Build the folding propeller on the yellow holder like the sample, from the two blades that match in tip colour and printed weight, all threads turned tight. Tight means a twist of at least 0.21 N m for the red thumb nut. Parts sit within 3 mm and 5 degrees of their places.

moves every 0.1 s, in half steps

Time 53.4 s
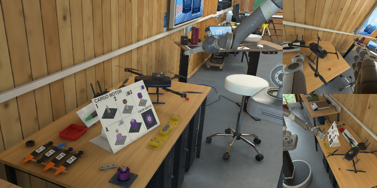C521 R587582664457529585580469551152t500408676i530590678m500590678r470590678e675495561

hold
B500500502
B500500506
B500500513
B501500520
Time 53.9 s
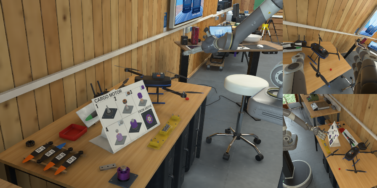C521 R584582661454529584579469554152t500408676i530590678m500590678r470590678e674495561

B501500526
R499500499 B501500531
B501500537
B502500542
B502500548
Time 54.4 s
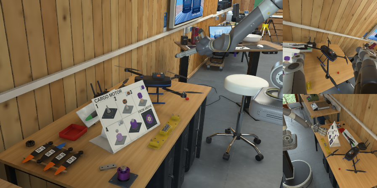C521 R569582646443529577570469564152t500408676i530590678m500590678r470590678e673495560

B502500553
R499500499 B502500557
B502500562
B502500566
B503500569
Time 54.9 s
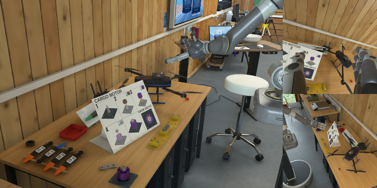C521 R550582621428529563555469577152t500408676i530590678m500590678r470590678e670495558

B503500573
B503500575
B503500577
B503500580
B502500582
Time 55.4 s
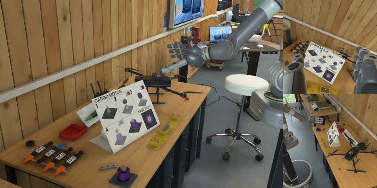C521 R534582575412529536527469591152t500408676i530590678m500590678r470590678e668495555

R501500499 B503500582
B503500582
B503500583
B503500583
R500498500 B503500581
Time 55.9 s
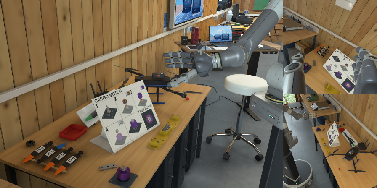C521 R534582527405529507497469595152t500408676i530590678m500590678r470590678e666495550

B503500580
B503500578
B503500576
B503500573
B502500569
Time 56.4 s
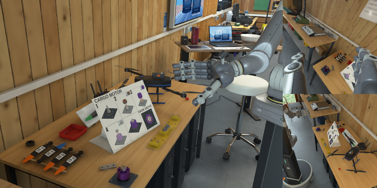C521 R544582489406529481472469591152t500408676i530590678m500590678r470590678e666495546

B502500565
B503500561
R499500501 B503500557
B502500552
B501500546
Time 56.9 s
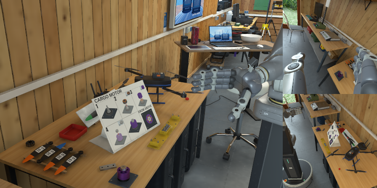C521 R562582459413529460452469582152t500408676i530590678m500590678r470590678e667495543

B501500541
B502500536
B502500530
R499500501 B501500524
B500500518
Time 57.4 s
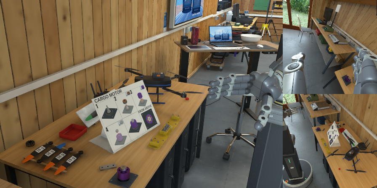C521 R575582444419529448441469575152t500408676i530590678m500590678r470590678e668495541

B500500512
R499500501 B500500506
hold
hold
hold
B503500497
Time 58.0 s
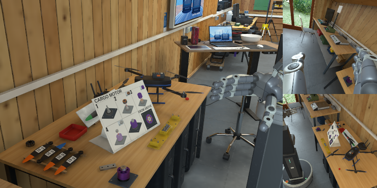C521 R577582442420529447440469574152t500408676i530590678m500590678r470590678e669495541

B508500490
B516500480
B524499471
R496502499 B531499463
B537499456
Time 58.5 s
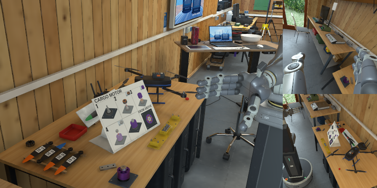C521 R561582443416529454447469579152t500408676i530590678m500590678r470590678e661495534

B543498448
B549497440
B554497435
R496500502 B557497432
B560496427
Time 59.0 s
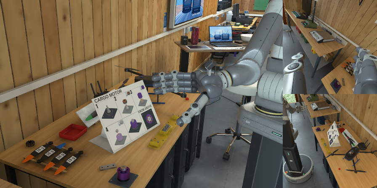C521 R520582453408529475467469589152t500408676i530590678m500590678r470590678e639495517

B562495423
R499502501 B564495422
B565495423
B563495424
B562495425
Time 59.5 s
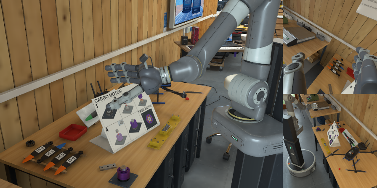C521 R477582476404529502492469595152t500408676i530590678m500590678r470590678e606495504

B560496428
B556496433
B552496436
B548497442
B542497451
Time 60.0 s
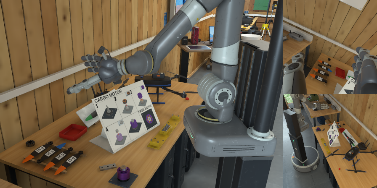C521 R442582510408529527518469593152t500408676i530590678m500590678r470590678e575495502

R501498499 B536498457
B530498466
R501498499 B522499474
R501500499 B515499483
R504498496 B507499491
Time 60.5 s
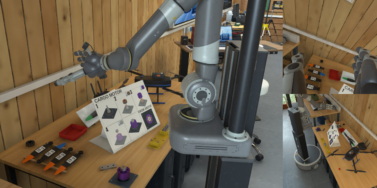C521 R427582531413529540531469590152t500408676i530590678m500590678r470590678e560495504

hold
hold
hold
hold
hold
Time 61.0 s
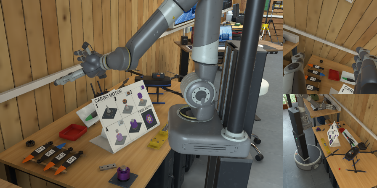C521 R427582531413529541532469590152t500408676i530590678m500590678r470590678e559495504

R500500500
hold
hold
hold
B500500500
R500504500
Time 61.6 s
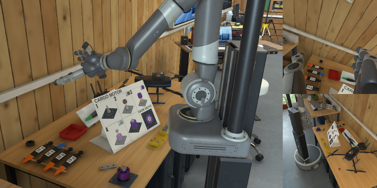C521 R427582531413529541532469590152t500408676i530590678m500590678r470590678e559495504

R500516500e500516500
R500532500e503534500
R500544500e497542500
R500550500e492540500
R500548500e492540500
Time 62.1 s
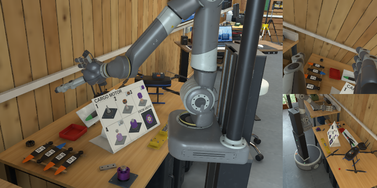C521 R427592531413529541532469590152t500408676i530590678m500590678r470590678e558503504

R500542500e499540499
R500538500e503540500
R500540500e501540501
R500540500e500540500
R500536500e503540500
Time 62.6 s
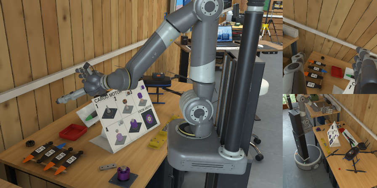C521 R427603531413529541532469590152t500408676i530590678m500590678r470590678e557514504

R500528500e513540501
R500514500e511526500
hold
hold
hold
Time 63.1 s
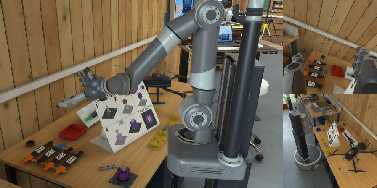C521 R427607531413529541532469590152t500408676i530590678m500590678r470590678e559520504

hold
hold
Rt500496498i500504498m500504498r500504498
Rt500488493i500512494m500512494r500512494
Rt500479485i500521487m500521487r500521487
Rt500476482i500521486m500521486r500521486
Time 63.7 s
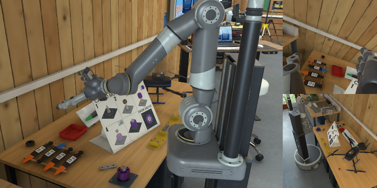C521 R427607531413529541532469590152t500399671i530601673m500601673r470601673e559520504

Rt500481485i500518487m500518487r500518487
Rt500489490
Rt500495495
Rt500498498
Rt500502502i500497501m500497501r500497501
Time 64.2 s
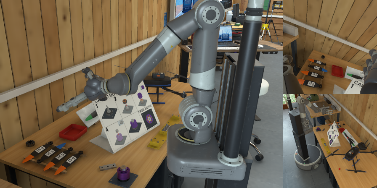C521 R427607531413529541532469590152t500381656i530618660m500618660r470618660e559520504

R489506495496498499500i500498501m500498501r500498501
R473514488490496496500t500501501i500498501m500498501r500498501
R456528480484492493500t500503502i500498501m500498501r500498501
R441540471479490488500t500508505i500495503m500495503r500495503
R431552465473488482500t500501500i500499500m500499500r500499500
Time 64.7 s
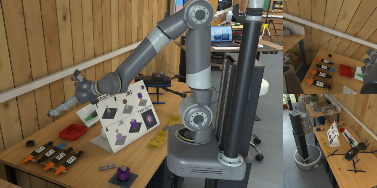C521 R415614525414541530524481595152t500386660i530613663m500613663r470613663e550520504

R426564462470488479500t500503502i500498501m500498501r500498501
R429574465470490474500t500495496i500501499m500501499r500501499
R434582467470490471500t500499500i500499501m500499501r500499501
R444590474471492467500t500498500i500502499m500502499r500502499
R456598483471496461500
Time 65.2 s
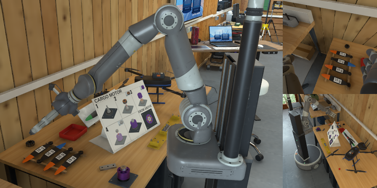C521 R398638516428568509515503599152t500384659i530613663m500613663r470613663e525525504

R466602489474502458500
R477606500478506454500
R492606511482508452500e401560477
R503606528488512452500e404568485
R515600539492518451500
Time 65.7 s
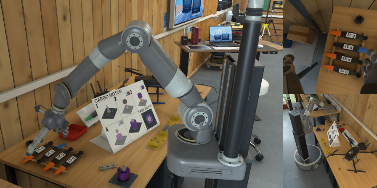C521 R395668520465594499528511595152t500384660i530614662m500614662r470614662e497540499

R523594542496522452500
R528582543501522456500
R526564542503520462500
R520542531505514474500
R513524518503508486500
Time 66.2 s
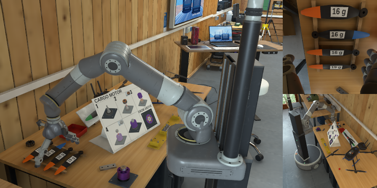C521 R403687530499600503547498588152t500384660i530614662m500614662r470614662e479560496

R509512511501504493500
R504508507501502496500
hold
R500500500501500499500
R501500501
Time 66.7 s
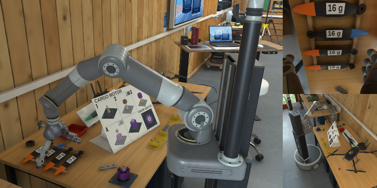C521 R404688531502600504548495588152t500384660i530614662m500614662r470614662e477563496

hold
hold
R501514499
R503528497
R501532499
R501528499
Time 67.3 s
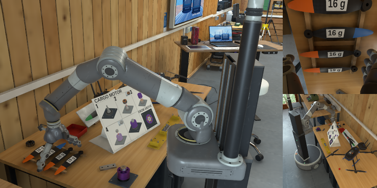C521 R404693531502600504548495588152t500384660i530614662m500614662r470614662e475565496

R500520500
R500514500
R500508500
R501506501
R501504501
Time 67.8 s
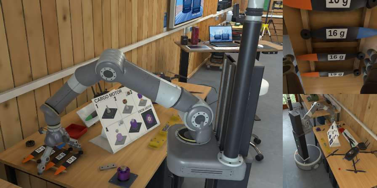C521 R404697531502600504548495588152t500384660i530614662m500614662r470614662e474567496

R500502500
hold
hold
R500500500
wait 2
Rt500507506i500495504m500495504r500495504
hold
Rt500508506
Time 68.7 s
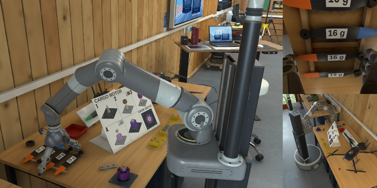C521 R404697531502600504548495588152t500387663i530611665m500611665r470611665e474567496

Rt500507505i500495503m500496503r500496503
R501502501500500500500t500505503i500497502m500497502r500497502
Rt500507504i500496502m500496502r500496502
Rt500509505i500495502m500495502r500495502
Ri500495503r500495502
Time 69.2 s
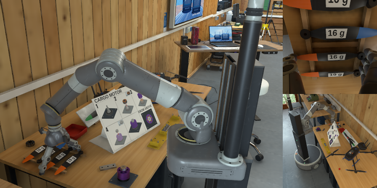C521 R404697531502600504548496588152t500391665i530608667m500607667r470607667e474567496

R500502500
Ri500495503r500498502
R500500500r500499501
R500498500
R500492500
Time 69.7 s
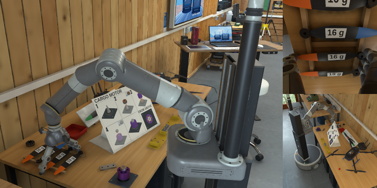C521 R404696531502600504548496588152t500392666i530608667m500607667r470606668e474567496

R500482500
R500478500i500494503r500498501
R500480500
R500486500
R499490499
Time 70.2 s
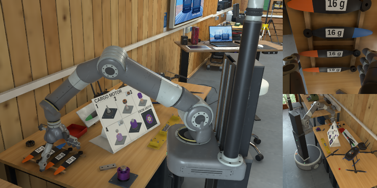C521 R404692531502600504548496588152t500396668i530604668m500605668r470604669e476564496

R500494500t500503502i500500501m500499501
Rt500496498i500501500m500501500
Ri500503499m500503499r500501500
Rt500499500i500499500m500501500r500499501
Rt500498499i500501500m500501500r500502499
Rt500498498i500501499m500501499r500502498
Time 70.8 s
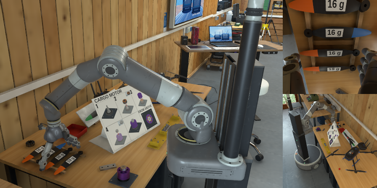C521 R404691531502600504548495588152t500395668i530604669m500606668r470605669e476564496

Rt500494495i500505497m500504497r500506496
Rt500490493i500508494m500507495r500508495
Rt500490493i500509494m500507495r500508495
hold
Ri500503498
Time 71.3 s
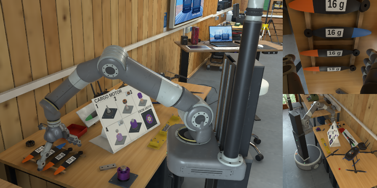C521 R404691531502600504548495588152t500385660i530614663m500614663r470614663e476564496

hold
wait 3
R497512497
R494526497500502500500
R496524499
R500516500
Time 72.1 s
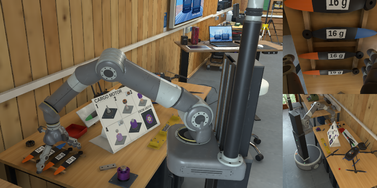C521 R403695530502600504549495587152t500384660i530614663m500614662r470614663e474567496

R500510500
R500508500
R500504500
hold
hold
R500502500
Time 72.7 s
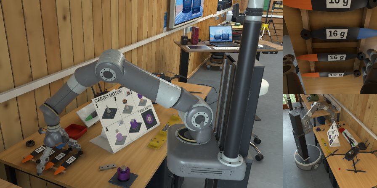C521 R403697530502600504549495587152t500384660i530614663m500614662r470614663e474568496

hold
hold
hold
Rt500508506i500495503m500495504r500492505
Rr500490507
Rr500496502
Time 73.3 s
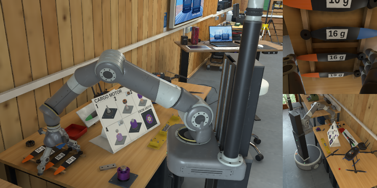C521 R403697530502600504549496587152t500389664i530610665m500610666r470608667e473568496

Rt500505504i500494504m500495503r500499500
Rt500504503i500495504m500495504
Rt500502501i500501500m500498501
Rt500504502i500500499m500498501r500499501
Rt500507504i500498500m500497501r500497502
Rt500508505i500496502m500496502r500496502
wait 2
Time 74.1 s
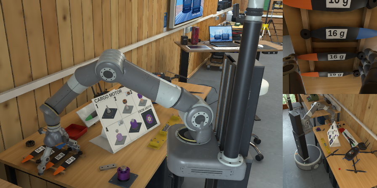C521 R403697530502600504549496587152t500391665i530608666m500607667r470606667e474567496

R501500501r500498501
R501498501i500496502
R500498500
R500492500
R500482500
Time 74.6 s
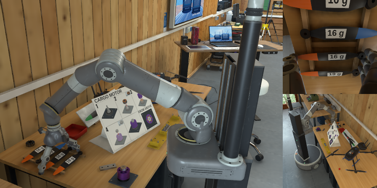C521 R403696531502600504549496587152t500392666i530609666m500607667r470605668e474567496

R500476500
R500480500i500495503r500499501
R500486500
R500490500
R500494500
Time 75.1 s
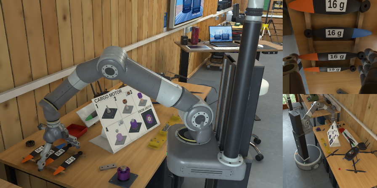C521 R403691531502600504549495587152t500393666i530609666m500607667r470604669e476564495

Rt500505503i500494503m500496502
hold
hold
R500482500
R504460498
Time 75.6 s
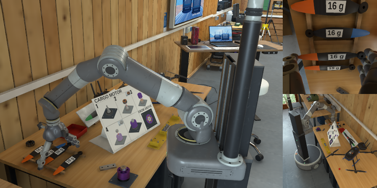C521 R403688531502600504549496587152t500392666i530608666m500606668r470604669e476563495

R517438497500500506500
R532426492500500511500
R555428489502500518500
R572436486502500524500i500494504m500497502
R584448481501500525500
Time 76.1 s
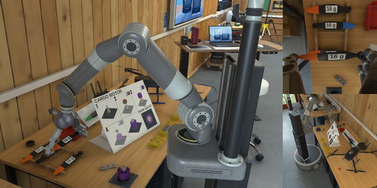C521 R417670528485599505549503587152t500392666i530608666m500607668r470604669e495543493

R594458483501500525500
R602466484502500524500
R609472485502500518500
R614478488500500508500i500493504r500499501
R614484493500500497500
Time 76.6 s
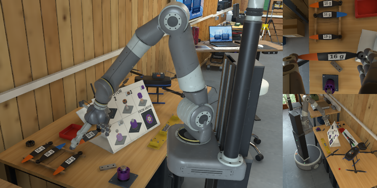C521 R443661524467594506547511587152t500392666i530608666m500607668r470604669e529524499

R610488501500500483500
R608492509496500466500
R604494522493502458500
R598494536492502459500
R585498559494500469500
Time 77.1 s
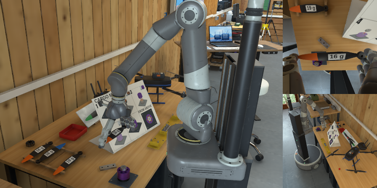C521 R474659528492600501549503587152t500392666i530608667m500607668r470603670e545520505

R563500588497500483500
R552502602
R554504605
R563506599
R568508593
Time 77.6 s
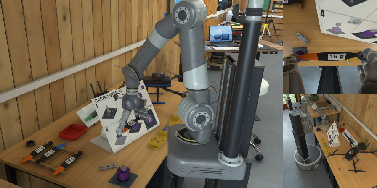C521 R493660555499600499549502587152t500392666i530608667m500607668r470603670e544521508

R577510588504500496500
R581512580
R586516572
R593520567506502497500
R590530556
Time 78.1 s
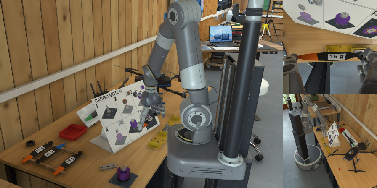C521 R517665576500600501549499587152t500392666i530608667m500607668r470603670e540522513

R580542544503500497500t500505503i500492504
R561550531503500497500
R539552518
R519544507
R506530503
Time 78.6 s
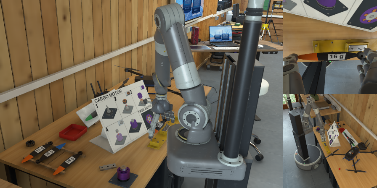C521 R529678582501600502549498587152t500392666i530608667m500606668r470603670e528527524

R501518501501500499500
R500510500
R499506499
R499504499
R500502500
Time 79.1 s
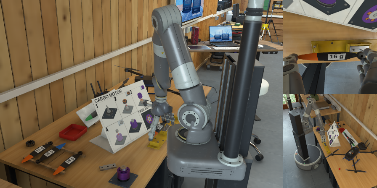C521 R529680582502600502549497587152t500392666i530608667m500606668r470603670e525528527

hold
hold
hold
R501512501503500503500
R504526501506500506500
R504530501503500506500
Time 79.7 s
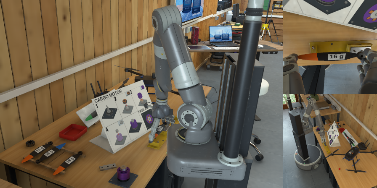C521 R529684582500600505549496587152t500392666i530608667m500606668r470603670e525529529

R501528501
R500520500
R500514500
R501510499
R500508500
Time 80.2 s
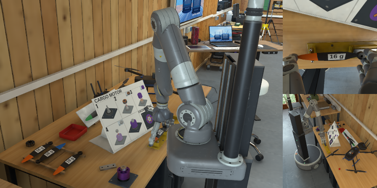C521 R529689582499600504549497587152t500392666i530608667m500606668r470603670e525531536

hold
R500502500
hold
hold
hold
R500504500
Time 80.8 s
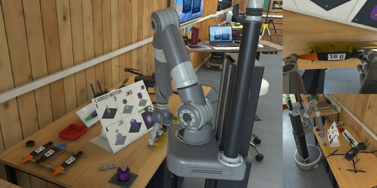C521 R529690582499600505549497587152t500392666i530608667m500606668r470603670e525531536

R500508500
hold
R500502500
hold
hold
Rt500505503m500498501
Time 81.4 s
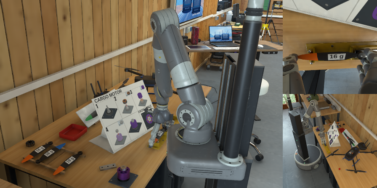C521 R529691582499600505549497587152t500392666i530607667m500606668r470603670e524532538

R500500500
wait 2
Rt500502501i500496502m500499500
R499500499t500501500i500500501m500500501
Rt500499499i500502499m500502499r500502499
Rt500497498i500503498m500503498r500503498
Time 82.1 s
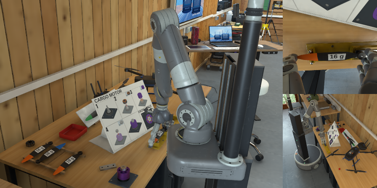C521 R529691582499600505549497587152t500391665i530609666m500608668r470603669e524532538

Rt500496497i500503497m500504496r500505496
Rt500496497i500503497
Rt500497497i500501498r500504497
Ri500499500r500503498
R500496500t500497497i500502499m500503498r500505497
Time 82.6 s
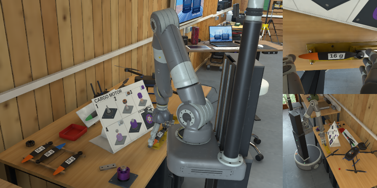C521 R529691582499600505549497587152t500387661i530611664m500612664r470609665e524532538

R501482499
R499466499m500502499r500504498
R481460493
R463464484
R437476470
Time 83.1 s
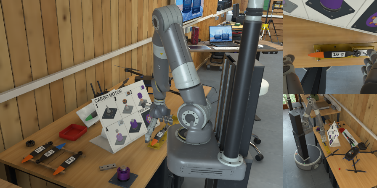C521 R523682579498600505549497587152t500385660i530614663m500614663r470614662e526528527

R413488455499500499500
R403494443496498499500
R404496435496498499500
R411496428496500499500
R416496420
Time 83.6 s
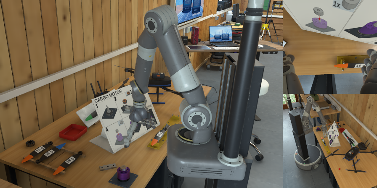C521 R497680561501600502549498587152t500385659i530614663m500614663r470614663e519528512

R423498412496500502500
R432498407e495500448
R437498401
R444498396
R453498393
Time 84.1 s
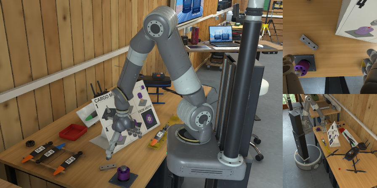C521 R480680534500600501549499587152t500385659i530614663m500614663r470614663e518528496

R453498396497498503500
R433498416500498511500
R413500444502500521500
R413500469501500528500
R423500485501498531500
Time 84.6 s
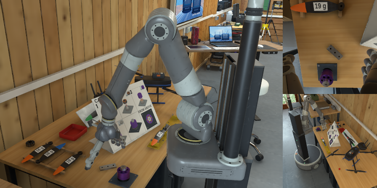C521 R461680517487599503549504587152t500385659i530614663m500614663r470614663e518529488

R426498493502498532500
R412498502503500528500
R394498512502500521500
R386500521502500513500
R385500531502500507500
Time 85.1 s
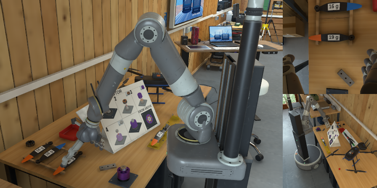C521 R431680518467594505546512588152t500385659i530614663m500614663r470614663e508533493

R386500538501500501500
R388500545503500494500
R395502546501500487500
R401502546500500480500
R412502546501500479500
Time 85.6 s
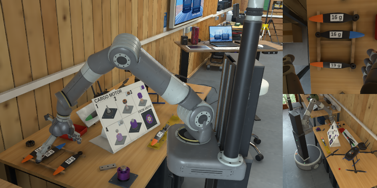C521 R402681530479598505547505588152t500385659i530614663m500614663r470614663e487551486

R423502540501500479500
R429502537500500480500
R434504537500500483500
R441506532500500486500
R444506529498500490500
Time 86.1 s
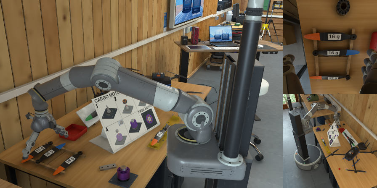C521 R384682539497600505548497588152t500385659i530614663m500614663r470614663e470575494

R447506529498500490500
R451512528498500493500
R458520523
R476520513499500501500
R492518506
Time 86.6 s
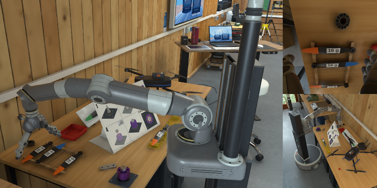C521 R374687545502600505548495588152t500385659i530614663m500614662r470614663e462594507

R497512500
R499508499
R500506500500500500500
hold
hold
hold
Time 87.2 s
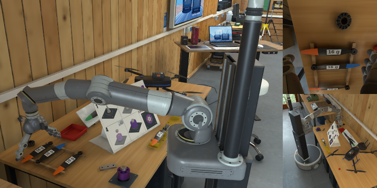C521 R374688545502600504548495588152t500385659i530614663m500614662r470614663e462596507

hold
R497512497500502500500
R494526497500504500500
R496532499
R496528499
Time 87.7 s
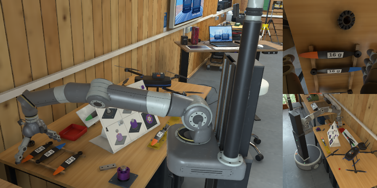C521 R373694545502600504550495587152t500385659i530614663m500614662r470614663e461600508

R499520499
R500512500
R500508500
R500506500
R500504500
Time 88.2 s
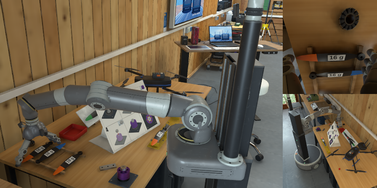C521 R373697545502600504550495587152t500385659i530614663m500614662r470614663e461602508

R501502499
hold
R500500500
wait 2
Rt500507506i500495504m500495504r500495503
Rt500509508
Rt500504504
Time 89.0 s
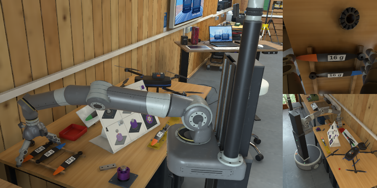C521 R373697545502600504550495587152t500388663i530611665m500611665r470611665e461602508

Rt500506505i500495504m500495504r500494505
Rt500505503i500495504m500495504r500495504
Rt500504502i500497501m500497501r500498501
R500504500t500506503i500497501m500497501r500500499
Rt500507504i500497501m500497501r500499499
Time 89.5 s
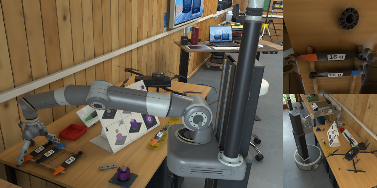C521 R373697545502600504550495587152t500390664i530608667m500607667r470608667e461602508

Ri500496502r500498501
R500502500t500508505m500496502
R500500500
R501498501t500509506i500495503r500497502
R501492501
R500482500
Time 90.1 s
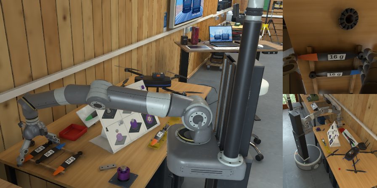C521 R373696545502600504550495587152t500392666i530608667m500607667r470606668e461601508

R499476499
R500478500t500506503i500492504m500495503
R500486500
R500490500
hold
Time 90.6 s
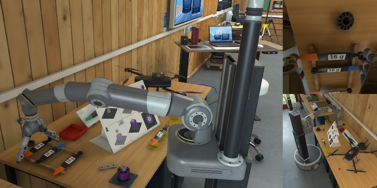C521 R373691545502600504550495587152t500392666i530608667m500606668r470605668e462599508

hold
hold
R501480499
R503456500500496503500
R504430501500490506500
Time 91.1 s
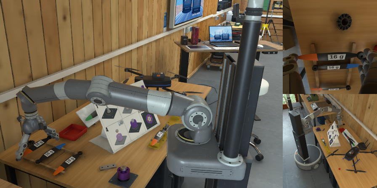C521 R373686545501600504549496587152t500392666i530607667m500606668r470605668e462595507

R507414504502484507500
R517404508503478514500e535402464
R524400509505476521500
R533400515508474524500
R541406520509472522500
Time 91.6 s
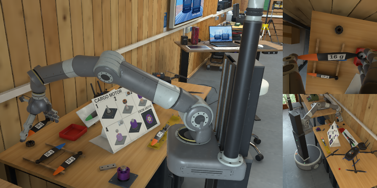C521 R378660547483598507529499596152t500392666i530607667m500606668r470605668e474566499

R551410524512472522500
R563410530515468520500
R574416535517466514500
R580426541519466507500i500492505m500497502
R584436545518464498500
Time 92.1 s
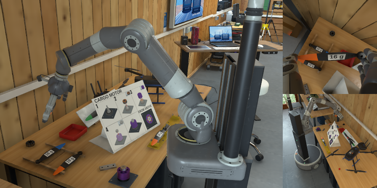C521 R396636556464593512498487599152t500392666i530608667m500606668r470605668e500538500

R590444548518462493500
R594452552520462488500
R597460552521462487500
R597468552520460485500
R600472555520460485500
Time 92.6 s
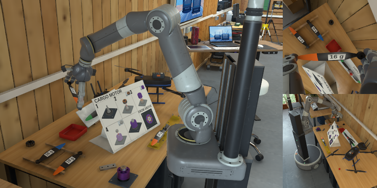C521 R423624570466593516460470586152t500392666i530608668m500607668r470605668e523526506

R602478556519460483500
R602482556519458483500
R602488556519458483500
R606492557519458480500
R604494556519458480500
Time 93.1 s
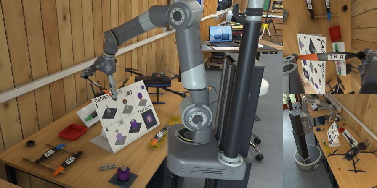C521 R449619584471593521427464558152t500392666i530608668m500607668r470605668e542521510

R602498556518456481500
R603500557517456480500
R603502557517458477500
R603506554517458477500
R602508556515458478500
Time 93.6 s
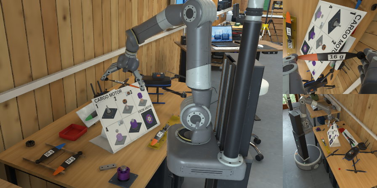C521 R481620601478594527404475511152t500392666i530607668m500607668r470605668e554520511

R602512556515458478500
R602516556514460477500
R602520553512460476500
R599526553511460477500
R597532552509462479500
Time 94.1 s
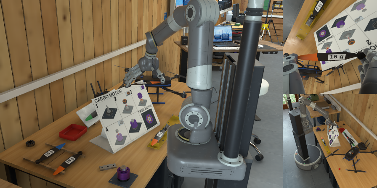C521 R509625616486594531405496469152t500392666i530608668m500607668r470605668e555520512

R594536552508464477500
R586538546504468479500
R574542541497472483500t500505503i500491504
R566542538493474485500e429520554
R559546534490476487500e438526565
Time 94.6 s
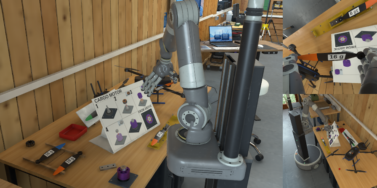C521 R532636628493596527420511441152t500392666i530607668m500606668r470605668e539523522

R553552531486476492500
R552558530484476493500
R541554523486480495500
R527546515489486497500
R521540512490488499500e521516550
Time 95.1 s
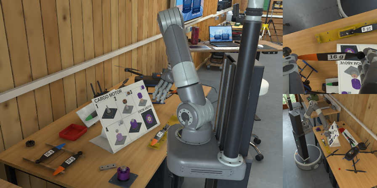C521 R544651635495599512434506425152t500391665i530607668m500606668r470605668e531532543

R521542512490488499500e545512549
R524542512490488499500e549514547
R516552510492486500500e550518548
R513564510492484500500e553524554
R514570508492486500500e551528554
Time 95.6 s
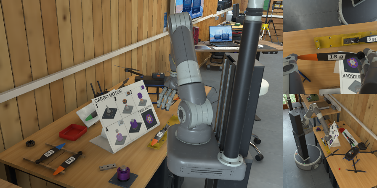C521 R550665638495600501445498416152t500391665i530607668m500606668r470605668e544538558

R510564504496488502500t500506504i500492505m500498501e538528544
R504554501499490501500e526524533
R500538500e519516521
R500524500e514508511
R500512497e511504505
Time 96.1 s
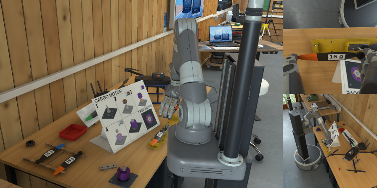C521 R551679639494600498451496413152t500391666i530607668m500606668r470605668e551543567

R501508499e510502504
Re511502503
R500502500
Re510500501
hold
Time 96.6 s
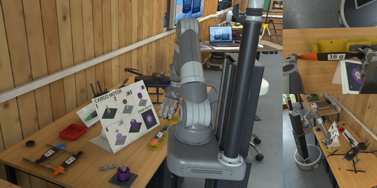C521 R551680639494600498451496413152t500391666i530607668m500606668r470605668e554544567

hold
hold
R500514497498500496500e504508510
R500528497496500493500e507518518
R500532500496500493500e510520521
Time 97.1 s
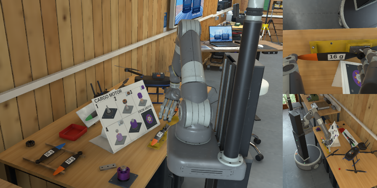C521 R551682638496600497451496413152t500391666i530607668m500606668r470605668e555545569

R500530500e516516518
R500522500
R500516500
R500512500
R500508500
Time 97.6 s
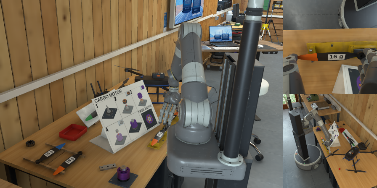C521 R551689638499600496451496413152t500391666i530607668m500606668r470605668e557549573

R501504499
R500502500
hold
hold
hold
R501504499
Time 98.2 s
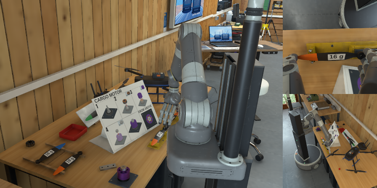C521 R551690638499600496451496413152t500391666i530607668m500606668r470605668e557549573

R501510499
R500508500
hold
R500500500
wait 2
R500500500t500503502i500496502m500499500
Rt500501500i500500501m500500501
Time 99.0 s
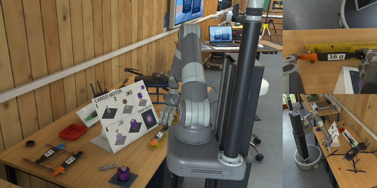C521 R551691638499600496451496413152t500391666i530607668m500607668r470605668e557550574

Rt500498499i500502499m500502499r500502499
Rt500497498i500502498m500503498r500503498
Rt500496496i500503496m500504496r500505496
Rt500495495i500505495m500505495r500505496
Rt500497497i500503497m500503497r500503498
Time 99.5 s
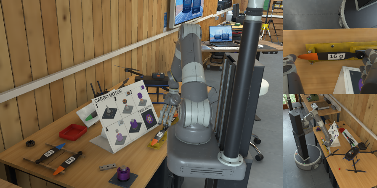C521 R551691638499600496451496413152t500387662i530612663m500612664r470610664e557550574

Ri500501499m500501499r500502499
R500498500
R500484500
R500466500
R500448500
R500440500
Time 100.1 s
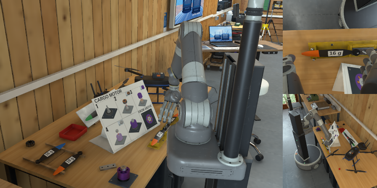C521 R551684638499600496451496413152t500386661i530612663m500612663r470611664e557546570

R500450500
R500468500
R500484500
hold
hold
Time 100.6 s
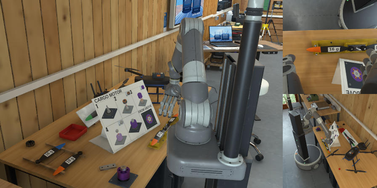C521 R551676638499600496451496413152t500386661i530612663m500612663r470611664e557543566

hold
Rt500501501m500499501r500501499
Rt500506505i500503499m500494505r500504498
Rt500513510i500507497m500486510r500508497
Rt500519513i500507497m500482513r500508497
Rt500517511i500509495m500484510r500509495
hold
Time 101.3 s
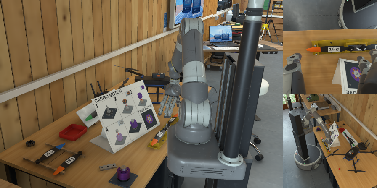C521 R551676638499600496451496413152t500401673i530621659m500596676r470621659e557543567

hold
Rm500498501
hold
R500490500t500509500m500491500
R499474499t500512500m500487500
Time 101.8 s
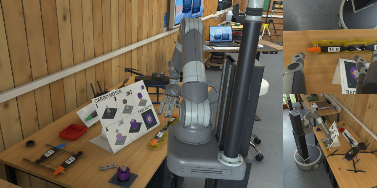C521 R551676638499600496451496413152t500409676i530625657m500589678r470625657e557543566

R490460487503500500500t500511500m500488500
R477452469507500501500t500509499m500489500
R461454446513500501500t500508500m500488500
R448460428520500502500t500507500m500488500
R439470416526500505500t500507500m500489500
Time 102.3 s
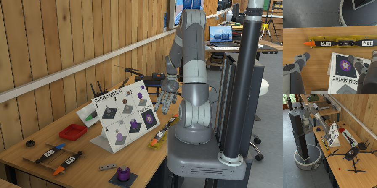C521 R545665630498600504451502413123t500424676i530625657m500570678r470625657e555531549

R437478412528500505500t500507499m500488500
R437484412524500507500t500507499m500488500
R437488412520500508500t500508500m500488500
R436492414509498508500t500509500m500488499
R435494415493498504500t500509500m500488493
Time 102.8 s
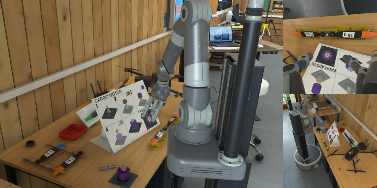C521 R525660603491596527450519416093t500435676i530625657m500551678r470625657e553521521

R431496422483498500500t500510500m500488488
R424498429483498500500t500510500m500487484
R415498435486500503500t500510500m500489488
R411500440490500504500t500509499m500497494
R413500441494498506500t500511492m500498498
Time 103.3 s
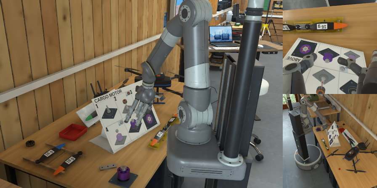C521 R503659583490598517450509414061t500448676i530625657m500532661r470625657e550521515

R415502435494498506500t500512487m500498499
R418504430493502507500t500512484m500497500
R422506425492508506500t500511490m500499500
R431508425490524507500t500506500i500497503m500492498r500497502
R442510430486544509500t500496503i500499500m500499500r500499500
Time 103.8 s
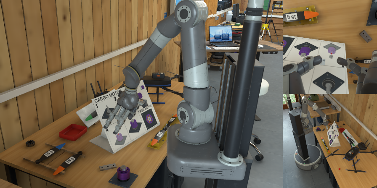C521 R483660566486598513445503416042t500465660i530625657m500530660r470625657e546521514

R453510436485558510500t500499497m500501500r500501499
R462508444485564507500t500500496i500501499
R468510450485566505500t500503496
R472510454486566503500t500503499
R475510457487566502500t500499500i500503497m500497499r500499501
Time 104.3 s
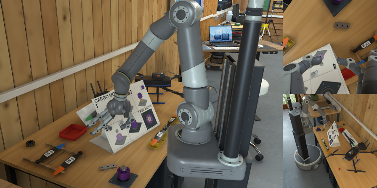C521 R471663548487599508406490468041t500466658i530623659m500530660r470625656e541522515

R478512457487568502500t500502500i500503497m500500501
R481514457489566500500
R482514458489566500500m500501501
R482518455490566499500
R482522455493566499500
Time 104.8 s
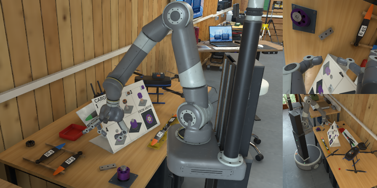C521 R465667535491599505406490533039t500467658i530622659m500530661r470624657e534523516

R485526455494568497500
R488532452494568497500e459514502
R488546455496564499500
R489560459497556500500
R492564468500544500500
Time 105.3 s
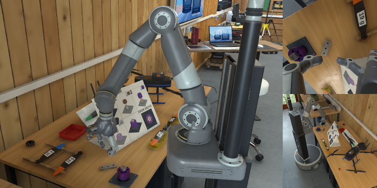C521 R462677524497600505439494579039t500467658i530622659m500530661r470624657e520528516

R497556483500526500500
R500542494
R501526499499502501500
R501516499
R500510500
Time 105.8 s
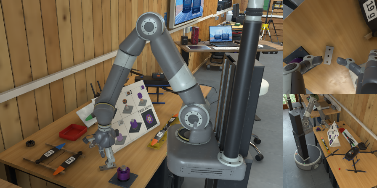C521 R461689521498600505454495589039t500467658i530622659m500530661r470624657e509533515

R501506501
R500504500
R500502500
hold
hold
hold
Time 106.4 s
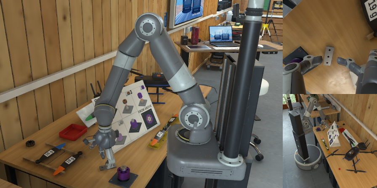C521 R462690521498600505453495588039t500467658i530622659m500530661r470624657e508533515

R504514501500506500500
R506530503500512500500
R504534501500510500500
R503530500501506501500
R501522501
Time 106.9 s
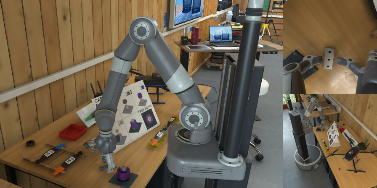C521 R463697521498600505460495591039t500467658i530622659m500530660r470624657e502537514

R500514500
R500510500
R500508500
R500508500
R499508501
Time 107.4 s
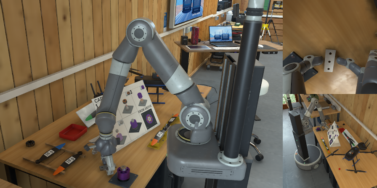C521 R463699521498600505460495592038t500468657i530622659m500530661r470624657e501538515

Rt500499502
hold
Rt500499503
Rt500498503
Rm500501499
Rt500498504m500501500
Rt500502503i500503497m500495500
Rt500504502m500495500
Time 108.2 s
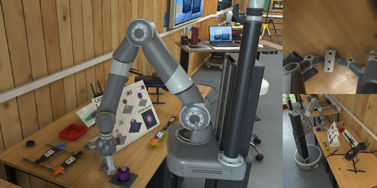C521 R463699521498600504460495592037t500469657i530622659m500530660r470624657e501538515

Rt500504501m500495500
Ri500503497m500495500
R499508504m500495500
Rt500502501m500495500
Rt500497501m500495500
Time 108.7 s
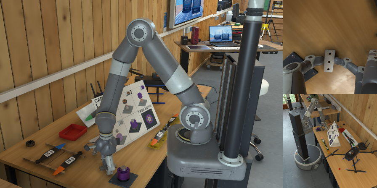C521 R463699521498600504460495592026t500472656i530621660m500522660r470624657e501539515

Rm500495500
Rt500500501m500498499
Rt500504500i500501499m500495497r500496504
Rt500507499i500497503m500491495r500493506
Rt500508499i500493505m500490495r500493506
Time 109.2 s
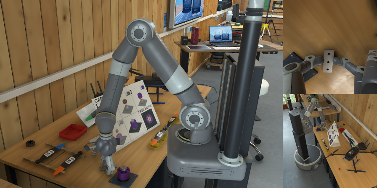C521 R462700521498600505460495592023t500472656i530620661m500518659r470623659e500539515

R500504503t500508499i500492506m500489495r500492506
R500498503i500492506r500492506
R500490503t500508499i500492505r500492506
R500484500t500507498i500493505m500491496r500492505
R500482500t500506498i500497502m500492497r500493504
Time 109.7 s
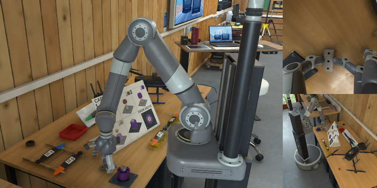C521 R462698521497600505460494592021t500473657i530608670m500517659r470611668e502537514

R500484500i500498501
R500488500t500508497i500501499m500489496r500495503
R500492500i500499500m500488495r500494503
R500494500t500509496i500497502m500487494r500494503
Rt500510496i500495503r500495502
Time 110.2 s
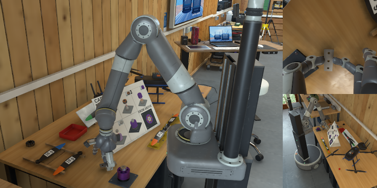C521 R463694521497600505460494592020t500474658i530606671m500517660r470600674e505535514

R500498500i500495503m500487494r500495502
hold
hold
R500480500500502500500t500510495m500486493r500498501
R499456501500506500500i500499500m500485492
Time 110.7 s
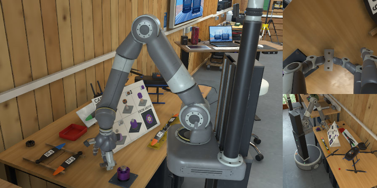C521 R462693521498600505461494592020t500475658i530601674m500518661r470596676e507534514

R502430504499514501500t500510494
R503412511497522503500i500498501
R506396523497532509500i500497501
R511390535496538513500
R517398555496544516500
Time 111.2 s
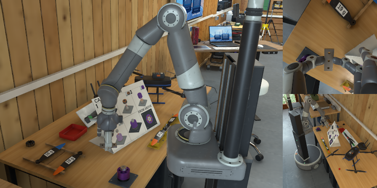C521 R463670525493600505481494598020t500475658i530598675m500518661r470595676e532523510

R524414573498548517500i500497501
R534432588499550518500
R544448598499554516500
R552464602499556510500
R557478602500558506500
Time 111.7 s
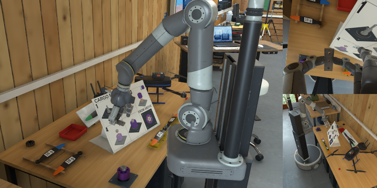C521 R474649551479597510535498594020t500475658i530595676m500518661r470595676e554520505

R568484599499560504500
R575490595499560504500
R581494589499560504500
R587498583497562503500
R593500576497560503500
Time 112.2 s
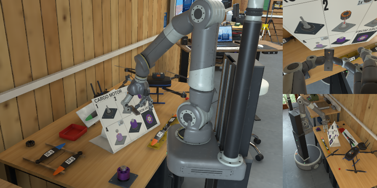C521 R493646574482597518577503563020t500475658i530595676m500518661r470595676e559520505

R596504570497560503500
R602508562496560502500
R606510557493556499500t500511494m500485493
R608518549487554496500
R606530546483552495500
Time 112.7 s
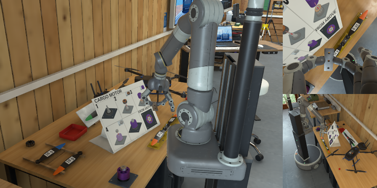C521 R524649593491598518600508506020t500475658i530595676m500518661r470595676e557520508

R587548556481548493500
R566562567482544496500e439522613
R544576567484538496500e449534626
R529582559486532497500e459542624
R514578538490524499500e468542597
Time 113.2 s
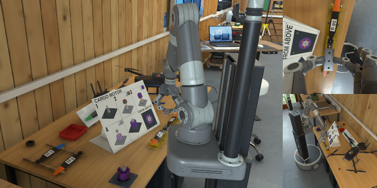C521 R541667609498600502594502466020t500475658i530595676m500518661r470595676e544527539

R505566518496516499500e477532564
R500544506500508497500e487520534
R497526500e493510516
R499514499e496504507
R500508500
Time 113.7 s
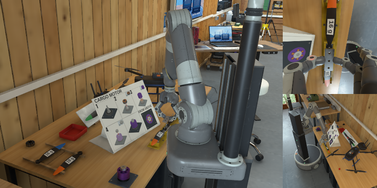C521 R542678612500600499591500458020t500475658i530595676m500518662r470595676e540533549

R500506500501500501500
hold
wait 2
R500500500
hold
hold
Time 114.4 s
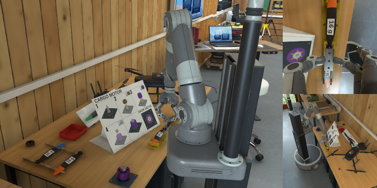C521 R542679612499600500591501458020t500475658i530595676m500518662r470595676e540533550

R497510500497500494500
R496520499495500487500
R494524500497500489500
R499522499497500494500
R501516499
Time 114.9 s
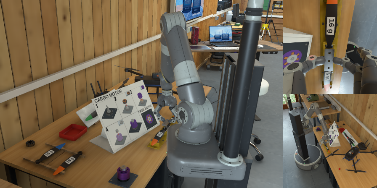C521 R541683611506600497591494459020t500475658i530595676m500518662r470595676e534537554

R500510500
R500506500
hold
hold
hold
R500500500
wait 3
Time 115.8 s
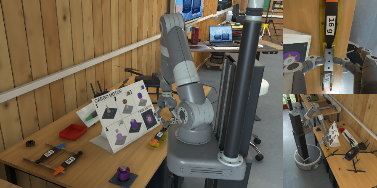C521 R541686611506600497591493458020t500475658i530595676m500518662r470595676e534537555

R500506500
R500514500
R500514500
R500510500
R499506499
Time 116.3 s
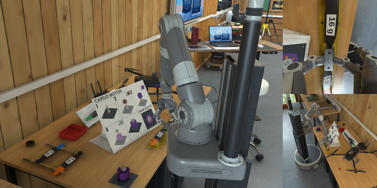C521 R541689611506600497591493459020t500475658i530595676m500518662r470595676e533539557

hold
R500502500
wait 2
Rt500508496m500488495
Rt500503499m500496499
Rt500499500m500501500
Rt500498500m500502500
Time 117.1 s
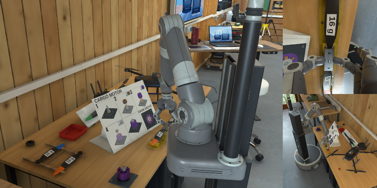C521 R541689611506600497591493458020t500475658i530595676m500518661r470595676e533539557

Rt500496500m500504500
Rt500495500m500505500
Rt500491500i500514493m500512499r500514493
Rt500495500i500520489m500509499r500520489
Ri500522486r500522486
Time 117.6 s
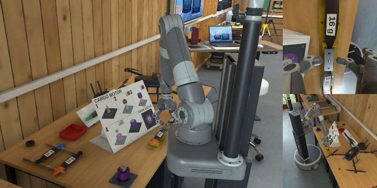C521 R541689611506600497591493458039t500468658i530609669m500529661r470609669e533539557

Ri500516489r500516489
Ri500511491r500511491
Ri500507494r500507494
hold
Ri500505496r500505496
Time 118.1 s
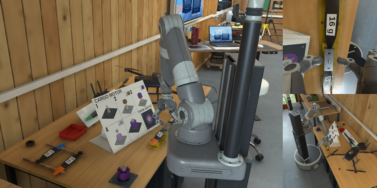C521 R541689611506600497591493458040t500467658i530620661m500530661r470620661e533539557

hold
hold
R500482500i500501499r500501499
R500462500
R500444500503498500500
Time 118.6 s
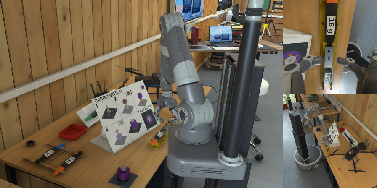C521 R541683612506600497591493459040t500467658i530624657m500530661r470625657e534537554

R500432503507492501500
R499416504514480503500
R499402507523470502500
R499396510526466502500
R499398510526466502500
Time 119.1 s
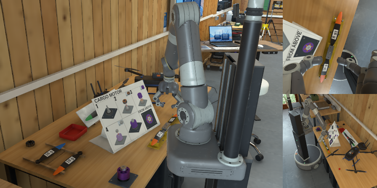C521 R541658614502598517598502482040t500467658i530624657m500530661r470625657e544525531

R502410510523470502500
R502426507518476501500
R499448507513484501500
R499468504509490503500
R500484503504494501500
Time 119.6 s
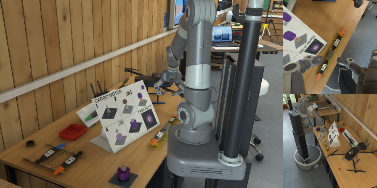C521 R541642616496595531600505499040t500467658i530624657m500530661r470625657e555520514

hold
hold
hold
hold
B498500503
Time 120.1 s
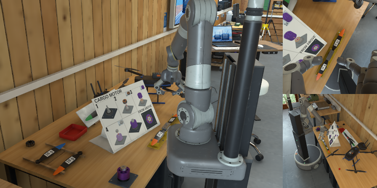C521 R541641616495595531600505500040t500467658i530624657m500530661r470625657e555520514

B495500509
B491500516
B488500523
R499500499 B484500529
B481499535
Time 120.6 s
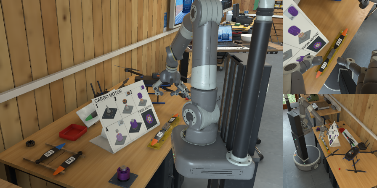C521 R538642613493595531600505507040t500467658i530624657m500530661r470625657e560520512

B478499541
B474499545
B471499550
B469498556
B467498561
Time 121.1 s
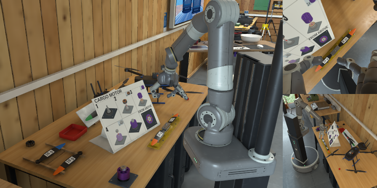C521 R533641605488595529597505526040t500467658i530624657m500530661r470625657e573520510

B464498563
R500500500 B461498567
B459497572
B459497575
B457497576
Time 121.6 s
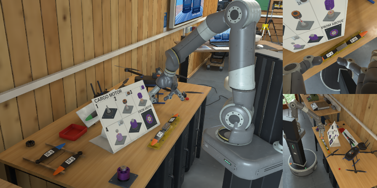C521 R528641592480595525586505551040t500467658i530624657m500530661r470625657e593520511

B456497579
B455496581
B454496581
B454496580
B454496581
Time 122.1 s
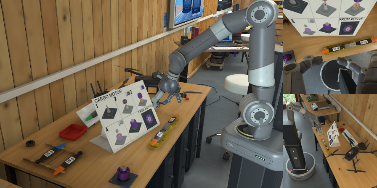C521 R528642574473595516563505577040t500467658i530624657m500530661r470625657e614520519

B454496580
B455496579
B456496578
B457496575
B459497572
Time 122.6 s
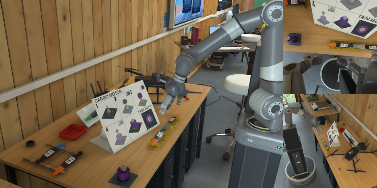C521 R533642559470595507537505593040t500467658i530624657m500530661r470625657e632520534

B461497569
B463497567
B464497563
B467497558
B470498553
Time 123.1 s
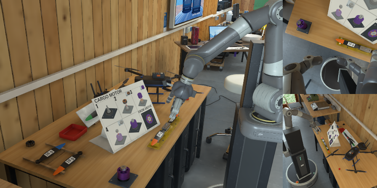C521 R540641549469595499512505599040t500467658i530624657m500530661r470625657e643520549

B472498547
B475498543
B479498537
R500500500 B482499530
B485499524
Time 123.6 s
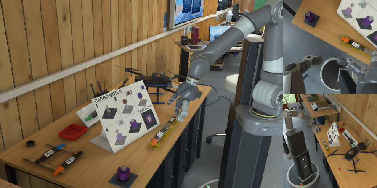C521 R546642544469595495497505600040t500467658i530624657m500530661r470625657e647520560

B488499520
B492499515
R499500501 B496499509
hold
hold
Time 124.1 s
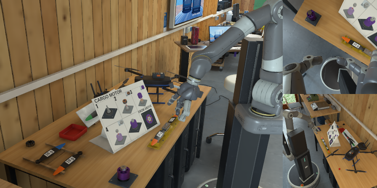C521 R547641543469595494494505600040t500467658i530624657m500530661r470625657e648520564

B500500500
B499500497
B497500490
B494500481
B492500471
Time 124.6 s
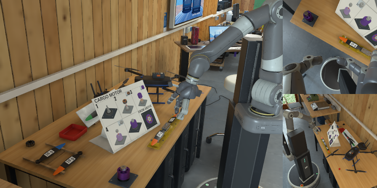C521 R546642548469595495496505600040t500467658i530624657m500530661r470625657e648520566

R500500503 B489500462
B487501455
B485501447
B482501441
B480501434
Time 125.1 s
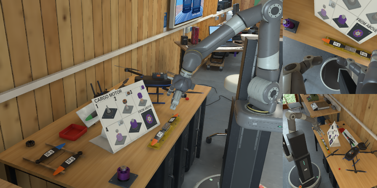C521 R542642575469595500513505599040t500467658i530624657m500530661r470625657e646520575

R500500503 B479502428
B478502423
B477502420
R501498501 B476502418
B475502416
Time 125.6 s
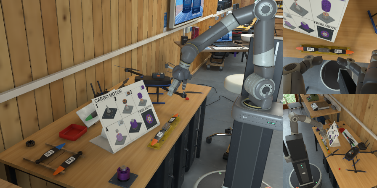C521 R548641625470595509543505590040t500467658i530624657m500530661r470625657e646520591

B475503415
R500500500 B475503415
B475503419
B476503421
B477502424
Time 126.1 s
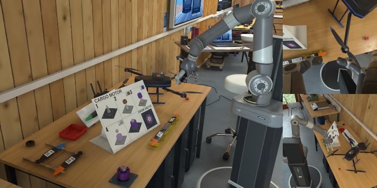C521 R570642671475595518569505572040t500467658i530624657m500530661r470625657e652520608

B478502430
B479502434
B481502439
B483502446
R499500499 B485502453
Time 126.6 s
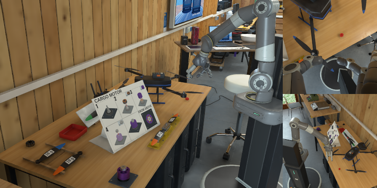C521 R595642700480595524584505553040t500467658i530624657m500530661r470625657e661520620

R499500499 B487501461
B490501469
B493501476
R499500499 B495501483
R499500499 B497501491
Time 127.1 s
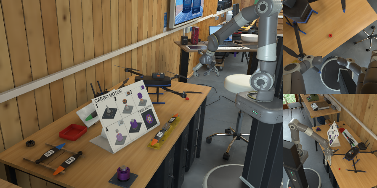C521 R607642710482595526589505545040t500467658i530624657m500530661r470625657e665520624

hold
R499500499
hold
hold
R490502516499500499500 B500500500
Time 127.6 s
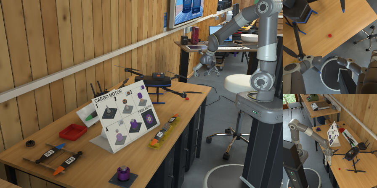C521 R607642710482595526589505545040t500467658i530624657m500530661r470625657e666520624

R478506534496500496500
R466516556489500492500
R458528567481498488500e407532580
R455552570481498488500e404544594
R458576570487498490500e409556595
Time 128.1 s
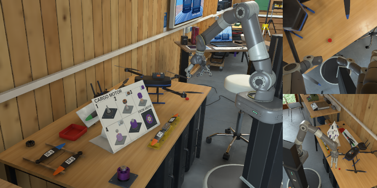C521 R597651726492599512589502545040t500467658i530624657m500530661r470625657e645527642

R464594557493498493500
R474604542496498496500
R482606527494498492500
R488602519491500486500
R493586510493500487500
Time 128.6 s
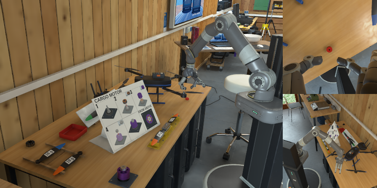C521 R591679735502600503589497546040t500467658i530624657m500530661r470625657e624546662

R497566503496500493500
R500542500
R500524500
R500514500
R501508499
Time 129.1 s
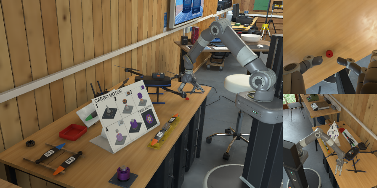C521 R591689736504600502588496546040t500467658i530624657m500530661r470625657e619554667

R501504499
R500502500
hold
hold
R500500500
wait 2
R500514500
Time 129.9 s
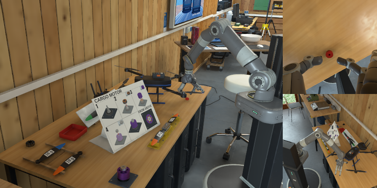C521 R591689736504600502588496546040t500467658i530624657m500530661r470625657e619554667

R501526499e497512514
R501530499e499514516
R501526501
R500520500
R500512500
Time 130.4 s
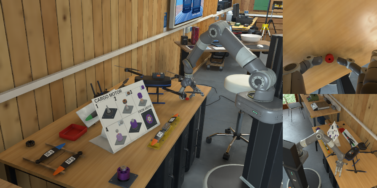C521 R591697736504600502588496546040t500467658i530624657m500530661r470625657e617557671

R500508500
R500506500
R500504500
R500502500
R501502499
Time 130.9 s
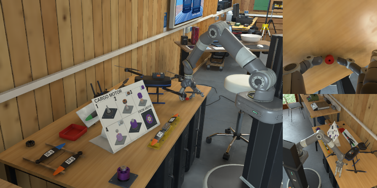C521 R591698736504600502588496546040t500467658i530624657m500530661r470625657e617558671

hold
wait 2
Rt500506500m500494499
hold
hold
Rt500503500m500495500
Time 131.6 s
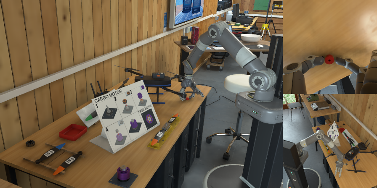C521 R591698736504600502588496546030t500472658i530624657m500525660r470625657e617558671

Rt500502500m500495500
Rt500502500m500495500
Rt500503500m500499500
Rt500502499i500499501m500495498r500499501
Rt500508496i500496504m500486493r500495504
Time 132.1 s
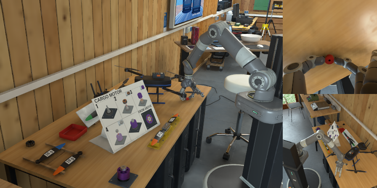C521 R591698736504600502588496546025t500474658i530624657m500522660r470624657e617558671

Rt500513493i500493506m500477487r500493506
R500494500t500514492i500491507m500477486r500493506
R500482500t500516492i500491507m500477487r500492506
R500476500i500494505r500492506
R500480500i500497502r500492506
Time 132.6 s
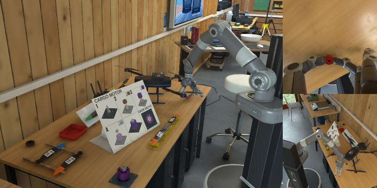C521 R591695736504600502588496546020t500476657i530610669m500519659r470614666e618557670

R500486500m500476487r500492505
R500490500i500498501r500493505
R500494500i500497502
Ri500496502r500496502
R499498501i500496502r500501499
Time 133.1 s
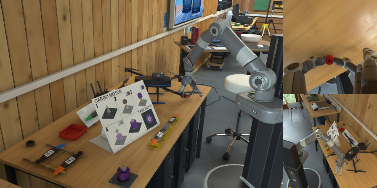C521 R591693736504600502588496546020t500476657i530606671m500519659r470605672e618555669

hold
Ri500496502r500498501
R501490499500496500500i500495502
R501470499500492500500
R503446494501480501500i500496502r500497501
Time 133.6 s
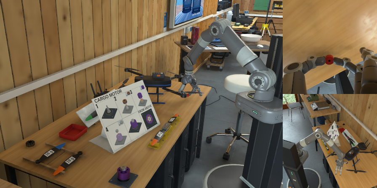C521 R591689736503600502587496549020t500476657i530599674m500519659r470602673e619553668

R504424487506462503500i500496502r500498501
R507412473511446505500
R510410455516434507500i500497501r500497501
R516416443520426508500
R517426430524418507500
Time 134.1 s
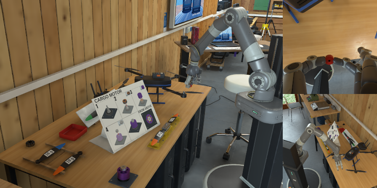C521 R593666727493599515549490587020t500476657i530594676m500519659r470598675e637534652

R518436420526414502500t500514493r500497501
R517448413525412497500
R518458412524410490500
R515466412521410484500
R510472412517408480500
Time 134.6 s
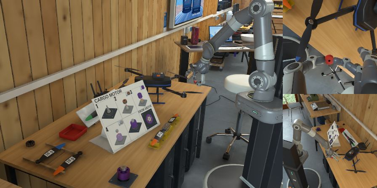C521 R598652703479594526465467588020t500476657i530594676m500519659r470595676e660521629

R497478417515408478500
R480482423514408480500
R460486429515408481500
R448488433517408483500
R446492435517408483500
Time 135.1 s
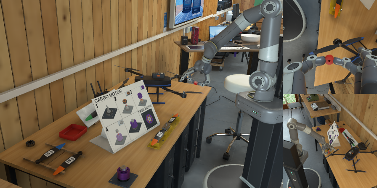C521 R591647681474594522406470519020t500476657i530594676m500519659r470595676e668520618

R448496433517408486500
R450498430518408487500
R456500427518408487500
R460500426518408490500
R463502426520408491500
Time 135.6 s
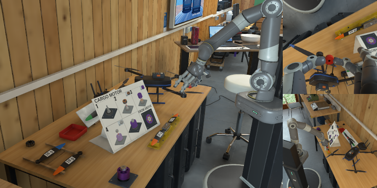C521 R579647663471595515421486440020t500476657i530594676m500519659r470595676e668520618

R467504421520408491500
R469506417521408492500
R473508416521408492500
R476512416521408492500
R471516414520406491500
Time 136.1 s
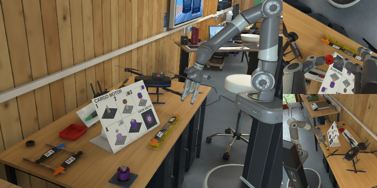C521 R570648641469595508499508400020t500476657i530594676m500519659r470595676e665520617

R464520416517406486500
R445526428515408478500
R425532439514410477500e383526535
R420540448509418476500
R425544453507424473500
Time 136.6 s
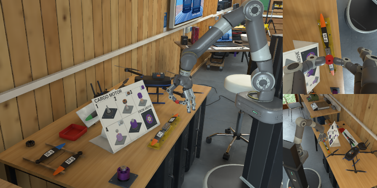C521 R554657619486599500583512446020t500476657i530594676m500519659r470595676e639525624

R440550459504436479500
R456554471500450486500
R467554479500458489500e424552527
R474556486501462490500e433556549
R483558492500468494500e446556562
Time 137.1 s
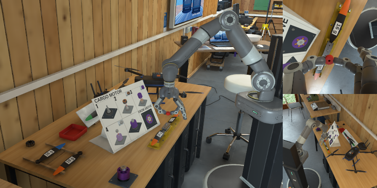C521 R542671611503600500599497490020t500476657i530594676m500519659r470595676e613541633

R493548496499478499500e463544553
R499530499e481528532
R501518499e492514514
R501510499
R500506500
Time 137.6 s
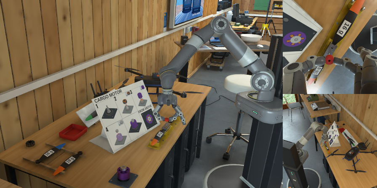C521 R541681610505600500600495503020t500476657i530594676m500519659r470595676e607548641

hold
R500502500
hold
hold
hold
R500512500500498500500
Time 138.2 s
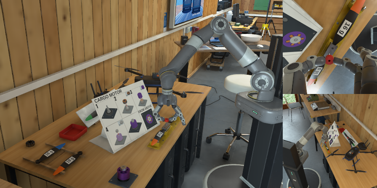C521 R541681610504600500600496503020t500476657i530594676m500519659r470595676e607549641

R500522500
R499520501
R499512501503500500500
R500506500
R501506499500500500500
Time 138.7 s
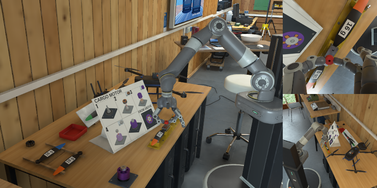C521 R540685610505600501600495504020t500476657i530594676m500519659r470595676e605551640

hold
hold
hold
hold
R500502500
R500504500500502500500
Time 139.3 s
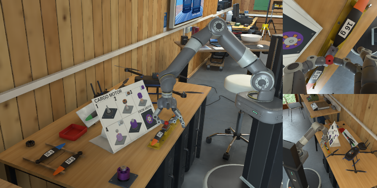C521 R541686610505600501600495504020t500476657i530594676m500519659r470595676e605551640

R500504500500512500500
R500502500500524500500
R500500500500544500500
R499500499500562500500
R499500499500578500500
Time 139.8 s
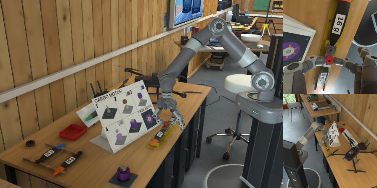C521 R540686610505600499595495471020t500476657i530594676m500519659r470595676e604550638

R500500500500590500500
R500500500500594500500
R500500500500596500500
R499500499500596500500
R499500499500594500500
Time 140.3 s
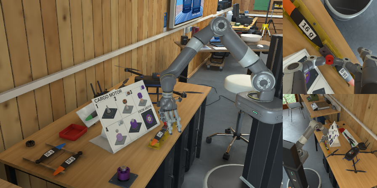C521 R540686610502600495535495406020t500476657i530594676m500519659r470595676e606547631

R499500501500594500500
R499500501500594500500
R499500501500592500500
R500500500500594500500
R500500500501594499500
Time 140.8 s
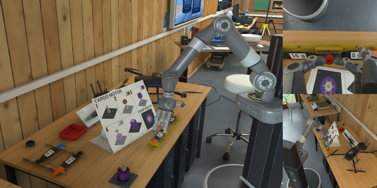C521 R540687610498600495446495416020t500476657i530594676m500519659r470595676e607544622

R499500501501590499500
R497500500501568501500
R500500500501544501500
R500500500500520500500
hold
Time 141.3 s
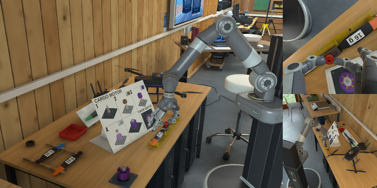C521 R540687610496600498410495457020t500476657i530594676m500519659r470595676e608543615

R500500500500500500500
hold
Rt500511496m500481490
R500500500500498500500t500504499m500493497
R501500501500494500500t500499500m500500501
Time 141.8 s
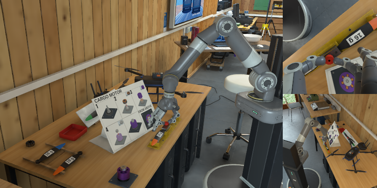C521 R540686610496600498410495456021t500475657i530594676m500520660r470595676e608543615

R501500501500490500500t500498499m500502500
R500502500500486500500t500497499m500502499
R500502500500470500500t500496500m500503499
R500500500500450500500t500495501i500515492m500505500r500514493
R500498500500428500500t500498501i500520489r500520489
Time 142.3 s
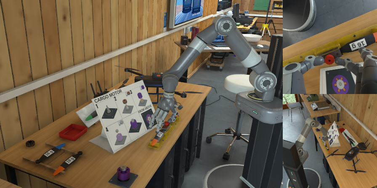C521 R540687610497600497429495430031t500471657i530601673m500525659r470602673e608544618

R501498499500410500500i500522486r500522486
R501498499500404500500i500517488r500515489
R500498500500402500500i500511491r500510492
R501500501500402500500i500507495r500507495
R501500501500402500500
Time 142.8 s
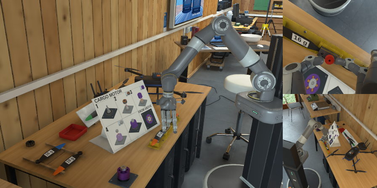C521 R540686610500600495516495401033t500471658i530624658m500527660r470624658e607546629

R500498500500402500500
R500498500501402499500i500501499
R500500500501402499500r500501499
R500498500500402500500
R500498500500402500500
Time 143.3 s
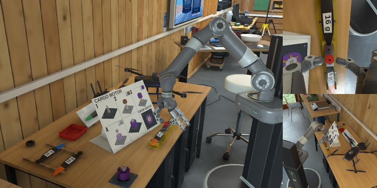C521 R540686610504600498590496457033t500471658i530625657m500527660r470623659e605549637

R500500500500408500500r500502498
R500500500500430500500
R500500500500456500500
R501500501500480500500
Rr500503497
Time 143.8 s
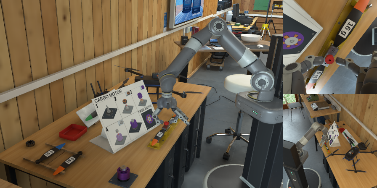C521 R540686610504600500600496504033t500471658i530625657m500527660r470623659e605551641

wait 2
Rt500505500m500496500r500502498
hold
Rm500496500
Rt500503500m500496500
Rt500498500m500496500
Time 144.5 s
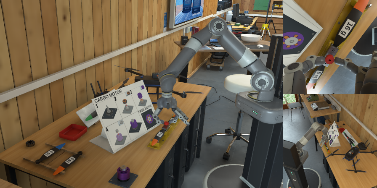C521 R540686610504600500600496503025t500475658i530625657m500523660r470622660e605551641

Rm500499500
Rt500504497i500497503m500492496r500501499
Rt500511495i500493506m500483491r500498502
Rt500516492i500493506m500477486r500494505
Rt500514493i500492506m500479488r500492506
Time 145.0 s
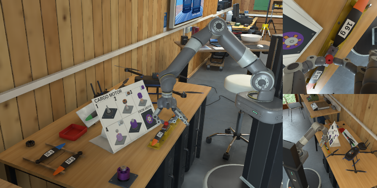C521 R540686610504600500600496503020t500476657i530619662m500519658r470618663e605551641

R500500500500512500500t500516493i500492506m500477488r500491506
R500500500500534500500i500492506r500493505
R501502499499560499500i500492505m500477487r500492505
R500502500499584499500i500492505m500476486r500492505
R500502500501598499500i500492505
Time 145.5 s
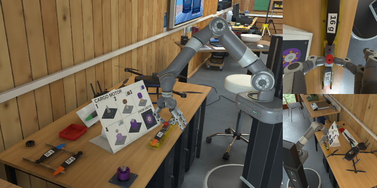C521 R540685610504600498587495451020t500477657i530607670m500519659r470605672e605550638

R499502499501602499500i500492505r500495503
R500502500500602500500i500492504r500496502
R500502500500602500500
R500502500500602500500
R500502500500602500500t500515492i500496502r500497501
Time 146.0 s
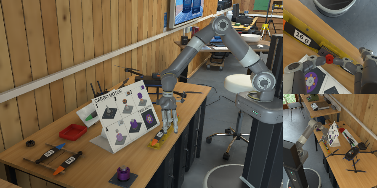C521 R540685610500600496506496400019t500477657i530598675m500519659r470600674e607546630

R499502501500602500500
R499502501500602500500i500497501r500497501
R499502501500602500500r500497501
R499502501500600500500
R499502501500584500500
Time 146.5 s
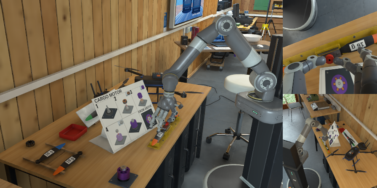C521 R540686610497600497421496439019t500477657i530594676m500519659r470595676e608543619

R499502501500560500500
R499502501500532500500
R500502500499512501500
hold
R500502500500498500500
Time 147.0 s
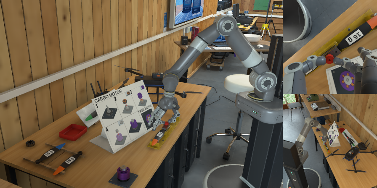C521 R540686610496600498409495459019t500477657i530594676m500519659r470595676e609543615

hold
hold
R500502500500496500500t500508496m500487494
R500502500500492500500t500500499m500499500
R500502500500488500500t500498500m500501500
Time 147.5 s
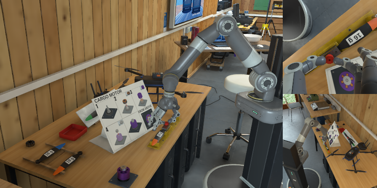C521 R540686610496600498411495455021t500476657i530594676m500520660r470595676e609543615

R500502500500484500500t500497500m500503500
R500502500500468500500t500496500m500504500
R500502500500450500500t500495500i500509496m500506500r500508496
R500500500500428500500t500495501i500519490m500506500r500517491
R500500500500410500500t500498500i500520489m500503500r500517491
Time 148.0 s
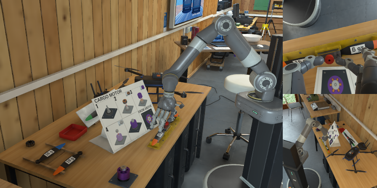C521 R540686610497600497435496424032t500471657i530603673m500526660r470602673e608544620

R500500500500402500500i500516489r500516489
R501500501500400500500t500501500i500512491r500514489
R500498500500402500500i500509492r500511491
R500500500499402499500
R500500500500402500500i500502498r500504497
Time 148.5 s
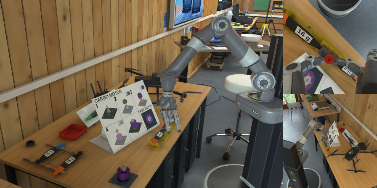C521 R540686610502600496535495406033t500471657i530620661m500527660r470623658e606547631

R501500501500402500500i500503497
R500500500500402500500i500503497
R499500501500404500500i500503497
R500500500500404500500i500503497
R501500499500406500500i500506494
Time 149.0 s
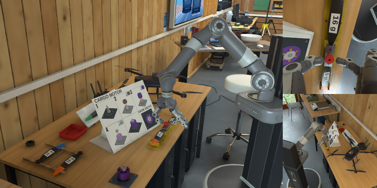C521 R540686610504600499597496475033t500471657i530618663m500527660r470625657e605550639

R500500500500430500500
R500500500500458500500
R501500499500480500500
R501500499500494500500
hold
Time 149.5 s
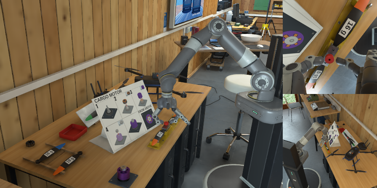C521 R540686610504600500600496504033t500471657i530619662m500527660r470625657e605551641

hold
Rt500505500m500495500
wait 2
Rt500498500m500495500
Rt500498500m500499500
Rt500504498i500504497m500491496r500498502
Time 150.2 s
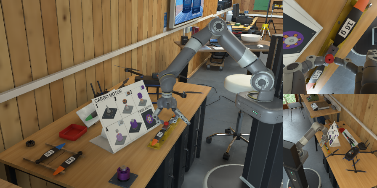C521 R540686610504600500600496504025t500473658i530619662m500522660r470625657e605551641

Rt500511495i500501500m500483491r500494505
Rt500515492i500496503m500477486r500492507
R500500500500512500500t500514493i500492507m500479488r500492506
R500502500500534500500t500516493i500492506m500477488r500492506
R500502500500562500500i500494504r500492506
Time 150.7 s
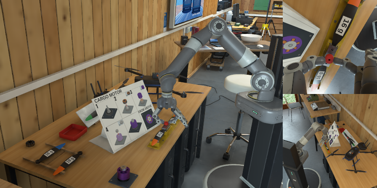C521 R540686610504600499599496485020t500476657i530612668m500519659r470614666e605551640

R500502500500586500500t500516492i500495503r500492505
R501502501500598500500i500494504m500476487r500492505
R501502501499602499500i500494504r500493504
R500502500499602499500i500494503m500476486r500492504
R500502500500602500500i500498501r500493504
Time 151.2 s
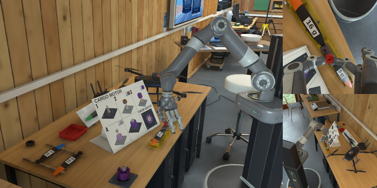C521 R540686610502600496554495416020t500476657i530604673m500520660r470604672e606548634

R500502500500604500500i500499501r500493503
R500502500499602499500i500497502r500494503
R500502500499602499500i500498501
R500504500500602500500i500502498r500497501
R500504500500602500500i500502499
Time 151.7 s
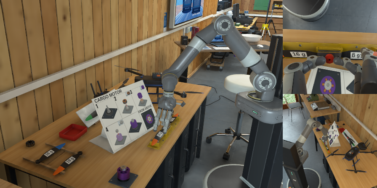C521 R540686610498600496448495414020t500476657i530603673m500520659r470595676e608544624

R500502500500600500500i500499500
R500502500500586500500
R500502497500558500500
R500502497500532500500i500497501
Ri500496502
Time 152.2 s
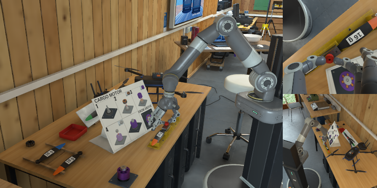C521 R540686610496600498409496458020t500476657i530599674m500520660r470594676e608543615

R500502500
Ri500496502
hold
Rt500508496i500499500m500487494
R500502500500496500500t500501500i500502499m500499500
R500502500500490500500t500498500m500501500
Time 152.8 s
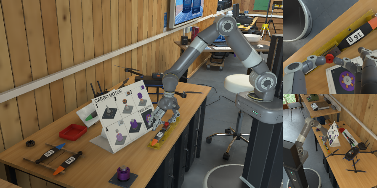C521 R540686610496600498410496456021t500476658i530596676m500520660r470594676e608543615

R500504500500486500500t500497500m500503500
R501504499500476500500t500496500m500503500
R501502499500460500500t500495500i500508496m500505500r500509496
R500500500500438500500i500517490m500505500r500519490
R500498500500418500500t500498500i500516490m500503500r500520489
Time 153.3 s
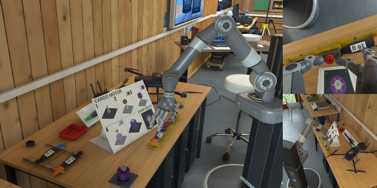C521 R540686610497600497435496424032t500471657i530608670m500526660r470607670e608544620

R500500500500406500500i500515489r500518488
R500500500500402500500i500513490r500513490
R500500500499402499500t500501500i500510492
R500500500499402499500r500505495
R500500500500402500500i500503498r500503497
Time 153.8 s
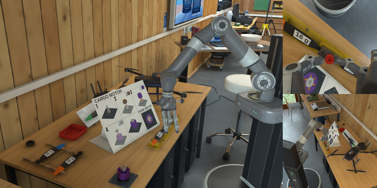C521 R540686610502600496525495403032t500471657i530623658m500527660r470623658e606546630

R500498500500402500500
R500500500500402500500
R499500501500402500500
R500500500500402500500
R503500500500402500500
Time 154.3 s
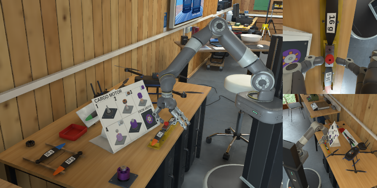C521 R540686610504600499594496466032t500471657i530625657m500527660r470624657e605550638

R501500501500418500500
R500500500500444500500
R500500500500468500500
hold
hold
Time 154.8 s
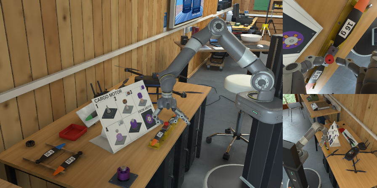C521 R540686610504600501600496504032t500471657i530625657m500527660r470624657e605551641

hold
Rt500505500m500495500
R500500500
Rm500495500
Rt500503500m500495500
Rt500498500m500495500
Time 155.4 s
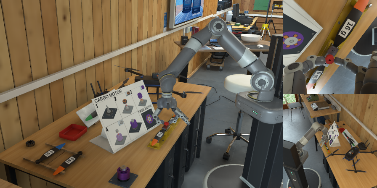C521 R540686610504600501600496504024t500475657i530625657m500522660r470624657e605551641

Rt500503498i500498502m500492496r500498502
Rt500509495i500495505m500484491r500494505
Rt500515492i500492506m500478486r500493506
R500500500500512500500t500514493i500492507r500492506
R500500500500534500500t500516492i500492506m500477487r500492506
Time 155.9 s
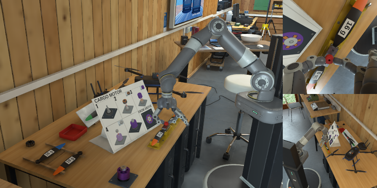C521 R540686610504600500600496500020t500476657i530617663m500519659r470618663e605551641

R500502500500560500500i500492506r500492506
R501502499499584499500i500492505r500492505
R500502500499598499500i500492505m500476487r500492505
R499502499500602500500i500492505r500492505
R500502500500602500500i500492505r500492505
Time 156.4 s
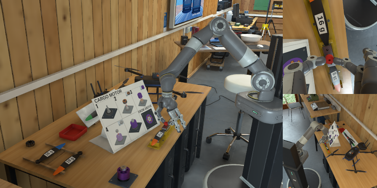C521 R540686610503600497569495428019t500477657i530606671m500519659r470606671e606548636

R500502500500602500500r500492504
R500502500501602499500r500493504
R500502500500602500500
R499502501500602500500r500496502
R499502501500602500500
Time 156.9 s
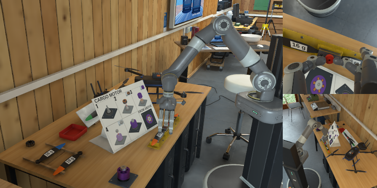C521 R540686610499600496476495403019t500477657i530600675m500519659r470597676e607545626

R499502501500600500500
R499502501500602500500
R499502501500586500500
R500502500500558500500
R500502500500532500500
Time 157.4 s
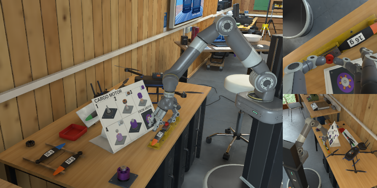C521 R540686610496600498412495453019t500477657i530600675m500519659r470595677e608543616

R500502500500512500500
hold
hold
R500502500500496500500t500508496m500487494
R500502500500492500500t500501500m500499500
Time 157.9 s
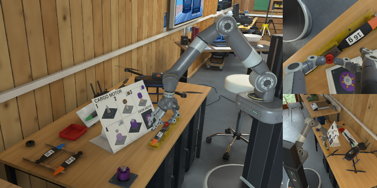C521 R540686610496600498410495457019t500476657i530600675m500519660r470595677e608543615

R500502500500488500500t500498500m500501500
R500502500500482500500t500497500m500503500
R500502500500468500500t500496500m500503500
R500502500500450500500t500494500i500507496m500506500r500509496
R501502499500426500500t500495501i500514491m500506500r500517491
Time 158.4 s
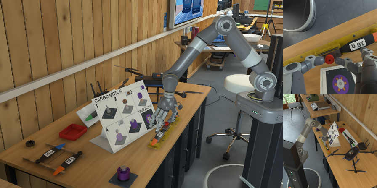C521 R540686610497600497429495430030t500471657i530603673m500525660r470599675e608544619

R500500500500408500500t500497501i500518488m500504500r500521487
R500498500500402500500t500500501i500516488m500501500r500519487
R500500500499402499500t500501500i500511491r500513490
R500500500499402499500i500507494r500508493
R500500500500402500500r500504496
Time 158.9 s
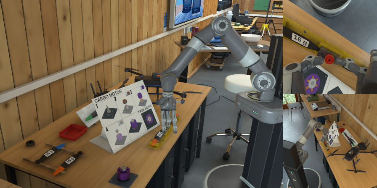C521 R540686610501600495516495401033t500470658i530623658m500527660r470620661e606546630

R500500500500404500500r500505496
R501500499500402500500i500501499r500505496
R500500500500402500500r500505496
R500500500500402500500
R501500501500404500500
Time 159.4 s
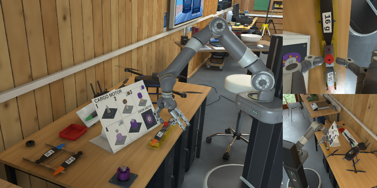C521 R540686610504600498586495449033t500471658i530625657m500527660r470624657e605550638

R501500501500408500500
R500500500500430500500
R500500500500456500500
R500500500500480500500
R500500500500496500500
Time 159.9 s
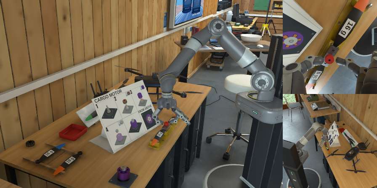C521 R540686610505600500600495504033t500471658i530625657m500527660r470625657e604552642

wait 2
Rt500504500m500496500
Rt500505500m500495500
Rm500495500
Rt500504500m500495500
Rt500498500m500499500
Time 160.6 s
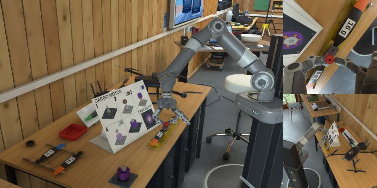C521 R540686610505600500600495504024t500475658i530625657m500522660r470625657e604552641

Rt500504498i500497503m500491496r500496503
Rt500510494i500493506m500482490r500493506
Rt500515492i500493506m500476486r500493506
R500500500500504500500i500492506m500479488r500492506
R500500500500522500500t500516493i500492506m500477488r500492506
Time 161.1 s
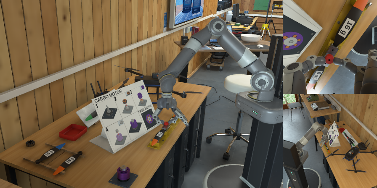C521 R540686610505600500600495502021t500475657i530618663m500519659r470617663e604552641

R500500500500546500500i500492506r500492506
R500502500500574500500t500516492i500492505r500492505
R500502500500594500500i500492505m500476487r500492505
R500502500500600500500i500492505r500492505
R500502500500602500500i500492505r500492505
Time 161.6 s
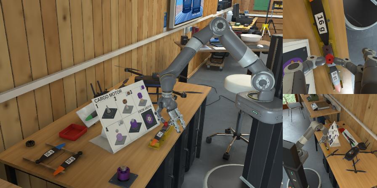C521 R540686610503600497569496427020t500476657i530604672m500520659r470604672e605549636

R500502500499602499500i500493504r500493504
R500502500499602499500
R500502500500600500500
R501502499500600500500
R501502499500602500500i500499500r500498501
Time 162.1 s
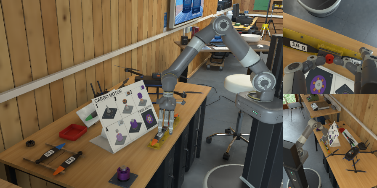C521 R540686610499600495476495403020t500476657i530599675m500520659r470599675e607545628

R500502500500602500500
R500502500500602500500i500498500
R500502500500596500500i500497501
R500502500500572500500
R500502500500544500500
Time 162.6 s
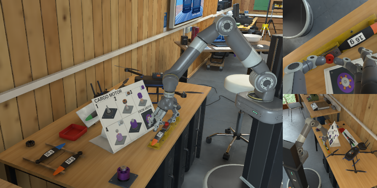C521 R540686610496600498412495453020t500476657i530596676m500520659r470597676e608543617

R500502500500520500500
R500502500500506500500
hold
hold
R499502499500494500500t500508496m500487494
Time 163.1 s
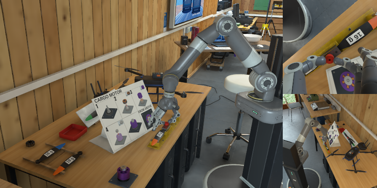C521 R540686610496600498409496458020t500476657i530595676m500520659r470597676e608543616

R499502499500492500500t500501500m500499500
R500502500500490500500t500498500m500501500
R501502499500484500500t500497500m500503500
R501502499500466500500t500496500m500503500
R500502500500448500500t500495500i500508496m500505500r500508496
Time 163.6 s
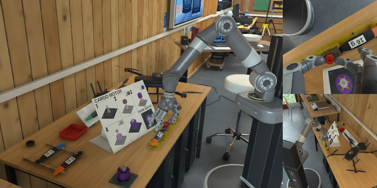C521 R540686610497600497420496440027t500473658i530595676m500523660r470597676e608543618

R500500500500428500500t500497500i500519490r500516491
R500500500500410500500t500499500i500520488r500520487
R500500500500402500500i500516489r500516488
R500500500500400500500i500510491r500510492
R500500500500402500500i500512490r500508493
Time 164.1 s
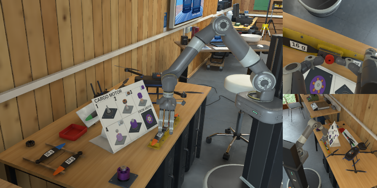C521 R540686610499600496487496401033t500471657i530614666m500527660r470616665e607545628

R500500500499402499500r500508493
R500498500499402499500r500505496
R500500500500402500500i500503497r500503497
R500500500500402500500r500505496
R500500500500402500500
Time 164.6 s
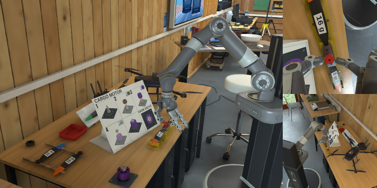C521 R540686610504600497574495433033t500471657i530623659m500527660r470622659e605549637

R501500501500404500500i500503497
R500500500500408500500
R500500500500430500500
R500500500500456500500
R501500499500480500500
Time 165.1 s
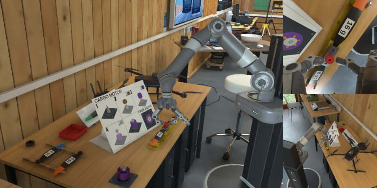C521 R540686610505600500600495502033t500471657i530622659m500527660r470624657e604552642

hold
R500500500500500500500
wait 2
Rt500504500i500503498m500496500
Rt500505500m500495500
Rm500495500
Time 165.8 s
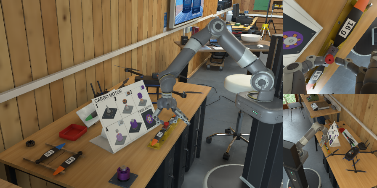C521 R540686610505600501600495504026t500474657i530624658m500523660r470624657e604552642

Rt500503500m500495500
Rt500498500m500495500
Rt500500499m500496498
Rt500506496i500495505m500488493r500496503
Rt500513493i500493506m500480488r500493506
R500500500500504500500t500515493i500493506m500479488r500493506
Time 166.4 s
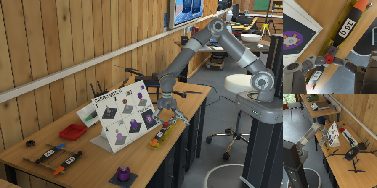C521 R540686610505600501600495504020t500475657i530622660m500518658r470621660e604552642

R500500500500524500500t500516493i500490508m500478488r500492506
R500500500500546500500i500493505r500492506
R500500500500572500500i500495503m500477488r500492506
R500502500500594500500m500476487r500492505
R500502500500602500500i500501499r500492505
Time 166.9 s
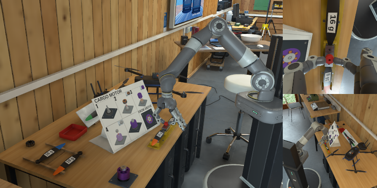C521 R540686610504600498592496460019t500477657i530606672m500519659r470611668e605550638

R500502500500602500500
R500502500500602500500i500504497r500494503
R500502500500602500500
R500502500499602499500r500495502
R500502500499600499500r500495502
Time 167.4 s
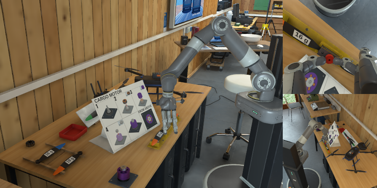C521 R540686610501600496516496401019t500477657i530602674m500519659r470601674e606546630

R500502500500600500500r500495502
R500502500500602500500
R500502500500602500500
R500502500500596500500
R500502500500572500500
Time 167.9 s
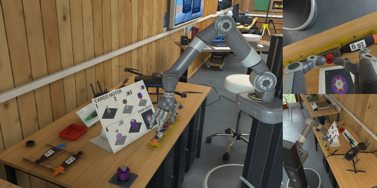C521 R540686610496600497420495440019t500477657i530602674m500519659r470596676e608544619

R500502500500544500500
R500502500500522500500
hold
hold
R500502500500494500500t500511494i500505497m500482490
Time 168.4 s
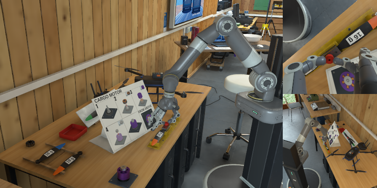C521 R540686610496600498409495459019t500477657i530602674m500519660r470595676e608543616

R500502500500492500500t500504498i500502499m500493497
R500502500500490500500t500499500i500501500m500501500
R500502500500484500500t500498500i500499500m500502500
R500502500500468500500t500496500m500503500
R501502499500448500500t500496500m500503500
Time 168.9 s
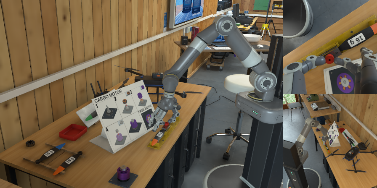C521 R540686610496600497417495445024t500474657i530601674m500522660r470595676e608543618

R501502499500426500500t500494501i500512493m500506500r500514493
R500500500500410500500t500496501i500516489m500506500r500520489
R500498500500402500500t500499500m500504500r500520488
R500500500500402500500i500506496m500501500r500515489
R500500500500402500500t500501500i500513489m500499500r500510492
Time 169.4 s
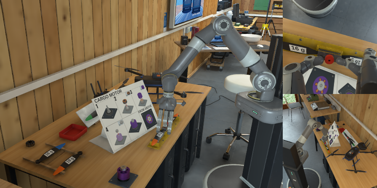C521 R540686610499600495478495403034t500470658i530612667m500528660r470615665e607546628

R500500500500402500500i500512490r500507494
R500500500500402500500i500508493r500504496
R501500501501402499500
R501500501500402500500i500501499
R500500500500402500500r500501499
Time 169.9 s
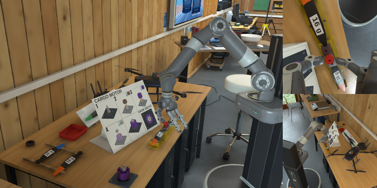C521 R540686610503600497574496433033t500471658i530624657m500527660r470624657e605549637

R500500500500404500500
R500500500500408500500
R500500500500430500500
R500500500500456500500
R501500499500480500500
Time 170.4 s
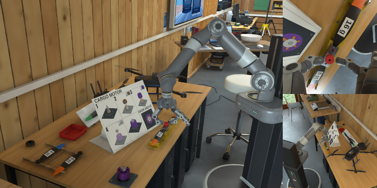C521 R540686610504600500600496498033t500471658i530624657m500527660r470624657e604552642

hold
hold
hold
Rt500505500m500495500
hold
Rm500495500
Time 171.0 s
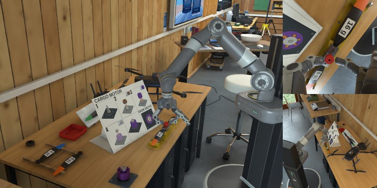C521 R540686610504600500600496503027t500473658i530624657m500524660r470624657e604552642

Rt500498500m500495500
Rt500501499i500499501m500496498r500500501
Rt500507496i500494505m500487493r500496503
Rt500514493i500493506m500479488r500493506
Rt500515492i500492506m500478487r500493506
R500500500500512500500t500516493i500492506m500477488r500492506
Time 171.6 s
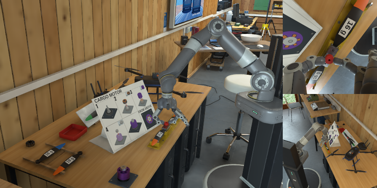C521 R540686610504600500600496502021t500475657i530617664m500519658r470618662e604552642

R500500500500534500500i500492506r500492506
R500500500500560500500i500492505r500492506
R500502500501584499500i500492505r500492505
R500502500500598500500t500515492i500492505r500492505
R500502500500602500500i500492505r500492505
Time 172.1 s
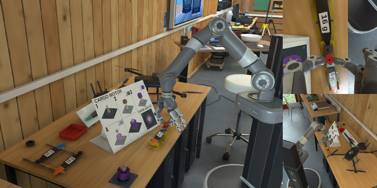C521 R540686610503600497576496435021t500476657i530605671m500520659r470606671e605550637

R500502500500602500500i500492505r500492505
R500502500500602500500i500494503r500492504
R500502500500602500500
R500502500500602500500
R500502500500600500500i500498501r500497501
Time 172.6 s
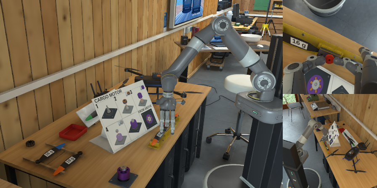C521 R540686610500600496486496401021t500476657i530598675m500520659r470597675e607546629

R500502500500600500500
R500502500500602500500
R500502500500602500500
R501502499500586500500
R501502499500558500500
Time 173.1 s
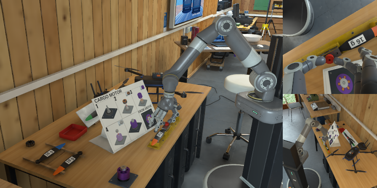C521 R540686610496600497417495445021t500476657i530596676m500520659r470595676e608544618

R500502500500532500500
R500502500500512500500
hold
hold
R500502500500494500500t500508496m500487494
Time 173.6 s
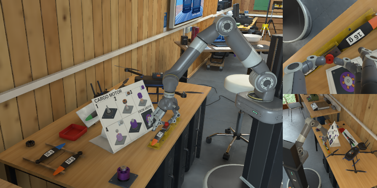C521 R540686610496600498409495459021t500476657i530596676m500520659r470595676e608543616

R500502500500492500500t500500499m500499500
R500502500500490500500t500498500m500501500
R500502500500484500500t500497500m500502500
R501502499500466500500t500496500m500503500
R501500499500448500500t500496500m500503500
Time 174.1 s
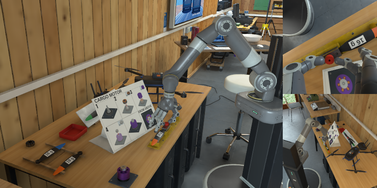C521 R540687610496600497420495440028t500472657i530596676m500523660r470595676e608544618

R500500500500428500500
R500500500500410500500t500499500i500514492m500503500r500514492
R500500500500404500500i500520488r500520489
R500498500500402500500i500522486r500520488
R500500500500402500500t500501501i500516489r500517488
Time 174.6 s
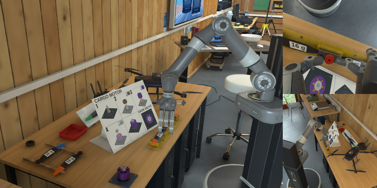C521 R540686610500600495487495401033t500470657i530614666m500526660r470612667e607546628

R500500500500402500500i500510492r500511491
R500500500500402500500r500508494
R500500500500402500500i500503497
R500500500500402500500i500503497r500502499
R500500500500402500500i500503497
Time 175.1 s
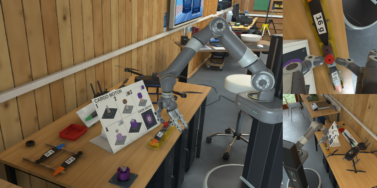C521 R540686610504600498581496441032t500471658i530621660m500527660r470624657e605549637

R500500500500404500500i500504496
R501500501500408500500
R501500501500430500500
R500500500500456500500i500503497
R500500500500478500500
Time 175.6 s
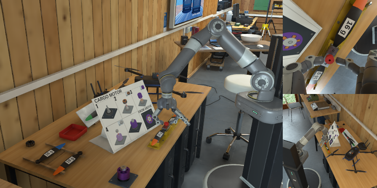C521 R540686610504600500600496501032t500471658i530621660m500527660r470624657e604552642

R500500500
hold
Ri500503497
Rt500504500i500504496m500496500
Rt500505500m500495500
hold
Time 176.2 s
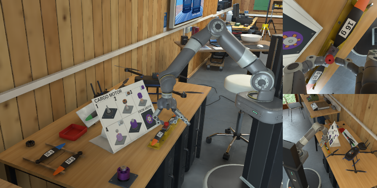C521 R540686610504600500600496504025t500474658i530620661m500523660r470624657e604552642

Rt500504500m500495500
Rt500498500m500495500
Rt500500499i500504496m500496499
Rt500507495i500501499m500488493r500496503
Rt500514493i500498502m500480488r500493506
R500500500500504500500t500515492i500495504m500478487r500493506
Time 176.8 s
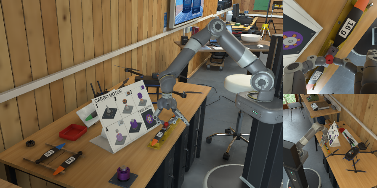C521 R540687610504600500600496503019t500476657i530617663m500519658r470620661e604552642

R500500500500524500500t500516493i500494505m500477488r500492506
R500500500500548500500i500493505r500492506
R500500500500572500500i500494504r500492506
R500502500500592500500m500477487r500492505
R500502500500602500500t500515492r500492505
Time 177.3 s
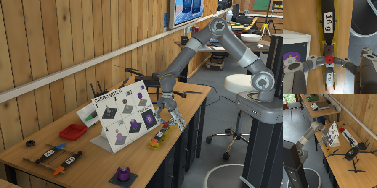C521 R540686610504600497582496443019t500477657i530605672m500519659r470608670e605550639

R500502500500602500500
R500502500500602500500i500503498r500493504
R500502500499602499500
R500502500499602499500
R500502500500600500500r500497501
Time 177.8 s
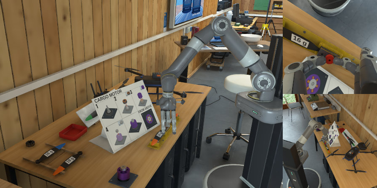C521 R540687610500600495496495400019t500477657i530604673m500519659r470600674e606546630

R500502500501600499500
R500502500500602500500r500497501
R500502500500602500500r500496501
R500502500500598500500
R500502500500572500500
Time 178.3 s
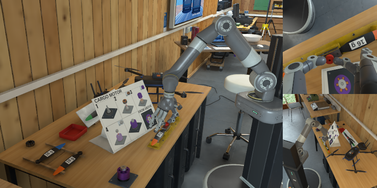C521 R540687610496600497416495446019t500477657i530604673m500519659r470594676e608544619

R500502500500544500500
R500502500500520500500
hold
R500502500500500500500
hold
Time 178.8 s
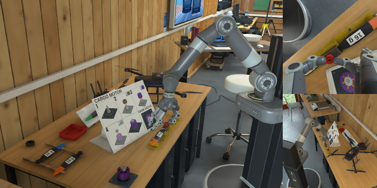C521 R540687610496600498409495459019t500477657i530604673m500519659r470594676e608543616

Rt500511494i500503498m500482490
R500502500500496500500t500504498i500501499m500493497
R500502500500492500500t500499500i500501500m500501500
R500502500500488500500t500498500m500502500
R500502500500484500500t500497500i500502499m500502500
R499502499500468500500t500496500m500503500
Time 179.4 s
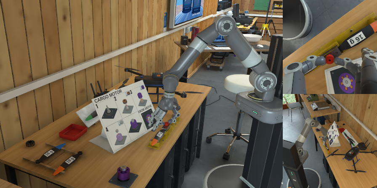C521 R540687610496600497413495451024t500475657i530604673m500522660r470594676e608544617

R499500499500448500500t500494501i500510493m500505500r500514493
R500500500500428500500i500510493m500505500r500517491
R501500501500410500500i500515489m500503500r500521488
R500500500500402500500t500501500r500515490
R500498500500402500500t500501500i500509493r500512491
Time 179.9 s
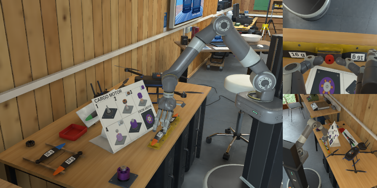C521 R540687610499600496469495405034t500470658i530619662m500527660r470616664e607545626

R501500499500402500500i500506495r500508493
R500500500500402500500r500506495
R500500500500404500500
R501500501500402500500
R501500501500402500500
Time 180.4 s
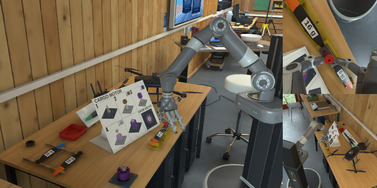C521 R540687610503600496560496420033t500471658i530624657m500527660r470625657e605549636

R500500500500402500500
R500500500500402500500
R500500500500408500500
R500500500500430500500
R500500500500456500500
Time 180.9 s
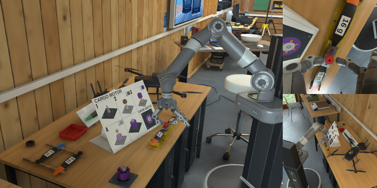C521 R540687610504600500600496495033t500471658i530624657m500527660r470625657e604552642

R500500500500480500500
hold
hold
Rt500504500m500496500
Rt500505500
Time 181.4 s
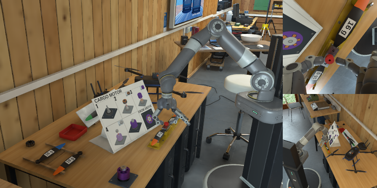C521 R540687610504600500600496504032t500471658i530624657m500526660r470625657e604552642

Rm500496501
Rt500504500m500496501
Rt500498500m500499500
Rt500504497i500499501m500491495r500497503
Rt500510494i500495504m500482490r500493506
Rt500515492i500492507m500476486r500493506
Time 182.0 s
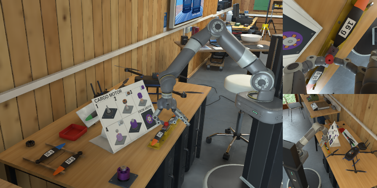C521 R540687610504600500600496503022t500475657i530621660m500520659r470621661e604552642

R500498500500502500500i500492506m500478488r500492506
R500498500500522500500t500516493i500492506m500477488r500492506
R500500500500548500500i500492506r500492506
R500500500500574500500i500492505r500492505
R500500500501592499500i500492505r500492505
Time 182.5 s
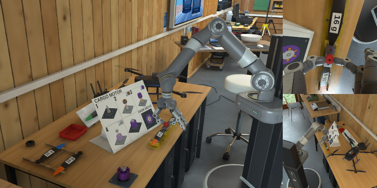C521 R540687610504600498591495460021t500476657i530609669m500520659r470609669e604551640

R500502500501600499500t500515492i500493504r500492505
R501502499500602500500i500492504r500492505
R501502499500602500500
R500502500500602500500i500493503
R500502500500602500500i500494503
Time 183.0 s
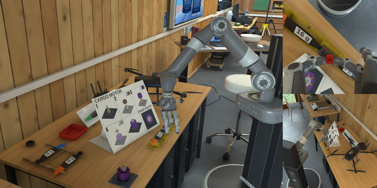C521 R540687610501600495515495401021t500476657i530599674m500520659r470600674e606547632

R500502500500600500500
R500502500500600500500
R500502500500602500500
R500502500500602500500
R499502499500596500500
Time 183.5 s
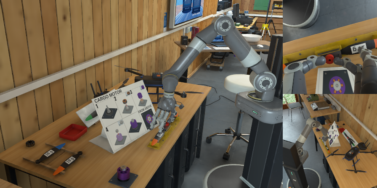C521 R540687610497600496433495426021t500476657i530595676m500520659r470600675e607544622

R499502499500572500500
R500502500500544500500
R500500500500520500500
hold
R500502500500500500500
hold
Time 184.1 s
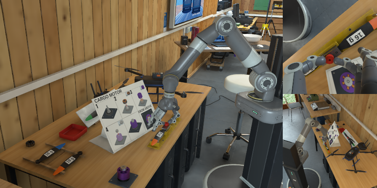C521 R540687610496600497409495458021t500476657i530595676m500520659r470600675e608544617

Rt500511495m500482491
R501502499501496499500t500504498m500493497
R501502499500494500500t500499500m500500501
R500502500500490500500t500498500m500501500
R500500500500484500500t500497500m500502500
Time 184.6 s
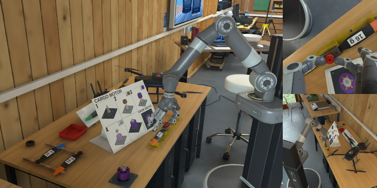C521 R540687610496600497411495454024t500475658i530595676m500522660r470600675e608544617

R499502499500468500500t500496500m500503499
R500502500500450500500t500496500m500503500
R500500500500428500500
R501498499500410500500t500499500m500501500
R500498500500404500500i500513493m500501500r500511493
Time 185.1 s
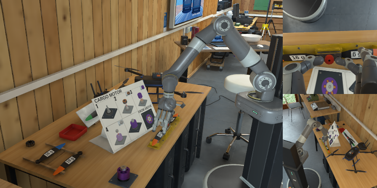C521 R540687610498600496459495409031t500471657i530595676m500525660r470600675e607545624

R501500501500402500500i500519489m500501500r500518488
R500500500500402500500i500523486r500519487
R500500500500402500500i500516489r500514489
R500500500500402500500i500511491r500509493
R501502501500402500500
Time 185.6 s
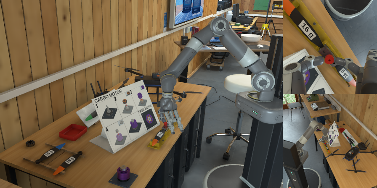C521 R540687610503600496552495415032t500471657i530620661m500526660r470623658e606548634

R500500500500402500500i500505496r500503497
R500500500500404500500
R500500500500402500500i500505496r500501499
R500500500500406500500r500503497
R500500500500430500500r500503497
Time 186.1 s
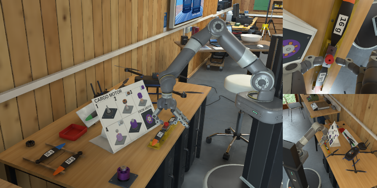C521 R540687610505600499599495483032t500471657i530624658m500526660r470621660e604552641

R500500500500456500500i500501499r500504496
R500500500500480500500r500503497
R500500500500496500500r500503497
hold
hold
Rt500505501m500495501r500506495
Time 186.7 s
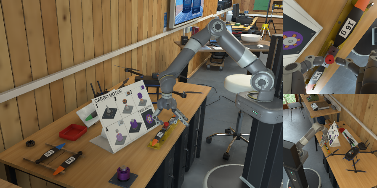C521 R540687610504600500600496504032t500471657i530623658m500526660r470619662e604552642

hold
Rm500495500
Rt500504500m500495500
Rt500499499m500499499
Rt500504497i500499500m500490495r500499501
Rt500510494i500496503m500481489r500495504
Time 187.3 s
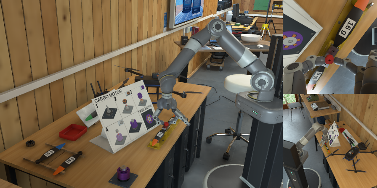C521 R540687610504600500600496504022t500475657i530621660m500520660r470624658e604552642

Rt500514492i500493506m500476485r500491507
R501498499500512500500t500514493i500493505m500478487r500492507
R501500499500534500500t500515493i500495504m500477488r500492506
R500500500500560500500i500495503r500492506
R500500500500582500500i500494504r500492505
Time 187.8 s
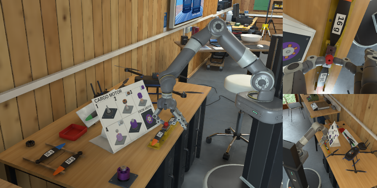C521 R540687610504600499595496470019t500476657i530610669m500519659r470611668e604551641

R500500500500594500500m500477487r500492505
R500500500500596500500i500494504r500493504
R500500500500596500500r500493504
R500500500500596500500
R500500500499582499500i500499500r500495502
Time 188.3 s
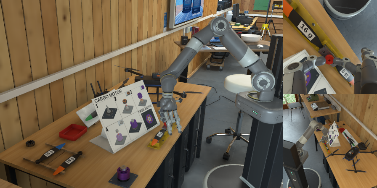C521 R540687610501600496533496406019t500476657i530604673m500519660r470601674e606548633

R500500500499558499500
R500500500500532500500m500476486r500497501
R500500500500512500500i500497501r500496502
Ri500495502
hold
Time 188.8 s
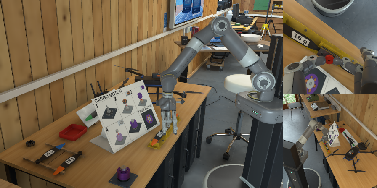C521 R540687610501600495512495401019t500476657i530599674m500519660r470595676e606547631

Ri500495502
R500500500500516500500
R500500500500542500500
R500500500500558500500
R500500500500564500500
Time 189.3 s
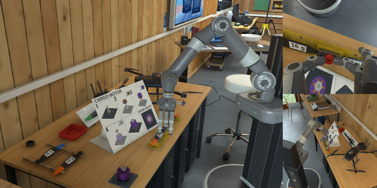C521 R540687610500600496486496401019t500476657i530596676m500519660r470595677e606546628

R500500500500558500500
R500500500500546500500
R500500500500530500500
hold
R500500500499504501500
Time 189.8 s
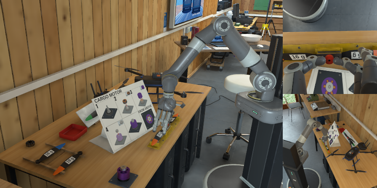C521 R540687610498600496452496412020t500476657i530596676m500519660r470595677e607545624

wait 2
Rt500508496m500487494
Rt500501500m500499500
Rt500498500m500501500
Rt500497500m500502500
Rt500496500m500503500
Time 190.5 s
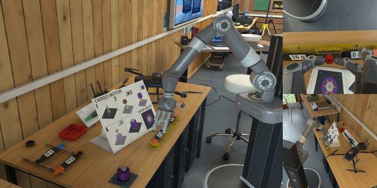C521 R540687610498600496451495413025t500474658i530596676m500521660r470595677e607545624

Rt500492500i500508496m500509499r500509496
Rt500486504i500516491m500515501r500517491
Rt500490502i500517490m500512501r500517490
Rt500495501i500516489r500515490
Ri500512491r500512491
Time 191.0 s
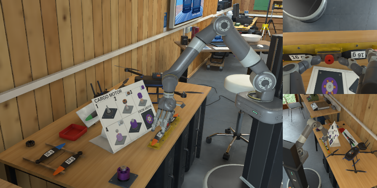C521 R540687610498600496451495413049t500463659i530615664m500535661r470614665e607545624

R500492500i500509493r500511491
R500476500i500506496r500508493
R500460500501496501500i500504497
R496450499502490504500i500503498
R490448499503482508500
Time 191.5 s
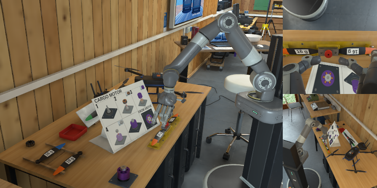C521 R539678610495600496456494410050t500462659i530624657m500536661r470624657e612541624

R489450500505476513500
R487452499505472515500
R486452497505470515500
R484454499506472514500
R484458499506474514500
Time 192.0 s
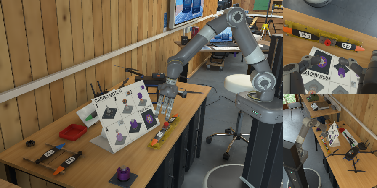C521 R535664609482598498483495402050t500462659i530624657m500536661r470624657e622534624

R490468499505480513500
R494480500502488507500
R497488500500494503500
R497492500500496503500
hold
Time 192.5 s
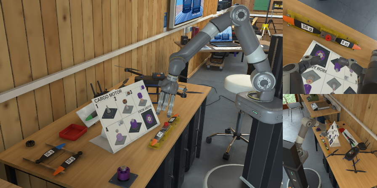C521 R533660609476597498493496400050t500462659i530624657m500536661r470624657e626531624

R500498500
hold
hold
hold
hold
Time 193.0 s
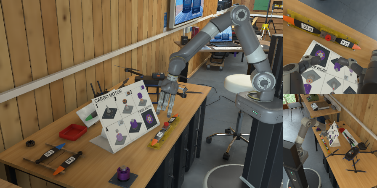C521 R533659609476597498493496400050t500462659i530624657m500536661r470624657e626531624

hold
hold
hold
hold
hold
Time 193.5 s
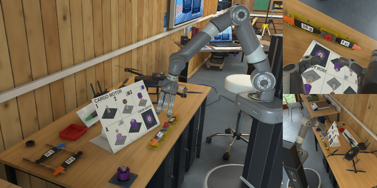C521 R533659609476597498493496400050t500462659i530624657m500536661r470624657e626531624

done
